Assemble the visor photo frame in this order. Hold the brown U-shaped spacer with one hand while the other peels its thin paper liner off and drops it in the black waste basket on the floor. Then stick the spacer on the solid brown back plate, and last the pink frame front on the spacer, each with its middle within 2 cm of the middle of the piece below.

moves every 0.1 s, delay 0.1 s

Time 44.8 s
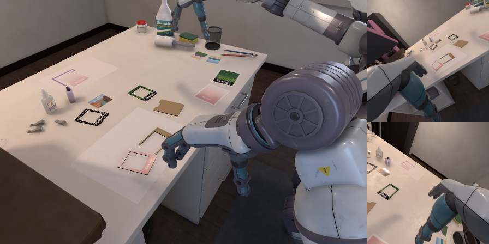C542 R509588483500600501414499551119t521486652i530630654m506630655e608576544 L515594321499600500586501449119t521514652i530370654m506370654e591616243

hold
Li499500500m500502500
Li497500500m500524498
Li494500500m500554482
Li493500499m502567454
Lm503549448
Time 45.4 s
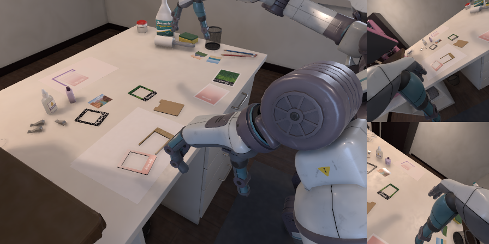C542 R509588483500600501414499551119t521486652i530630654m506630655e608576544 L515594321499600500586501449103t521514652i526371653m505410645e591616243

Lm502522462
hold
Lm500502492
Li499501500m500500494
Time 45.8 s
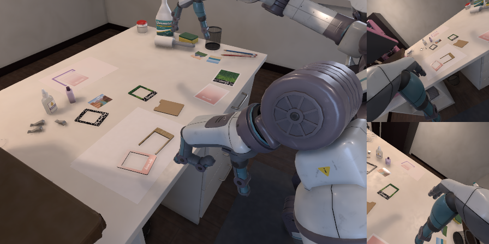C542 R509588483500600501414499551119t521486652i530630654m506630655e608576544 L515594321499600500586501449083t521514652i522374654m508445598e591616243

R500500499t500503501i500497501m500496500 Lt500497501i499504500
R500501498t500507501i500493501m500493500e502492500 Lt500493501i500507500
R498502493t500510501i500490501m500490500e503486500 Lt500490501i500507499
R496504486t500511500i500490500m500489500e496488495 Lt500489501i500507499
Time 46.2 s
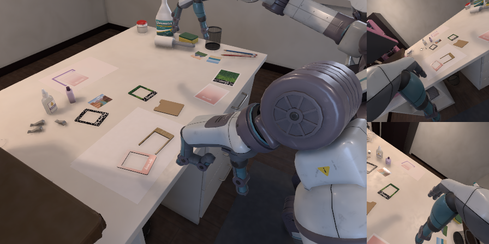C542 R509588483500600501414500551113t521491653i530624655m506625654e609575544 L515594321499600500586501449074t522509653i521382656m508445593e591616243

R493509475t500510500i500490500m500489500e486496489 Lt500490500i500507499
R489513465500501500500t500510500i500490500m500489500 Lt500489500i500508500
R487517457t500511500i500489500m500489500 Lt500489500i500510500
R486518452500501500500t500506500i500497500m500495500 Lt500489500i500511500
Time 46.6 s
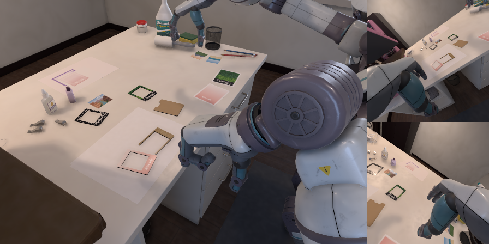C542 R505593471500600501414500551086t521504653i530611655m506611654e603572539 L515594321499600500586501449056t522495653i522392655m508445593e591615243

R486518449500501501500t500505500i500497500m500495500e471491471 Lt500489500i500511500
R486518449t500503500m500499500e474484471 Lt500490500i500505500
R487517450500501501500t500514500i500491500m500495500e474487469 Lt500490500i500505500
R487519450t500502500i500499500m500498500e475485466 Lt500499500i500504500
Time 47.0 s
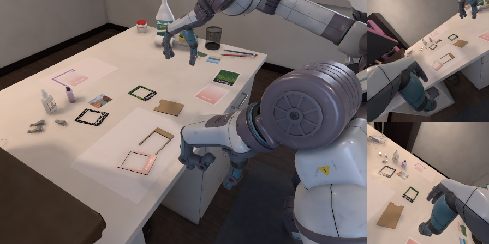C542 R499601449500600501415499553075t521511653i530606655m506606655e591569527 L515594321499600500586501449038t522483653i522403655m508445593e590616243

R486517450t500504500i500497500m500497500e475485463 Lt501489499i502516498m500500497
R486519451500501501500t500494500i500502500m500501500 Lt499500500i500502500m501500500
R486519450t500496500 Lt499500500i499500500m500500501
R486519450m500501500 Lt500502500i499494501
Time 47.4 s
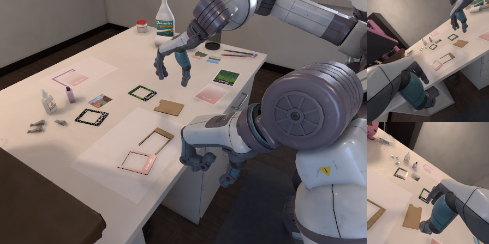C542 R493609427499600501416499554069t521514653i530603655m506604655e579565511 L515594321499600500586501449028t521476653i522411654m509445592e591615243

R486519450500501500500
R487518450e481492455 Lt500499500
R487518452499501501500e484490456
R488519457
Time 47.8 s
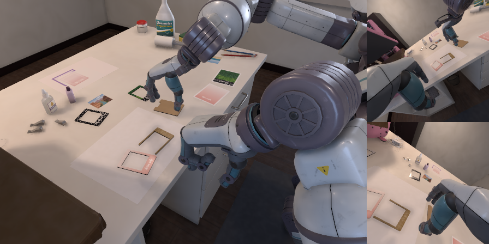C542 R487617405500600501416499555072t521512653i530604655m506604655e569565492 L515594321499600500586501449031t521478653i522407655m508445593e590616243

R491521466
R494522476500500501500
R496519487
R498515494
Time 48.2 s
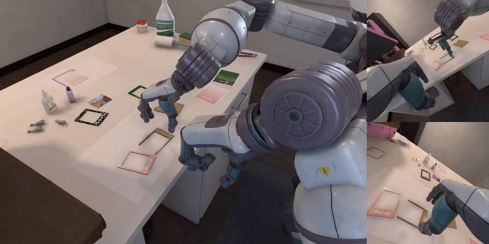C542 R483626392499600501417499555072t521512653i530604655m506604655e564567477 L515594321499600500586501449031t521478653i522407655m508445593e590616243

R499509499
R500504500
hold
hold
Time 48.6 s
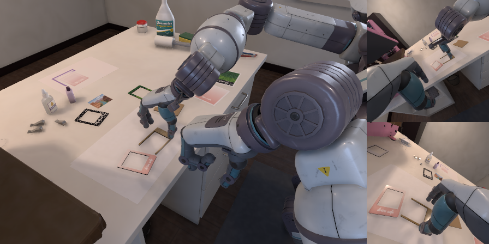C542 R483629391499600501417498555072t521512653i530604655m506604655e563570476 L515594321499600500586501449031t521478653i522407655m508445593e590616243

hold
R500502501
R501504501
R501505501
R501505501
R501506501
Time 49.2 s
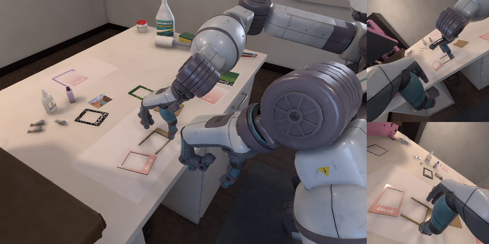C542 R483631391499600501417498555072t521512653i530604655m506604655e563570476 L515594321499600500586501449031t521478653i522407655m508445593e590616243

R500506500
R500505500
R500505499
R500506500
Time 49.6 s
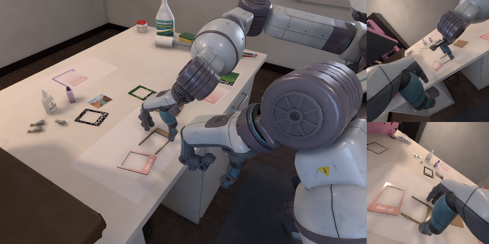C542 R483633391499600501417498555072t521512653i530604655m506604655e563572476 L515594321499600500586501449031t521478653i522407655m508445593e590616243

R500506500
R500506500
R500506500
R500500500
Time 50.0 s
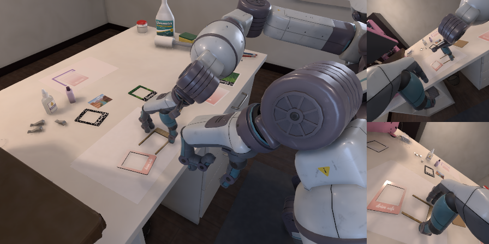C542 R483635391499600501417498555072t521512653i530604655m506604655e562573476 L515594321499600500586501449031t521478653i522407655m508445593e590616243

hold
hold
hold
hold
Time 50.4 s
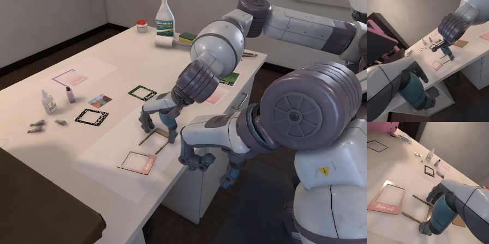C542 R483635391499600501417499555072t521512653i530604655m506604654e562573476 L515594321499600500586501449031t521478653i522407655m508445593e590616243

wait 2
Rt500502500i500499500m500498500
R500499500t500506500i500496500m500495500
Rt500509500i500492500m500492500
R500500500t500511500i500490500m500490500
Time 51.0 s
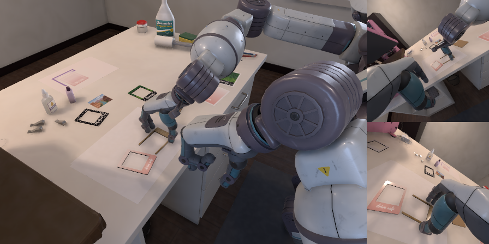C542 R483635391499600501417498555066t521515653i530602655m506601655e562573476 L515594321499600500586501449031t521478653i522407655m508445593e590616243

Rt500511500i500489500m500489500
Rt500510500i500489500m500488500
Rt500504500i500494500m500502500
Rt500500499m500498499
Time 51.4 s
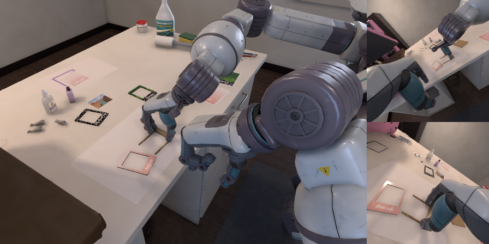C542 R483635391499600501417498555049t521522654i530590655m506593656e562572476 L515594321499600500586501449031t521478653i522407655m508445593e590616243

Rt500507498i500495498m500497498
Rt501513498i500490498m500493499
Rt502519497i500488497m500492498
Rt502519497
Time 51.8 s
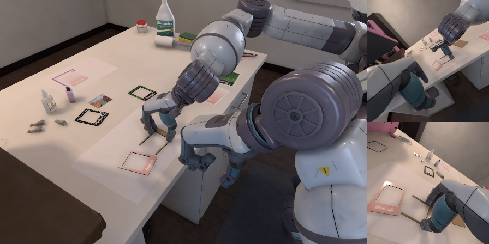C542 R483635391499600501417498555049t521521653i530589655m506593655e562572476 L515594321499600500586501449031t521478653i522407655m508445593e590616243

Rm500493498
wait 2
R500500500 Lt500496500i500504500
R500498500 Lt500492500i500507500
R500492500 Lt500490500i501510500
R500485500 Lt500489500i501511500
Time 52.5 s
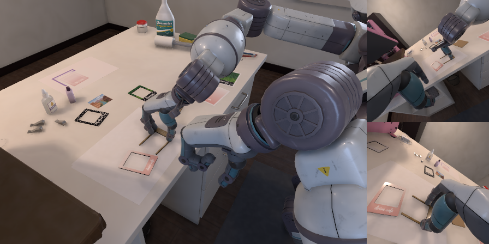C542 R483634391499600501417498555049t521521653i530589655m506593655e562572476 L515594321499600500586501449023t521473653i522412655m508445593e590616243

R501478500499501498500 Lt500489500i501512500
R502474500498502496500 Lt500489500i501508500
R503475501497504494500 Lt500497500i501505500
R505480501495506491500e501488495 Lt500497500i500504500
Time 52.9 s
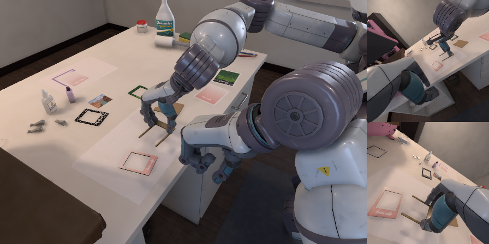C542 R484624391502600499418503557049t521521653i530589655m506593655e563568476 L515594321499600500586501449004t521460653i524424655m508445593e590616243

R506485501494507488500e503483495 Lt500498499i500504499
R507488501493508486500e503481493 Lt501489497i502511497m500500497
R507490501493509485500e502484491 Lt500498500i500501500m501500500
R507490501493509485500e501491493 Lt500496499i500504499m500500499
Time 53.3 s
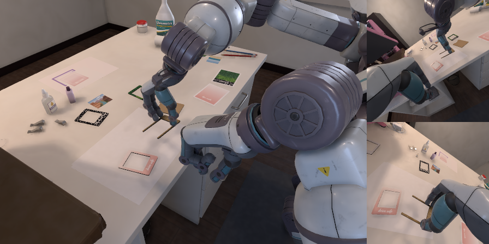C542 R488618391520597488427523565049t521521653i530589655m506593655e564562474 L515594321499600500586501449000t522454652i525432653m508445592e590616243

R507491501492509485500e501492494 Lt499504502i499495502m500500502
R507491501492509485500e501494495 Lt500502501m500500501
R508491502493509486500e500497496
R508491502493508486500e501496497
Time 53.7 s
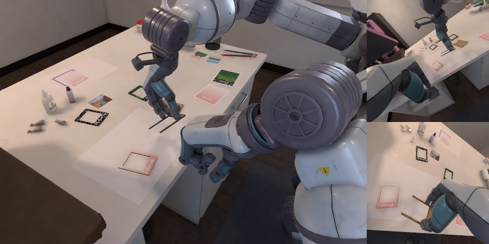C542 R492614391538589473444545570045t521523653i530586654m506592655e564558471 L515594321499600500586501449000t521456653i524428655m509445593e590616243

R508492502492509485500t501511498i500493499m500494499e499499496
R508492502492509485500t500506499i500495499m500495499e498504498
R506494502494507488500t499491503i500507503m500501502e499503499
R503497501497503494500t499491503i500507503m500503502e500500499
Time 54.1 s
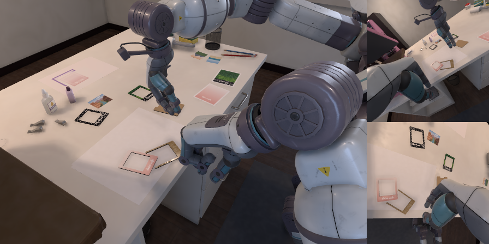C542 R496610391551575458465563570016t523542650i530575652m506583652e564558470 L515594321499600500586501449000t522456653i524428655m509445593e590616243

Rt499491503i500508502m500501502
hold
R500500500500500500500
Rt500496500i500504500m500503500
R500500500500501500500t500493500i500507500m500507500
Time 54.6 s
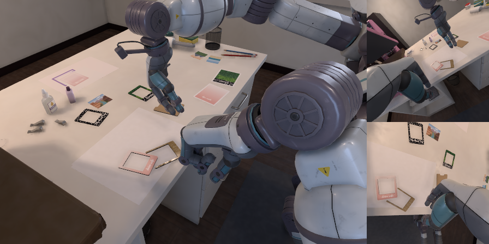C542 R496609391552573456468565569032t521532653i530584654m506584655e564558470 L515594321499600500586501449000t522456653i524428655m509445593e590616243

R500500499501503499500t500490500i500510500m500510500
R500501499502505499500t500489500i500511500m500511500
R500502499503508498500t500489500i500511500m500511500
R501502499504512497500t500489500i500511500m500510500
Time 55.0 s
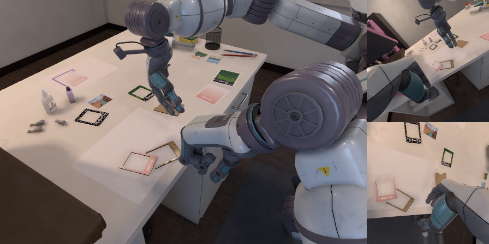C542 R496609391551573454473564572054t521521653i530595655m506596655e564558470 L515594321499600500586501449000t522456653i524428655m509445593e590616243

R501502498505515496500i500507500
R500502497505516495500
R500502497505517495500
R501503498505517495500
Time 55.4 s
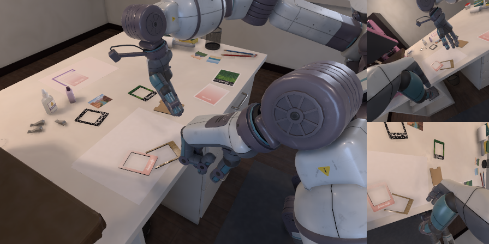C542 R496610390544573448494560580071t521512653i530604655m506604655e564558467 L515594321499600500586501449000t522456653i524428655m509445593e590616243

R501503498505517495500
R501502497506517495500
R501502497506517496500
R501502497506517496500
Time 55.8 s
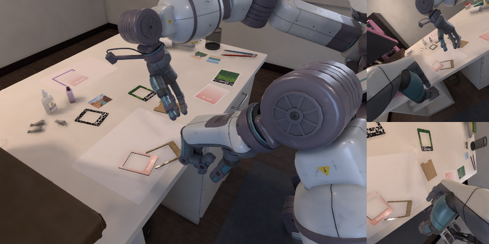C542 R496611388535575444520553583071t521512653i530604655m506604655e563559464 L515594321499600500586501449000t522456653i524428655m509445593e590616243

R501503497505517495500
R501503497505517495500e499499493
R501502497505516495500
R501501497505516495500
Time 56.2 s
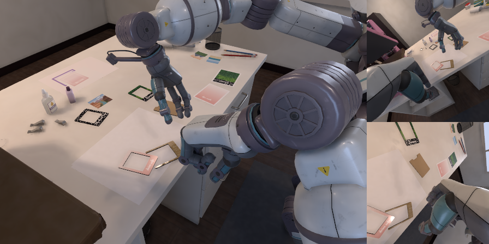C542 R496613387525578442545544578071t521512653i530604655m506604655e562559461 L515594321499600500586501449000t522456653i524428655m509445593e590616243

R501502497505517495500
R500502497506517495500
R500502497506517495500
R501502496505517496500
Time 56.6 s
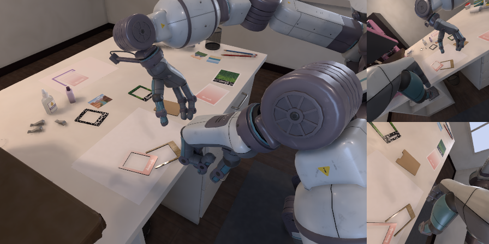C542 R496614386516581443566534567071t521512653i530604655m506604655e562560459 L515594321499600500586501449000t522456653i524428655m509445593e590616243

R501502496505517496500
R501502496505517495500
R501503496505517495500
R501503496505517495500e498509502
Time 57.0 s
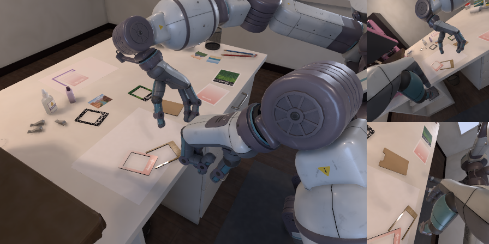C542 R496615384507584447584524549071t521512653i530604655m506604655e562560458 L515594321499600500586501449000t522456653i524428655m509445593e590616243

R501502496505517495500e498511503
R500502496505517495500
R500501496505516496500
R501502496505516496500
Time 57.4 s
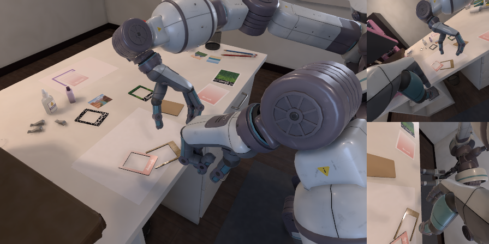C542 R496616383500588453595515527071t521512653i530604655m506604655e561563459 L515594321499600500586501449000t522456653i524428655m509445593e590616243

R501502496505517495500
R500502496505517495500e499507503
R500502496505517495500e498510504
R500503496505517496500
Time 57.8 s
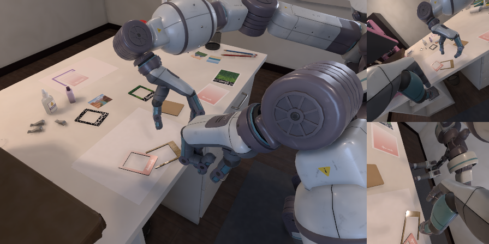C542 R496617381495592461600507503071t521512653i530604655m506604655e561564459 L515594321499600500586501449000t522456653i524428655m509445593e590616243

R500502496505517496500
R500501495505517496500
R500502495505517495500e500505504
R500502496505517495500e498511506
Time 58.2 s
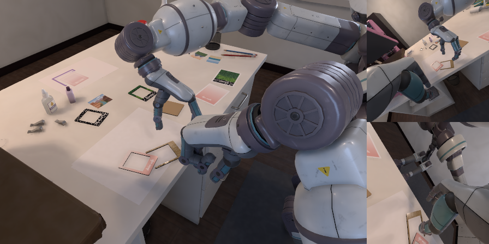C542 R496618379492595471597501477071t521512653i530604655m506604655e561565461 L515594321499600500586501449000t522456653i524428655m509445593e590616243

R499503497505517495500
R499502496504517496500
R500502495505517496500
R500501495505517496500e500504506 Le500499500
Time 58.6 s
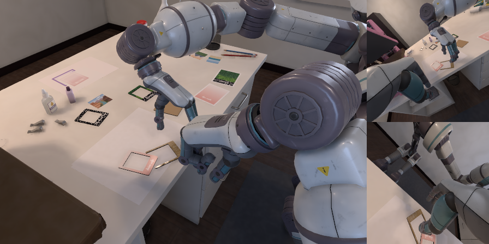C542 R496619378492598480588497453071t521512653i530604655m506604655e561568463 L515594321499600500586501449000t522456653i524428655m509445593e590616243

R500502495505517495500e499509506
R499503496505517495500e501504506
R498503496505517496500e502497505
R499502496505517496500e502498506
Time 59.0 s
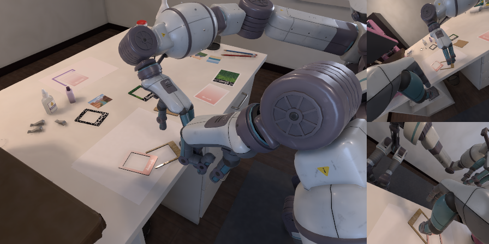C542 R495620376495599490572497431071t521512653i530604655m506604655e561569465 L515594321499600500586501449000t522456653i524428655m509445593e591616243

R500505496504515496500e500505507
R499508497503513497500e500506506
R499514498503510497500e500507504
R500517499502507498500 Le500500500
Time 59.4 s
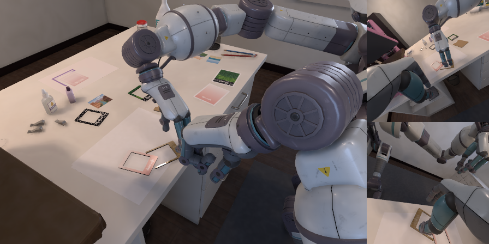C542 R495623375500600497556498417071t521512653i530604655m506604655e561570467 L515594321499600500586501449000t522456653i524428655m509445593e590616243

R501517498
R500515500500501500500e499513504
R499508500e499510502
R500505500e499512502
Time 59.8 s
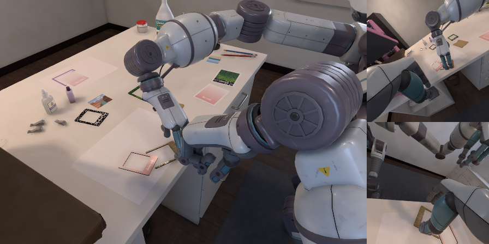C542 R495630375501600499551498414071t521512653i530604655m506604655e560574468 L515594321499600500586501449000t522456653i524428655m509445593e590616243

hold
hold
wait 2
R500501501
R499503502500499500500
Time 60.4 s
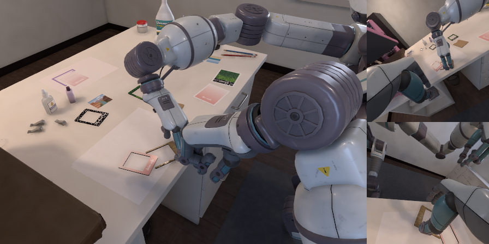C542 R495630375501600498552498414071t521512653i530604655m506604655e560577468 L515594321499600500586501449000t522456653i524428655m509445593e590616243

R499504503
R499504503500499500500
R500505502
R500506501
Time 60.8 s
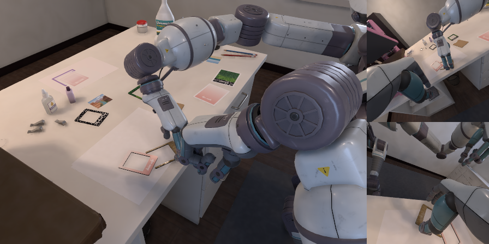C542 R495632376501600498553498415071t521512653i530604655m506604655e560578469 L515594321499600500586501449000t522456653i524428655m509445593e590616243

R500506500
R500505500
R500505500
R500505500
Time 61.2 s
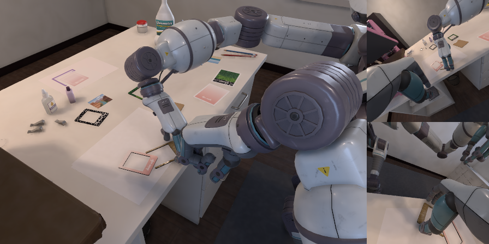C542 R495634376501600498553498415071t521512653i530604655m506604655e560579469 L515594321499600500586501449000t522456653i524428655m509445593e590616243

R500506500
R500500500
hold
hold
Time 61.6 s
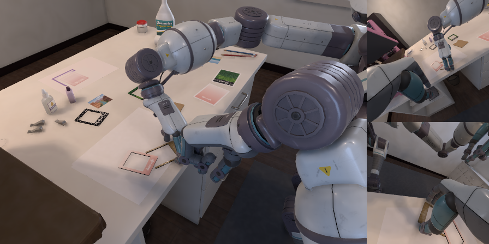C542 R495635376500600499553499415072t521512653i530604655m506604655e560580469 L515594321499600500586501449000t522456653i524428655m509445593e590616243

hold
hold
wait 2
Rt500504500i500498500m500498500
Rt500507500i500495500m500494500
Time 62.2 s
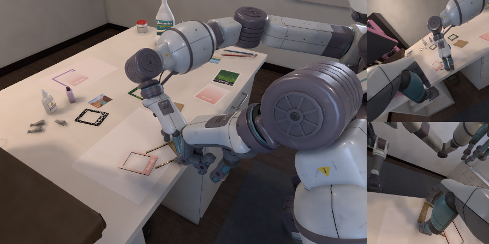C542 R495635376501600499553498415072t521512653i530604655m506604655e560580469 L515594321499600500586501449000t522456653i524428655m509445593e590616243

Rt500510500i500491500m500491500
Rt500511500i500489500m500489500
Rt500510500i500489500m500489500
R500500500t500497500i500489500m500500499
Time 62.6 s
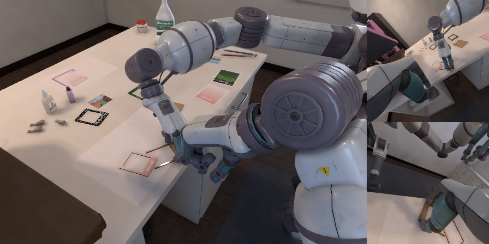C542 R495635376501600499553498415056t521520654i530595655m506596655e560580469 L515594321499600500586501449000t522456653i524428655m509445593e590616243

Rt500500499i500499500m500499499
Rt501508499i500497499m500498499
Rt501517497i500495498m500494499
Rt501519497i500490498m500493499
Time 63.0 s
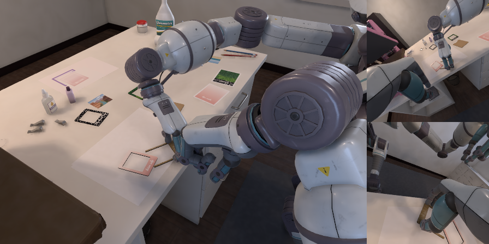C542 R495635376501600499553498415050t521521653i530590655m506593654e560580469 L515594321499600500586501449000t522456653i524428655m509445593e590616243

hold
Rt502518497
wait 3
R500499500
R499497500
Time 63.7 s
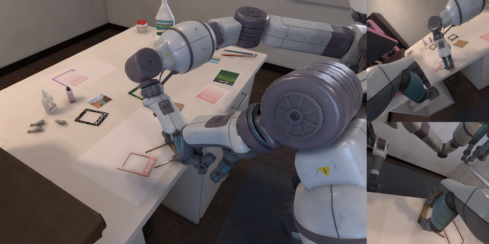C542 R495635376501600498553498415049t520522653i530590655m506593655e560580469 L515594321499600500586501449000t522456653i524428655m509445593e590616243

R498491501
R497484503
R496480506
R494481507
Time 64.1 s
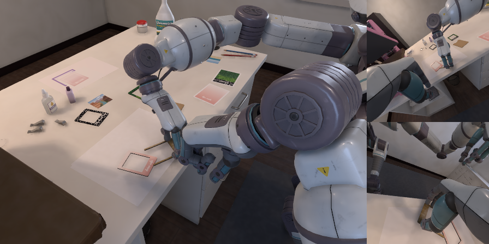C542 R494631377501600498553498415049t520522653i530590655m506593655e560578469 L515594321499600500586501449000t522456653i524428655m509445593e590616243

R495487505
R498494503
R499498501
hold
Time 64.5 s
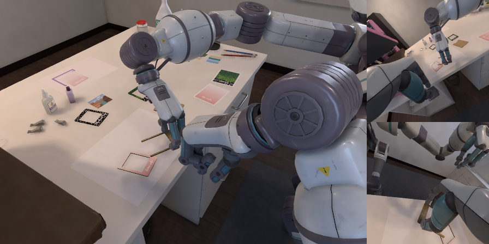C542 R493625379501600498553498415049t520522653i530590655m506593655e560575468 L515594321499600500586501449000t522456653i524428655m509445593e590616243

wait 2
R500500500
R500499501500501499500
R500497503499502498500
R500495505498504496500
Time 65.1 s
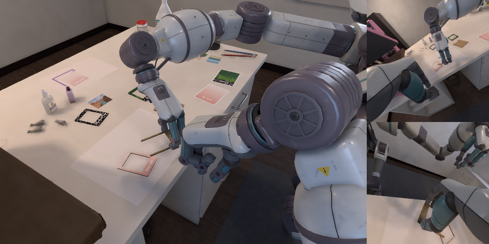C542 R492625379501600498552498415049t520522653i530590655m506593655e560575468 L515594321499600500586501449000t522456653i524428655m509445593e590616243

R500492509497507493500
R500490512495510491500
R500488514494512489500
R500488515494512488500
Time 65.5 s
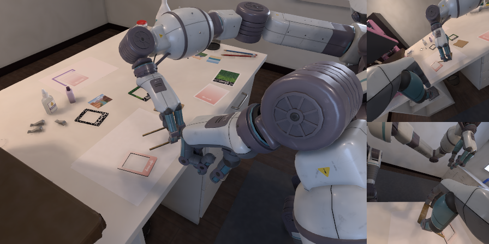C542 R493621382510599493543489410049t520522653i530590655m506593655e561576472 L515594321499600500586501449000t522456653i524428655m509445593e590616243

R500487516494512488500
R501487515494512488500
R501487515494513488500
R501488515494513487500
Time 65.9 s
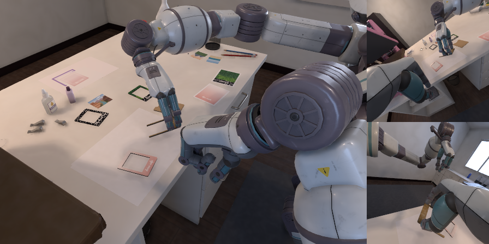C542 R494616388525595481523475406049t520522653i530590655m506593655e563580481 L515594321499600500586501449000t522456653i524428655m509445593e590616243

R501487516493513487500
R501487516493512488500 L499499501
R501488516494512488500 L498498505502502502500
R502488515494512488500 L497496510504503504500
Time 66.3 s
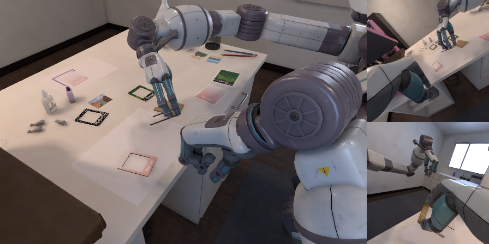C542 R495610394537587467499464407049t520522653i530590655m506593655e566583492 L515594321499600500586501449000t522456653i524428655m509445593e590616243

R502488515494513488500 L496493515506505506500
R501488514494512488500 L494491520508507508500
R499488512493511487500 L492490524509508509500
R498489509492510486500 L491490526511509510500
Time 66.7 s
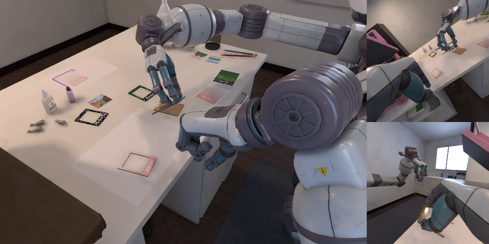C542 R496604400544576452475459412049t520522653i530590655m506593655e571586503 L513591328491599509581513443000t522456653i524428655m509445593e590618244

R497490506492508486500 L490489527511509510500
R495490503491507486500 L490489527511509510500
R494491501491506485500 L491489527512509511500
R494492501491506485500 L491490526512509511500
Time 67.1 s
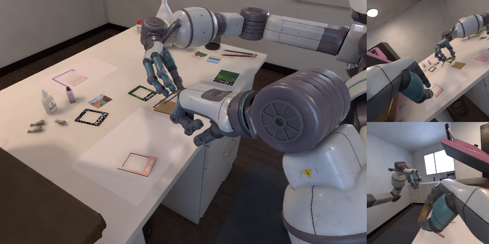C542 R495598402551559438455457422049t520522653i530590655m506593655e574591508 L508586340479594525570533436000t522456653i524428655m509445593e588620245

R494490500491506485500 L491490524513509510500
R495491500491506485500 L492489523513509510500
R495491500491506485500 L492488521513508510500e503510501
R495491500491506485500 L493488520514507509500
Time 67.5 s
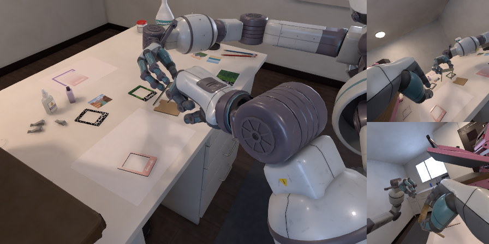C542 R492593402556538426439459432049t520522653i530590655m506593655e575597510 L504581352470584545554554435000t522456653i524428655m509445593e587624246

R495491499490506485500 L494489518515507509500
R495491499490506485500e507507509 L494489518515508509500
R496491500491506484500e507499511 L493489518514508509500
R496490500491506485500e507495511 L493489518514507509500
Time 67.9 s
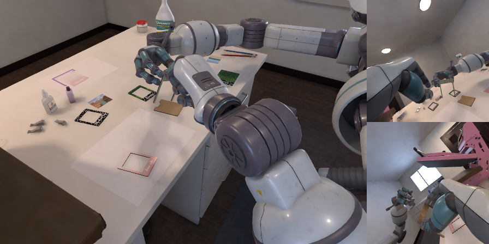C542 R490588401555514418425466444049t520522653i530590655m506593655e577601513 L501574361465569564539573443000t522456653i524428655m509445593e587629248

R497491499491506485500e506496510 L494489518514507509500
R496491499491506485500e508496511 L493489518514507509500
R496491499491506485500e507497510 L492491519513506508500
R496491499491506485500e506496509 L492494521511505507500
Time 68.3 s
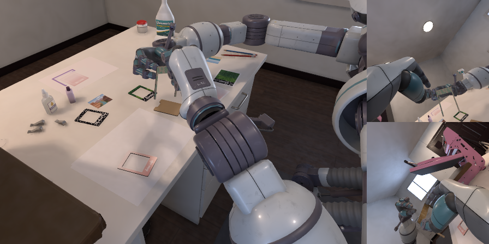C542 R488583401548490413414478454049t520522653i530590655m506593655e580599517 L498568370465550579522587456000t522456653i524428655m509445593e582634251

R497491499492505486500e507497509 L492499522508504505500
R498491499493505487500e506497508 L491503524506503503500
R498494499494504490500e505497506 L491506523
R499496500496503493500e503498504 L492508521501501501500
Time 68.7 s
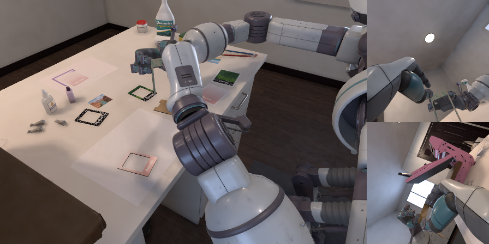C542 R486578400537471412407492463049t520522653i530590655m506593655e583598521 L494567380467536587513593466000t522456653i524428655m509445593e575638256

Re501500502 L495507517
R500499500499501499500 L496505511
R500499499 L498503506
hold
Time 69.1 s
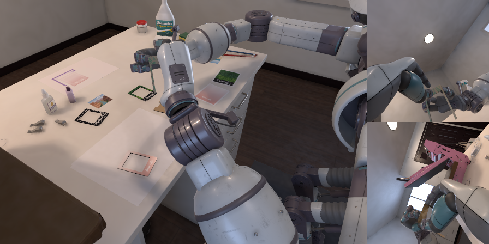C542 R486577400532465412406497466049t520522653i530590655m506593655e584598522 L491569387468535588512594467000t522456653i524428655m509445593e570636258

hold
hold
L500500500
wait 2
L499499502501500500500
L498498504502500501500
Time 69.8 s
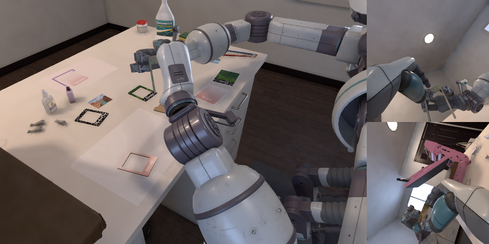C542 R486577400532465412406497467049t520522653i530590655m506593655e584598522 L491570388468535588512594467000t522456653i524428655m509445593e570636258

L497499505
L497501505
L498502505
L499502505
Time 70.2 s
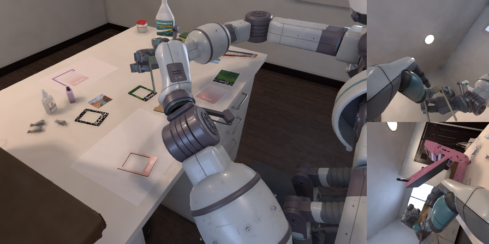C542 R486577400532465412406497467049t520522653i530590655m506593655e584598522 L490569390467534588511594468000t522456653i524428655m509445593e568636259

L499502505
L498503505
L500500500
Lt500501500
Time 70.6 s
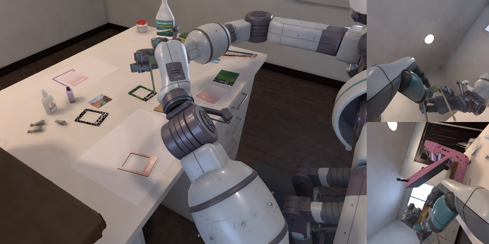C542 R486577400532465412406497467049t520522653i530590655m506593655e584598522 L490570392467534588511594468000t522456653i524428655m509445593e567635259

hold
hold
hold
hold
L500501499
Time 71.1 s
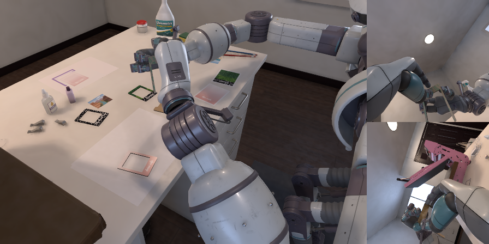C542 R486577400532465412406497467049t520522653i530590655m506593655e584598522 L490570392467534588511594468000t522456653i524428655m509445593e567635259

L500502499t500505500i500496499
L500502499t500508500i499493499
L500502500t500508500i499491500
L499502503
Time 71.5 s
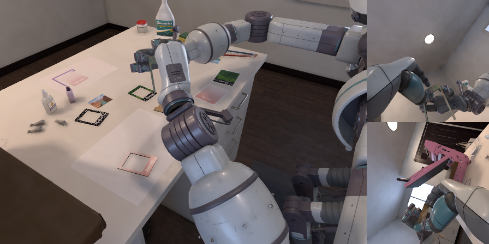C542 R486577400532465412406497467049t520522653i530590655m506593655e584598522 L490571391467533588511594468007t521462653i524423654m509445593e568636259

L498502505
L498502506
L498502505
L499501503
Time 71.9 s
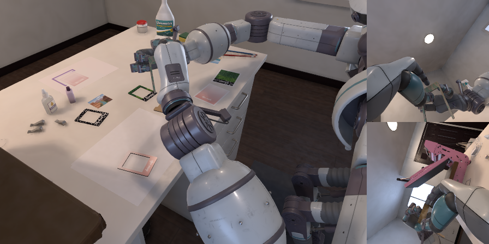C542 R486577400532465412406497467049t520522653i530590655m506593655e584598522 L489572393467534588511594468012t521465653i523419655m509445593e567636260

hold
L500500500
Lt500498500i500503500
Lt500495500i501506500
Lt500495500
Lt500495500i501506500
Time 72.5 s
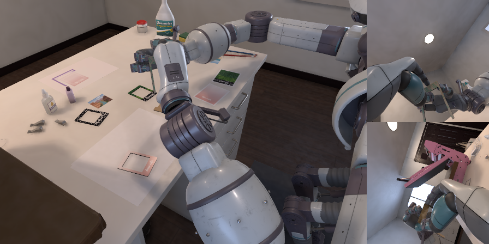C542 R486577400532465412406497467049t520522653i530590655m506593655e584598522 L489572394467533588511594468010t521463653i523421655m509445593e566635260

Lt500499500i500502500
Lt500497499i500504499m500500498
Lm500501496
Lt500495499i501506499
Li501506499m500500496
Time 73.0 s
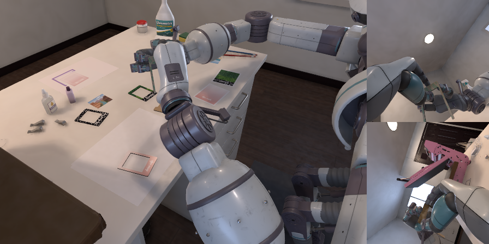C542 R486577400532465412406497467049t520522653i530590655m506593655e584598522 L489572394467533588511594468006t521461653i524424655m509445591e566635260

hold
Lm500500497
Lt500496499i500504499
Lt500499500i500501500m500500501
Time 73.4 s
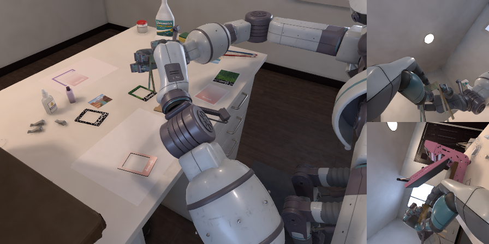C542 R486577400532465412406497467049t520522653i530590655m506593655e584598522 L489572394467533588511594468006t521461653i524425656m509446587e566635260

Lt500501500i500499500
hold
Lt500501500i500499500
Lt500501500i500499500
Lt500503500i500497500
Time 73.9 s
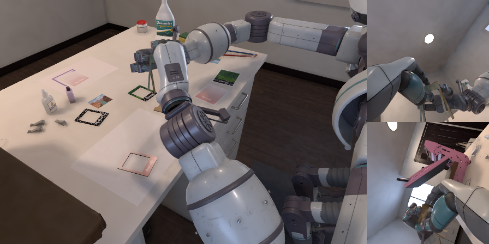C542 R486577400532465412406497467049t520522653i530590655m506593655e584598522 L489572394467533588511594468008t521463654i524423656m509446588e566635260

Lt500505500i499494499m500500502
Lt500503500i499495499m500500503
Lt500501500i499498500
Lt500499500m500500502
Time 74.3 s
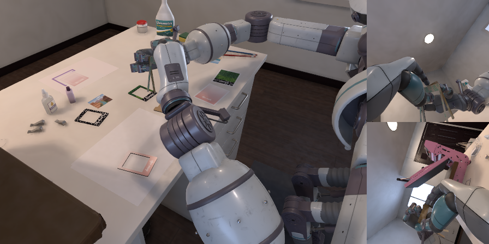C542 R486577400532465412406497467049t520522653i530590655m506593655e584598522 L489572394467533588511594468014t521467654i523418655m509446590e566635260

Li500501500m500500502
L500501501t500496499i500504499
Lt500494500i501507500
Li501506500
Lt500496500i501506500
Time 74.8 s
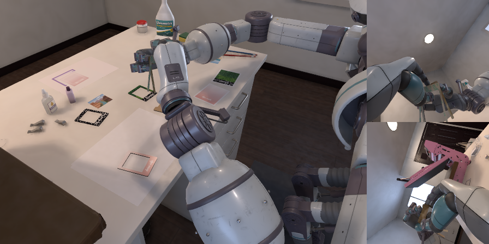C542 R486577400532465412406497467049t520522653i530590655m506593655e584598522 L489572394467533588511594468009t521463653i523421655m509446592e566635260

Lt500499499i500503499
Lt501496499i501505499m500500498
Lm500500496
Li501505499
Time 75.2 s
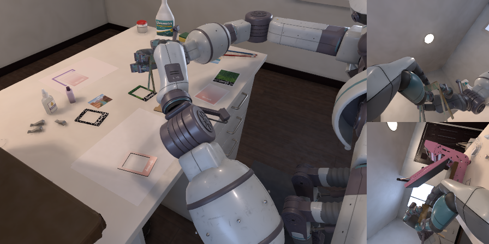C542 R486577400532465412406497467049t520522653i530590655m506593655e584598522 L489572394467533588511594468006t521462653i524424655m509446592e566635260

Lt500497499m500500496
Lm500500497
hold
hold
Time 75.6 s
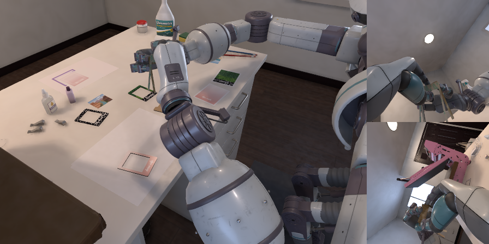C542 R486577400532465412406497467049t520522653i530590655m506593655e584598522 L489572394467533588511594468006t521461653i524424656m509445587e566635260

hold
L500499499
L500499498
hold
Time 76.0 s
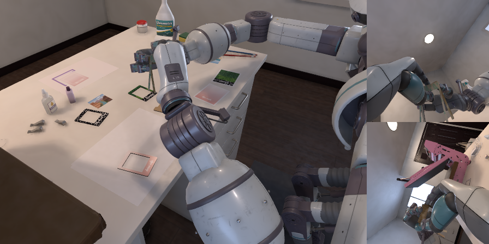C542 R486577400532465412406497467049t520522653i530590655m506593655e584598522 L489572394467533588511594468006t521461653i524424656m509445586e566635260

L501499498
hold
hold
L500499498
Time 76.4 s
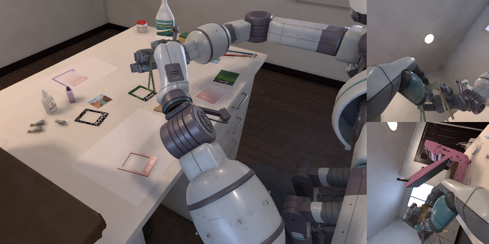C542 R486577400533465412406497467049t520522653i530590655m506593655e584598522 L489572393467533588511594468006t521462653i524424656m509445586e566636260

hold
hold
L501499498
hold
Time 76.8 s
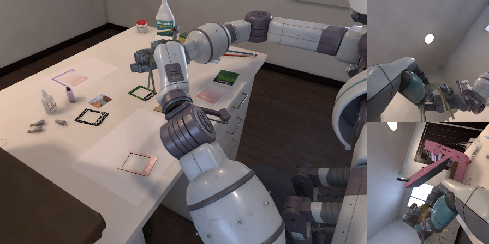C542 R486577400532465412406497467049t520522653i530590655m506593655e584598522 L489572393467534588511594468006t521462653i524424656m509445586e566636260

hold
L500499498
hold
L501500498
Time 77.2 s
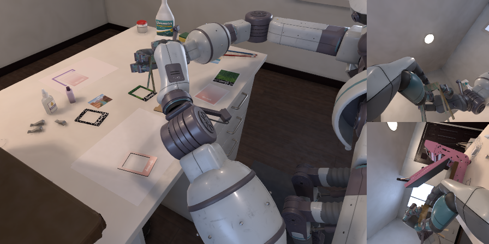C542 R486577400532465412406497467049t520522653i530590655m506593655e584598522 L489571393467534588511594468006t521461653i524424655m509445586e567636260

L501500498t501496500m500500499
L501499498
L501499498t500498500i500503499
L501499498i500503499
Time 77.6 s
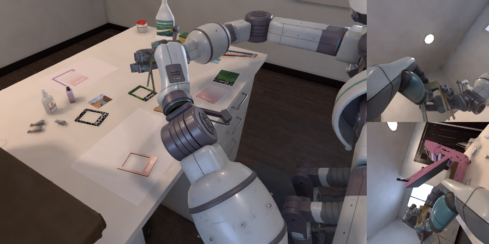C542 R486577400532465412406497467049t520522653i530590655m506593655e584598522 L490571392467533588511594468001t522458653i524427655m509445586e567637260

Lt500499500
hold
L500500500i500500501m500500508
Lt499497500i500501501
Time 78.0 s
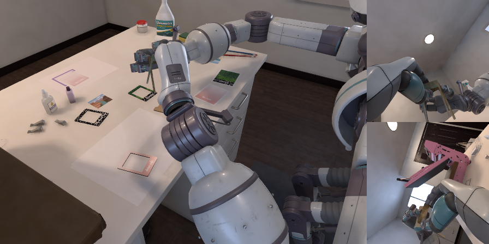C542 R486577400532465412406497467049t520522653i530590655m506593655e584598522 L490571391467533588511594468000t522457653i524430654m509446585e568637260

Lt499496500i500502501
L500500499i500504500
L501500499t500496500i501505500
L502498496t500496500
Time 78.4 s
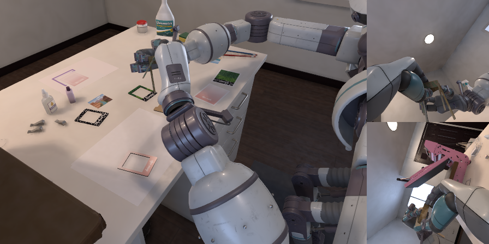C542 R486577400532465412406497467049t520522653i530590655m506593655e584598522 L490571391467533588511594468000t521453653i524431655m509446593e568637260

L503496491t500499499i500502499m500500499
L505494487t501497499i500503499m500500496
L506493484t501495499i501504499e509507498
L506493484m500500496e509504497
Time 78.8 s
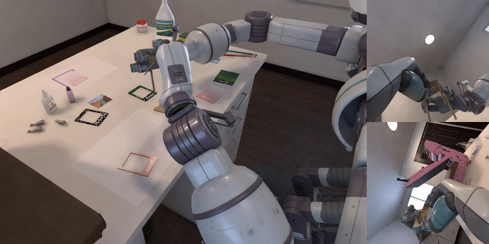C542 R486577400532465412406497467049t520522653i530590655m506593655e584598522 L491569387467534588511594468000t521452653i525434655m509445592e570638259

L505495486t500497499m500500496e508504498
L504496491t500497499i500504499e505504499
L502498495e502503500
Lm500500499e501501500
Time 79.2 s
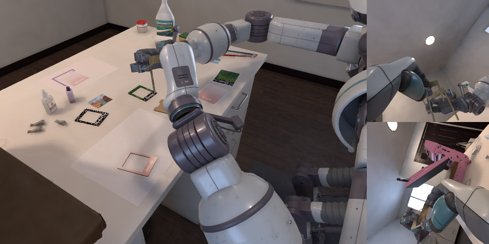C542 R486577400532465412406497467049t520522653i530590655m506593655e584598522 L493567381467533588511594468000t521451653i525435655m509445587e573640258

Lt501496499i501504499
hold
hold
hold
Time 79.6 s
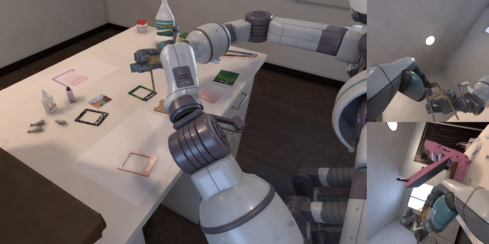C542 R486577400532465412406497467049t520522653i530590655m506593655e584598522 L494567381467534588511594468000t521452653i525436655m509445586e573640258

L500499500t500495499
L500499498
L502497494
L504496490i500503499
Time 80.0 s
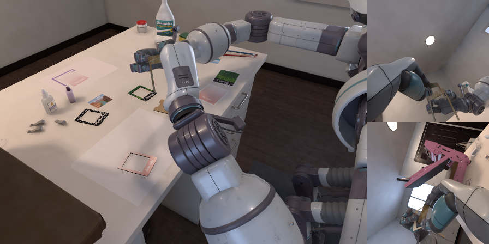C542 R486577400532465412406497467049t520522653i530590655m506593655e584598522 L494567380467534588511594468000t521452653i526436655m509445586e573640258

L507495484m500500501
L510497479m500500502
L514505478t500496500i500501500m500500503e519519501
L518516480i500499500m500500503e526525502
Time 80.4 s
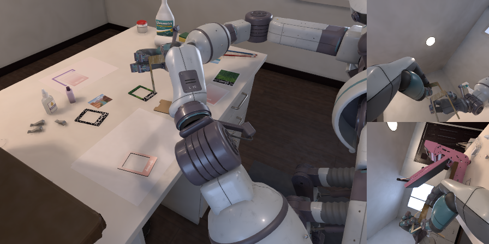C542 R486577400532465412406497467049t520522653i530590655m506593655e584598522 L497565373467533588511594468000t521451653i525437655m509445587e577644259

L522528482m500500503e533533507
L525537484499501499500t501496499i500503499
L526543486498501499500
R500501501501500501500 L527546487498501499500e545538516
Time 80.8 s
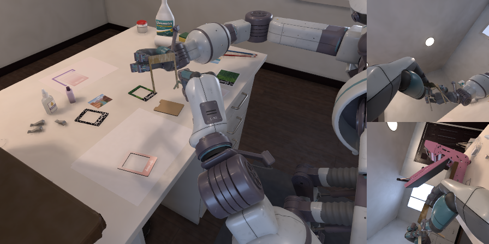C542 R486577400532465412406497467049t520522653i530590655m506593655e584598522 L507578365467534588511594468000t520450654i525433655m509446590e591658261

R501502502502499503500 L527546487498501499500m500500499e548535517
R501503503504498505500 L527546487498501499500e549532520
R501505505506498508500 L527546487498502499500e550529522
R502508507509497511500 L527547487498502499500e551525523
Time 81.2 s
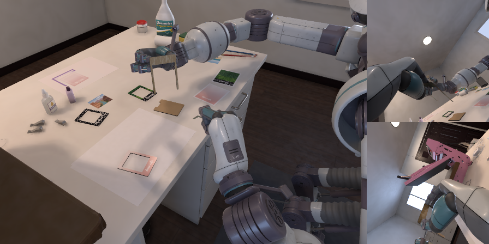C542 R486578401536470411407493465049t520522653i530590655m506593655e584596522 L519598360467536587512593466000t520450654i525434655m509445590e612674270

R502510508510496514500 L527547487498501499500e552521524
R502509509511496515500 L527546487498501499500e551517524
R503510509511496515500 L525547489498502498500
R503510509511496514500 L522547491497502498500
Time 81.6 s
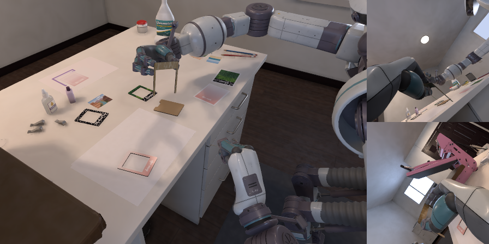C542 R488583405544492411412480458049t520522653i530590655m506593655e583590521 L531618354468538587513592464000t520450654i525434655m509446589e635685281

R503510508512496514500 L514548496497501499500
R503510508512496515500 L505549501497501499500e524506517
R503510508511496515500 L496550508497501498500e513505513
R503511507511496515500 L490550512497501498500e504506511
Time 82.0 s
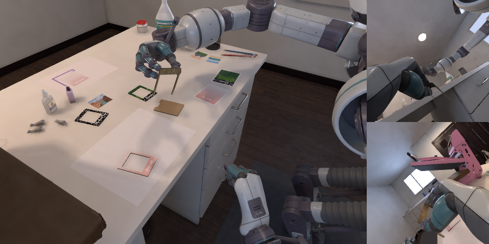C542 R489589408548517414420469449049t520522653i530590655m506593655e582584520 L535639354469541586514591461000t520450654i525434655m509446589e650689292

R503509508511495515500 L486550514496501499500e499507511
R504509508512495514500 L484550515496500499500e496507510
R505510507512496514500 L482548516496499498500
R504511507512496514500 L480545517496498498500
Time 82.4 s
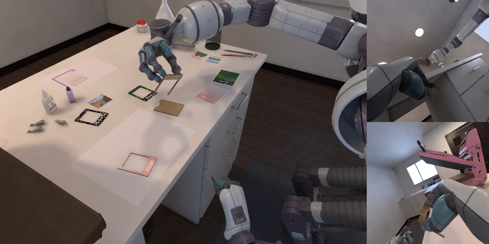C542 R491594412547542422431463438049t520522653i530590655m506593655e582578518 L529661360470545584515589458000t520450654i525434655m509446589e651693298

R504511507512496514500 L475542518495497498500
R503512507513496513500 L470539519494496497500
R503514506514496512500 L467536520494496496500
R503514505515497511500 L465534520493495496500
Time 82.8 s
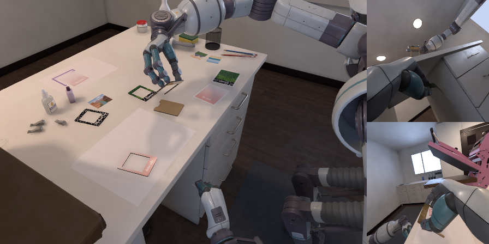C542 R492600416541564435443462427049t520522653i530590655m506593655e583571518 L517680368469552580520586453000t520450654i525434655m509446589e645697303

R504514506515497511500 L464534520493494497500
R504514507515497512500 L464534521494494497500
R503515506515497512500 L464534521494494496500
R503515505515496511500 L464534520493493496500
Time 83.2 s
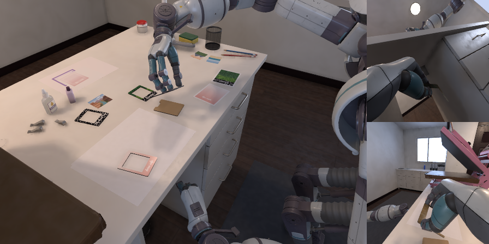C542 R493608419530583453452470417049t520522653i530590655m506593655e585562518 L501695377467560573528580447000t520450654i525434655m509446589e634700306

R504515505515496511500 L464534520493493497500
R505515505515497511500 L464533521494494497500
R504515506515497511500 L463533521494494497500
R504516506515497511500 L463534520494494496500
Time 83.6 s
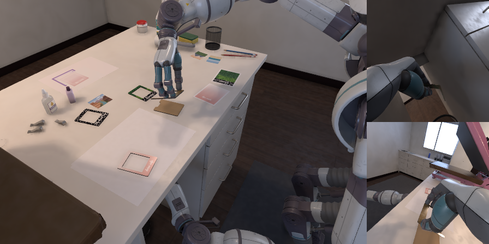C542 R494615422518595474460482410049t520522653i530590655m506593655e587553516 L485711386465568565537574443000t520450654i525434655m509446589e622703311

R504518505514497511500 L463534520494494496500t501497499
R503518505513497510500 L463534520493493497500
R503519504510498508500e502494499 L464534521493493497500
R502519503507499505500e500501501 L464534521494494497500
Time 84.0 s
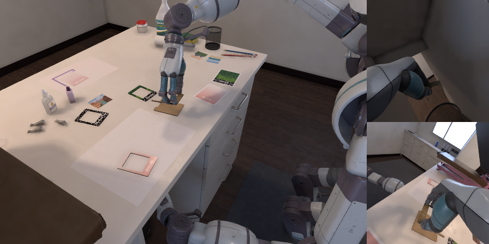C542 R495623426503600494466495406049t520522653i530590655m506593655e590544513 L469726395464575555546566441000t521449653i525435655m509446589e608705318

R501517502504499503500 L463534521494494497500
R500513500 L463534521494493496500t501497499
R500507499 L463533520494493496500m500500499
R500503500 L463533520494494497500
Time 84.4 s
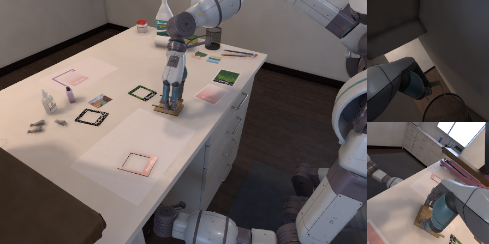C542 R496630426500600499467499405049t520522653i530590655m506593655e589544514 L454742404464581546554558439000t521449653i525435655m509446589e594705329

L462534520494494497500i501503499
L463534520494494497500m500500499
L465531519494494497500
L468528518495494497500t501496499i500503499m500500499
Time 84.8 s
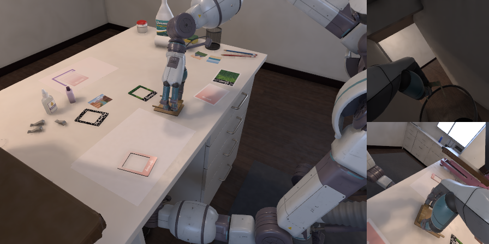C542 R495630426499600499467499405049t520522653i530590655m506593655e589545514 L438757413466586537561550439000t521449653i525436655m509445588e578702342

L475522514496495498500m500500498
L483515509497497499500
L490508504498498499500
Li501505498
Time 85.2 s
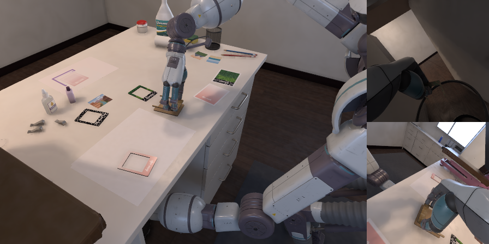C542 R495630426500600499467499405049t520522653i530590655m506593655e589545514 L428766418467589531566545440000t521448653i525436655m509445586e566697352

L499501500t500498499i500502499
hold
hold
R500500500 L500499500i500503499
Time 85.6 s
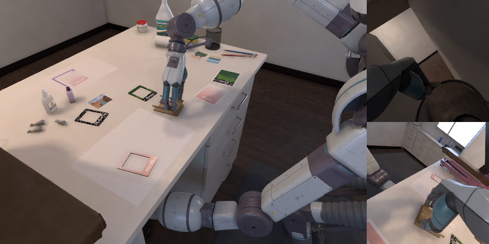C542 R496630426500600499467499405049t520522653i530590655m506593655e589545514 L428766419467589530567545440000t520448653i525436655m509445586e564696354

hold
hold
Lt501503500i500497501m500500501
Lt501514501i498486501m500500504
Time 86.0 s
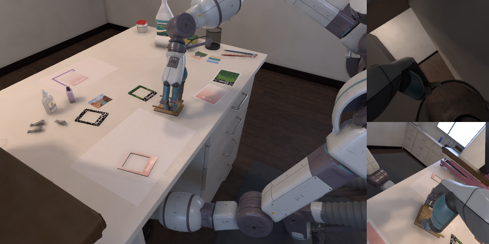C542 R496630426500600499467499405049t520522653i530590655m506593655e589545514 L428766419467589530567545440000t520449653i525436655m509445586e564696353

Lt501519500i497480501m499500506
Lt500519500i497480500m499500505
Li499489499
Lm500500501
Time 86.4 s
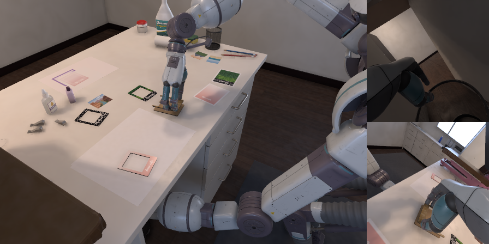C542 R496630426500600499467499405049t520522653i530590655m506593655e589545514 L428766419467589530567545440017t521468653i522415656m508446592e564696353

hold
hold
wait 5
R500501500
R501503500
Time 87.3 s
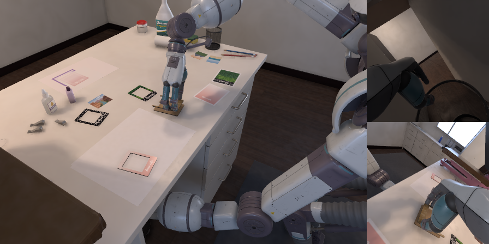C542 R496630426500600499467499405049t520522653i530590655m506593655e589545514 L428766419467589530567545440021t521471653i523414655m508446593e564696353

R502505500
R501505500
R500506500
R500506499
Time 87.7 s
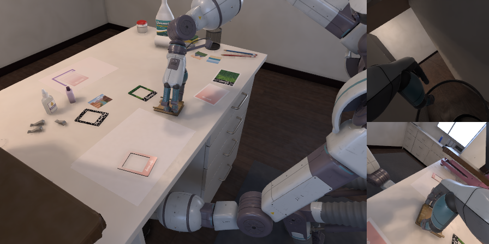C542 R496632426499600499467499405049t520522653i530590655m506593655e589545514 L428766419467589530567545440021t521471653i523414655m508446593e564696353

R500506500
R500505500
R500506500
R500506500
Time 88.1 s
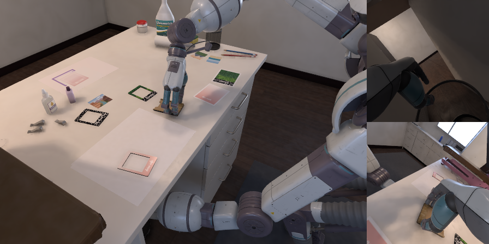C542 R496634426500600499467499405049t520522653i530590655m506593655e588547514 L428766419467589530567545440021t521471653i523414655m508446593e564696353

R500500500
hold
hold
hold
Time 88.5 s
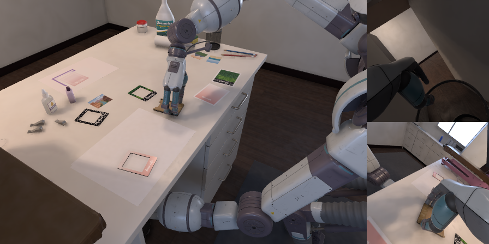C542 R496634426499600499467499405049t520522653i530590655m506593655e588547514 L428766419467589530567545440021t521471653i523414655m508446593e564696353

hold
hold
R500499500
hold
R500499500t502511499i500496499m500497499
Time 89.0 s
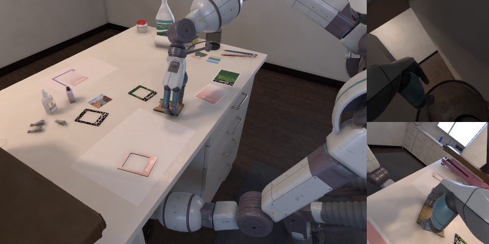C542 R496634426499600499467499405049t520522653i530590655m506593655e588547514 L428766419467589530567545440021t521471653i523414655m508446593e564696353

R500499500t502499500i500506500m500505499
Rt501491500i500513500m500510499
Rt501488500i500514500m500511500
Rt500490500i500509500m500507500
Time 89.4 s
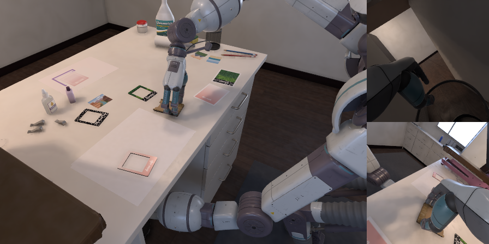C542 R496634426500600499467499405055t521521653i530595655m506597654e588546514 L428766419467589530567545440021t521471653i523414655m508446593e564696353

Rt500496500
hold
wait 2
L501499500
R500498500 L502498499
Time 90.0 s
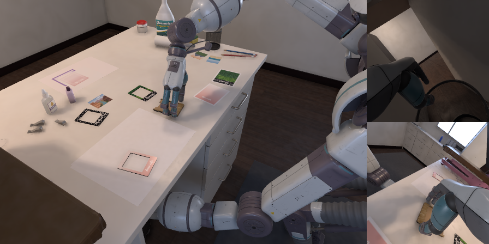C542 R496634426500600499467499405072t521511653i530604655m506604654e588546514 L428766419467589530567545440021t521471653i523414655m508446593e564696353

R500494499 L507493496
R500490498 L513487492
R499486494 L522478488
R496483488 L529471484
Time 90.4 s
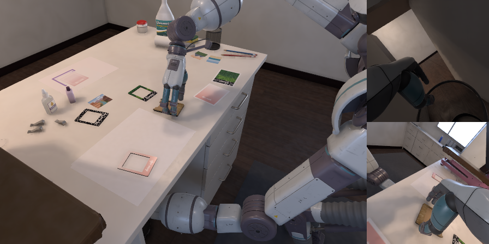C542 R496631426500600499467499405072t521511653i530604655m506604654e589545514 L431763417467590530567545440021t521471653i523414655m508446593e569698350

R491485478 L534467482e540514475
R487489467 L536465481e540512477
R484495459 L536464480e539510478
R482498454500499500500 L536463480e536507478
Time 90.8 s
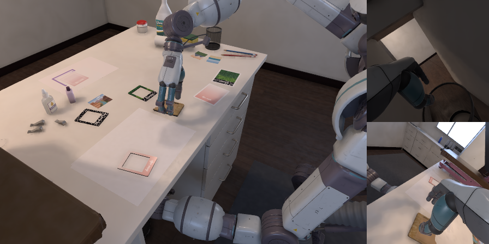C542 R492625417500600499468499405072t521511653i530604655m506604654e585543506 L445749409466589530567545441021t521471653i523414655m508446593e586704339

R481500451e475512464 L537464480e535505478
R481500450e475523469 L537464480e533502478
R481499451499499501500e475532472 L537464480e532501478
R481499452e475536470 L537463480e530500479
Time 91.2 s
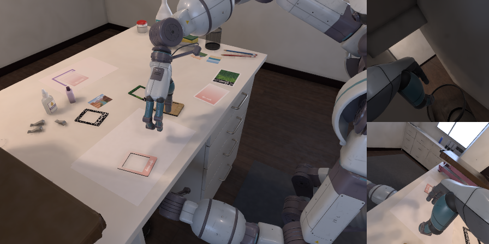C542 R484625396501600499468499405072t521511653i530604655m506604654e574548491 L461733400466589530567545441021t521471653i523414655m508446593e601707330

R481500451e476538466 L537464480e529498479
R482500451500500501500e478538463 L537463480e528496480
R483502456e482532461 L537463480e527495480
R485506462500499501500 L537464480e526495479
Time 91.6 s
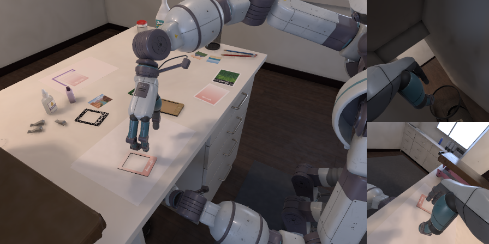C542 R476624375500600499470499405072t521511653i530604655m506604654e564564476 L477717391466589530567545441021t521471653i523414655m508446593e615706321

R489510472 L536464480e525493479
R493514482 L536464480e524492479
R496513492 L535465481e522491480
R499511498e498513501 L532468483e520492482
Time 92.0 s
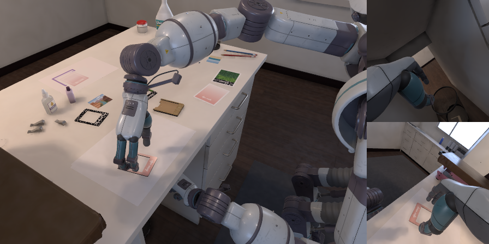C542 R471628362500600499471499404072t521511653i530604655m506604654e560571462 L493701382466589530567545441021t521471653i523414655m508446593e627703313

R500506500e499512504 L524475487e514493486
Re499509503 L516484491e509494490
R499501500 L509492495e505496495
L503496497e501498498
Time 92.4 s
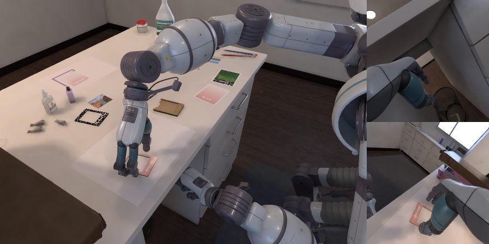C542 R471631361500600499470499404072t521511653i530604655m506604654e559576462 L505690376466589530567545441021t521471653i523414655m508446593e634700307

L501499499e499500499
L500500500e499500499
Le499500500
hold
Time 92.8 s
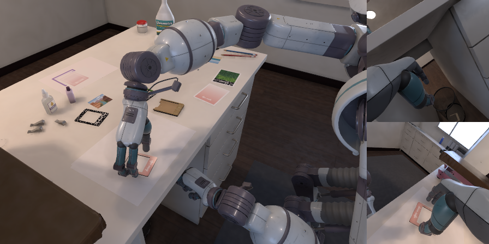C542 R471632361500600499470499404072t521511653i530604655m506604654e559576462 L505689375467589530567545441021t521471653i523414655m508446593e635700306

hold
R500501502
R501503504500499500500
R501505504
R500505502
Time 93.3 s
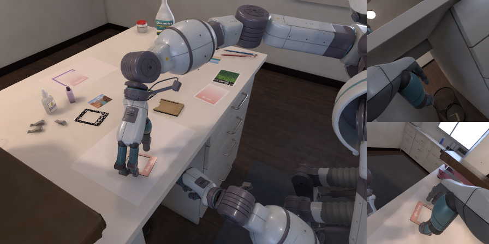C542 R471632362500600499471499404072t521511653i530604655m506604654e559577463 L505689375467589530567545441021t521471653i523414655m508446593e635700306

R500506500
R500506499
R500506500
R500505500
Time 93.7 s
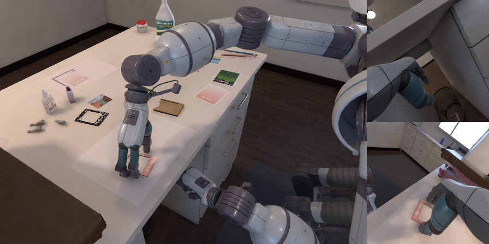C542 R471635363500600499471499404072t521511653i530604655m506604654e559578463 L505689375467589530567545441021t521471653i523414655m508446593e635700306

R500506500
R500500500
hold
hold
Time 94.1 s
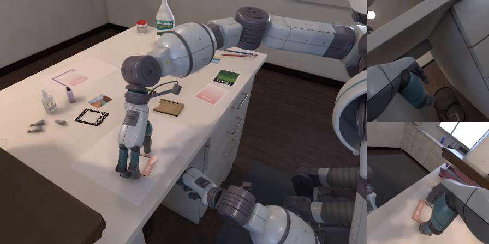C542 R471635363500600499471499404072t521512653i530604655m506604654e559578463 L506689375467589530567545441021t521471653i523414655m508446593e635700306

hold
hold
hold
hold
Rt500503500i500498500m500498500
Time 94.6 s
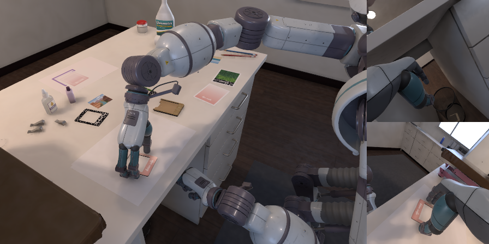C542 R471635363500600499471499404072t521511653i530604655m506604654e559578463 L505689375467589530567545441021t521471653i523414655m508446593e635700306

Rt500506500i500495500m500495500
Rt500510500i500491500m500492500
Rt500511500i500490500m500490500
Rt500511500i500489500m500489500
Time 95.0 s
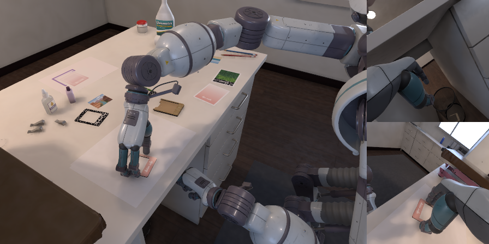C542 R471635363500600499471499404060t521518653i530598655m506598654e559578463 L505689375467589530567545441021t521471653i523414655m508446593e635700306

Rt500510500i500489500
R500501500t500509500i500495500m500502500
Rt500501499i500498499m500499499
Rt501506499i500495499m500497499
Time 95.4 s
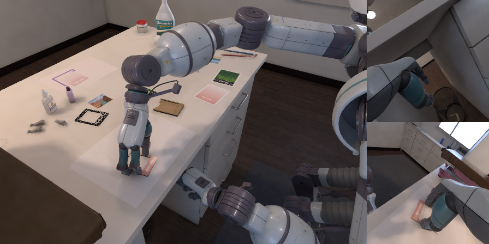C542 R471635363500600499471499404049t521523654i530591655m506595655e559578463 L505689375467589530567545441021t521471653i523414655m508446593e635700306

Rt502511498i499491498m500494499
Rt502513498i499491498m500494499
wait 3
R500500500
R500499500
R500495500
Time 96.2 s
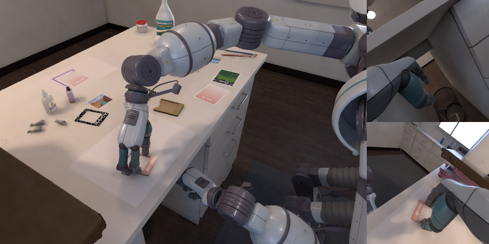C542 R471635363500600499471499404049t521522653i529590654m506594655e559578463 L505689375467589530567545441021t521471653i523414655m508446593e635700306

R501489502
R502484507
R505483515
R508486527499501500500
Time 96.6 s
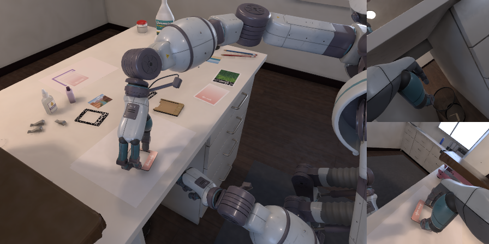C542 R472630365500600499471499404049t521522653i529590654m506594655e559576465 L505689375467589530567545441021t521471653i523414655m508446593e635700306

R511490538
R514495547500501500500
R515498550500502500500
R516499552500502499500
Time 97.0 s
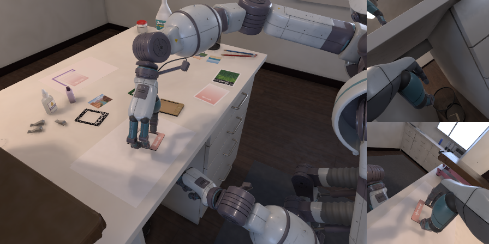C542 R477626382498600498469498405049t521522653i529590654m506594655e564572481 L505689375467589530567545441021t521471653i523414655m508446593e635700306

R516500553500502499500
R516500553500502499500
R516500553500502499500
R516501552500502499500
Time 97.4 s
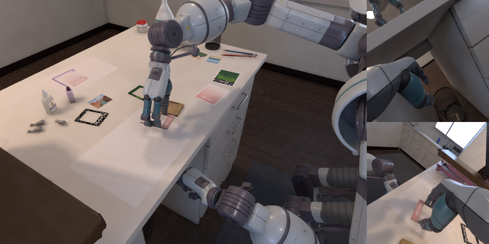C542 R484626404499600498466497406049t521522653i529590654m506594655e573571502 L505689375467589530567545441021t521471653i523414655m508446593e635700306

R515502549501502499500
R512505541501502499500
R509508532
R505510519
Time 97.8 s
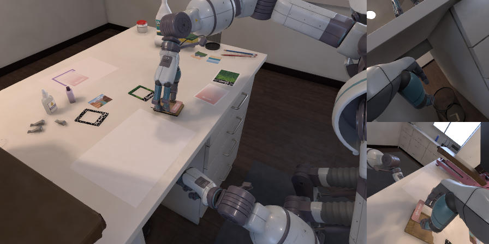C542 R490628424499600498463498407049t521522653i529590654m506594655e583571519 L506689375467589530567545441021t521471653i523414655m508446593e635700306

R502509509
R501506503
R500503501
hold
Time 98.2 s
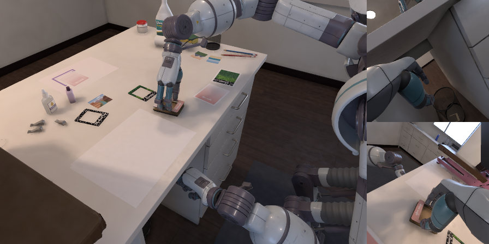C542 R491631428499600498463498407049t521522653i529590654m506594655e586574523 L505689375467589530567545441021t521471653i523414655m508446593e635700306

R500500500
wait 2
R500501500500501500500
R501503499
R501505499
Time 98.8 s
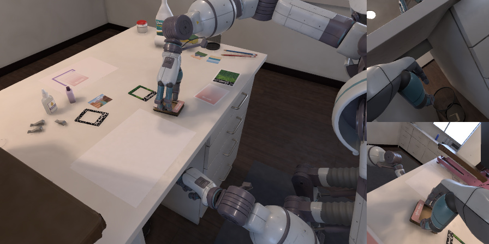C542 R491631428499600499463498407049t521522653i529590654m506594655e586574523 L505689375467589530567545441021t521471653i523414655m508446593e635700306

R500505499
R500506500
R500506500
R500506500
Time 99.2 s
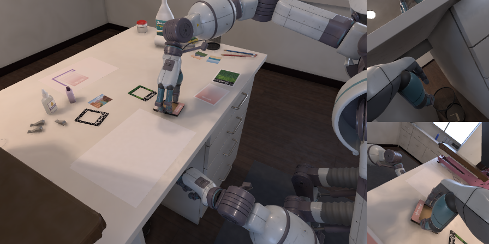C542 R491633428499600498463498407049t521522653i529590654m506594655e586574523 L505689375467589530567545441021t521471653i523414655m508446593e635700306

R500500500
hold
hold
hold
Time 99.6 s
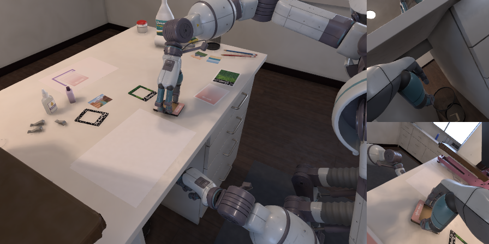C542 R491633428499600499463498407049t521522653i529590654m506594655e586574523 L505689375467589530567545441021t521471653i523414655m508446593e635700306

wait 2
R500499500
hold
R500499500t501508499i500497500m500499500
R500499500t501498500i500507500m500505500
Rt500491500i500514500m500510500
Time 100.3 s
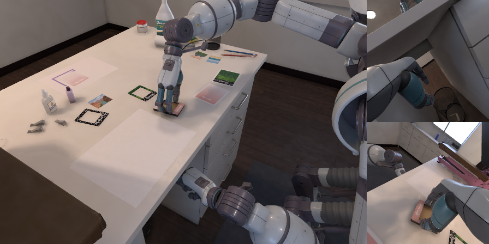C542 R491633428499600499463498407049t521522653i529590654m506594655e586574523 L505689375467589530567545441021t521471653i523414655m508446593e635700306

Rt500488500i501514500m500510500
Rt500491500
Ri500503500m500502500
hold
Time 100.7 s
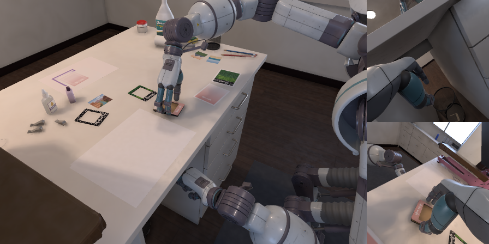C542 R491633428499600499463498407071t521513653i530604655m506604655e586574523 L505689375467589530567545441021t521471653i523414655m508446593e635700306

hold
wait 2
R500498500
R500495500
R500490501
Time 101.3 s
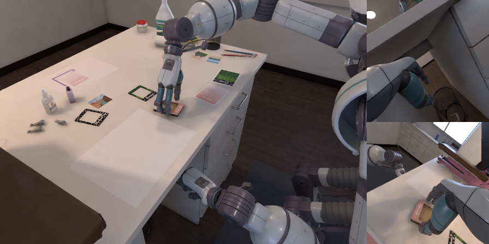C542 R491632428499600499463498407072t521511653i530604655m506604655e586574523 L505689375467589530567545441021t521471653i523414655m508446593e635700306

R500483502
R501476503
R503469507
R505465512
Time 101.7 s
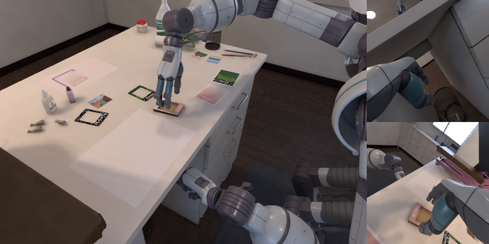C542 R492624429499600499463498407072t521511653i530604655m506604655e587571523 L505689375467589530567545441021t521471653i523414655m508446593e635700306

R506464515
R506467516
R505474513
R504483509
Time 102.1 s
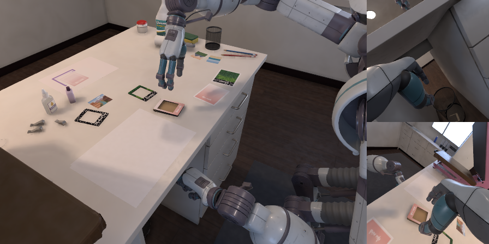C542 R494609435499600498462498407072t521511653i530604655m506604655e591564526 L505689375467589530567545441021t521471653i523414655m508446593e635700306

R502491505
R501496502
hold
hold
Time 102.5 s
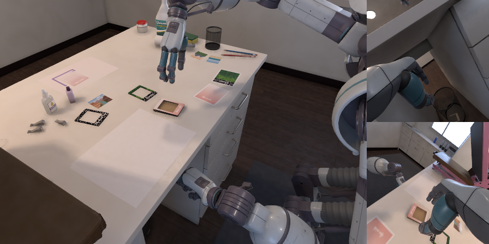C542 R495605437499600498463498407072t521511653i530604655m506604655e593562527 L505689375467589530567545441021t521471653i523414655m508446593e635700306

hold
hold
hold
hold
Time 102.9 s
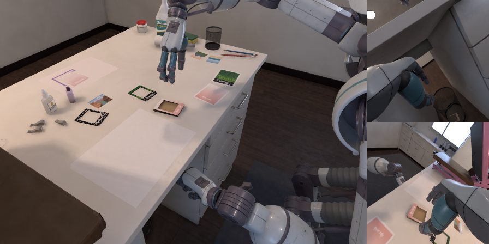C542 R495606437499600499463498407072t521511653i530604655m506604655e593562527 L505689375467589530567545441021t521471653i523414655m508446593e635700306

hold
hold
hold
hold
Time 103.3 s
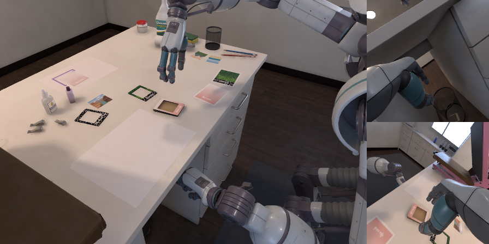C542 R495606437499600499463498407072t521511653i530604655m506604655e593562527 L505689375467589530567545441021t521471653i523414655m508446593e635700306

done
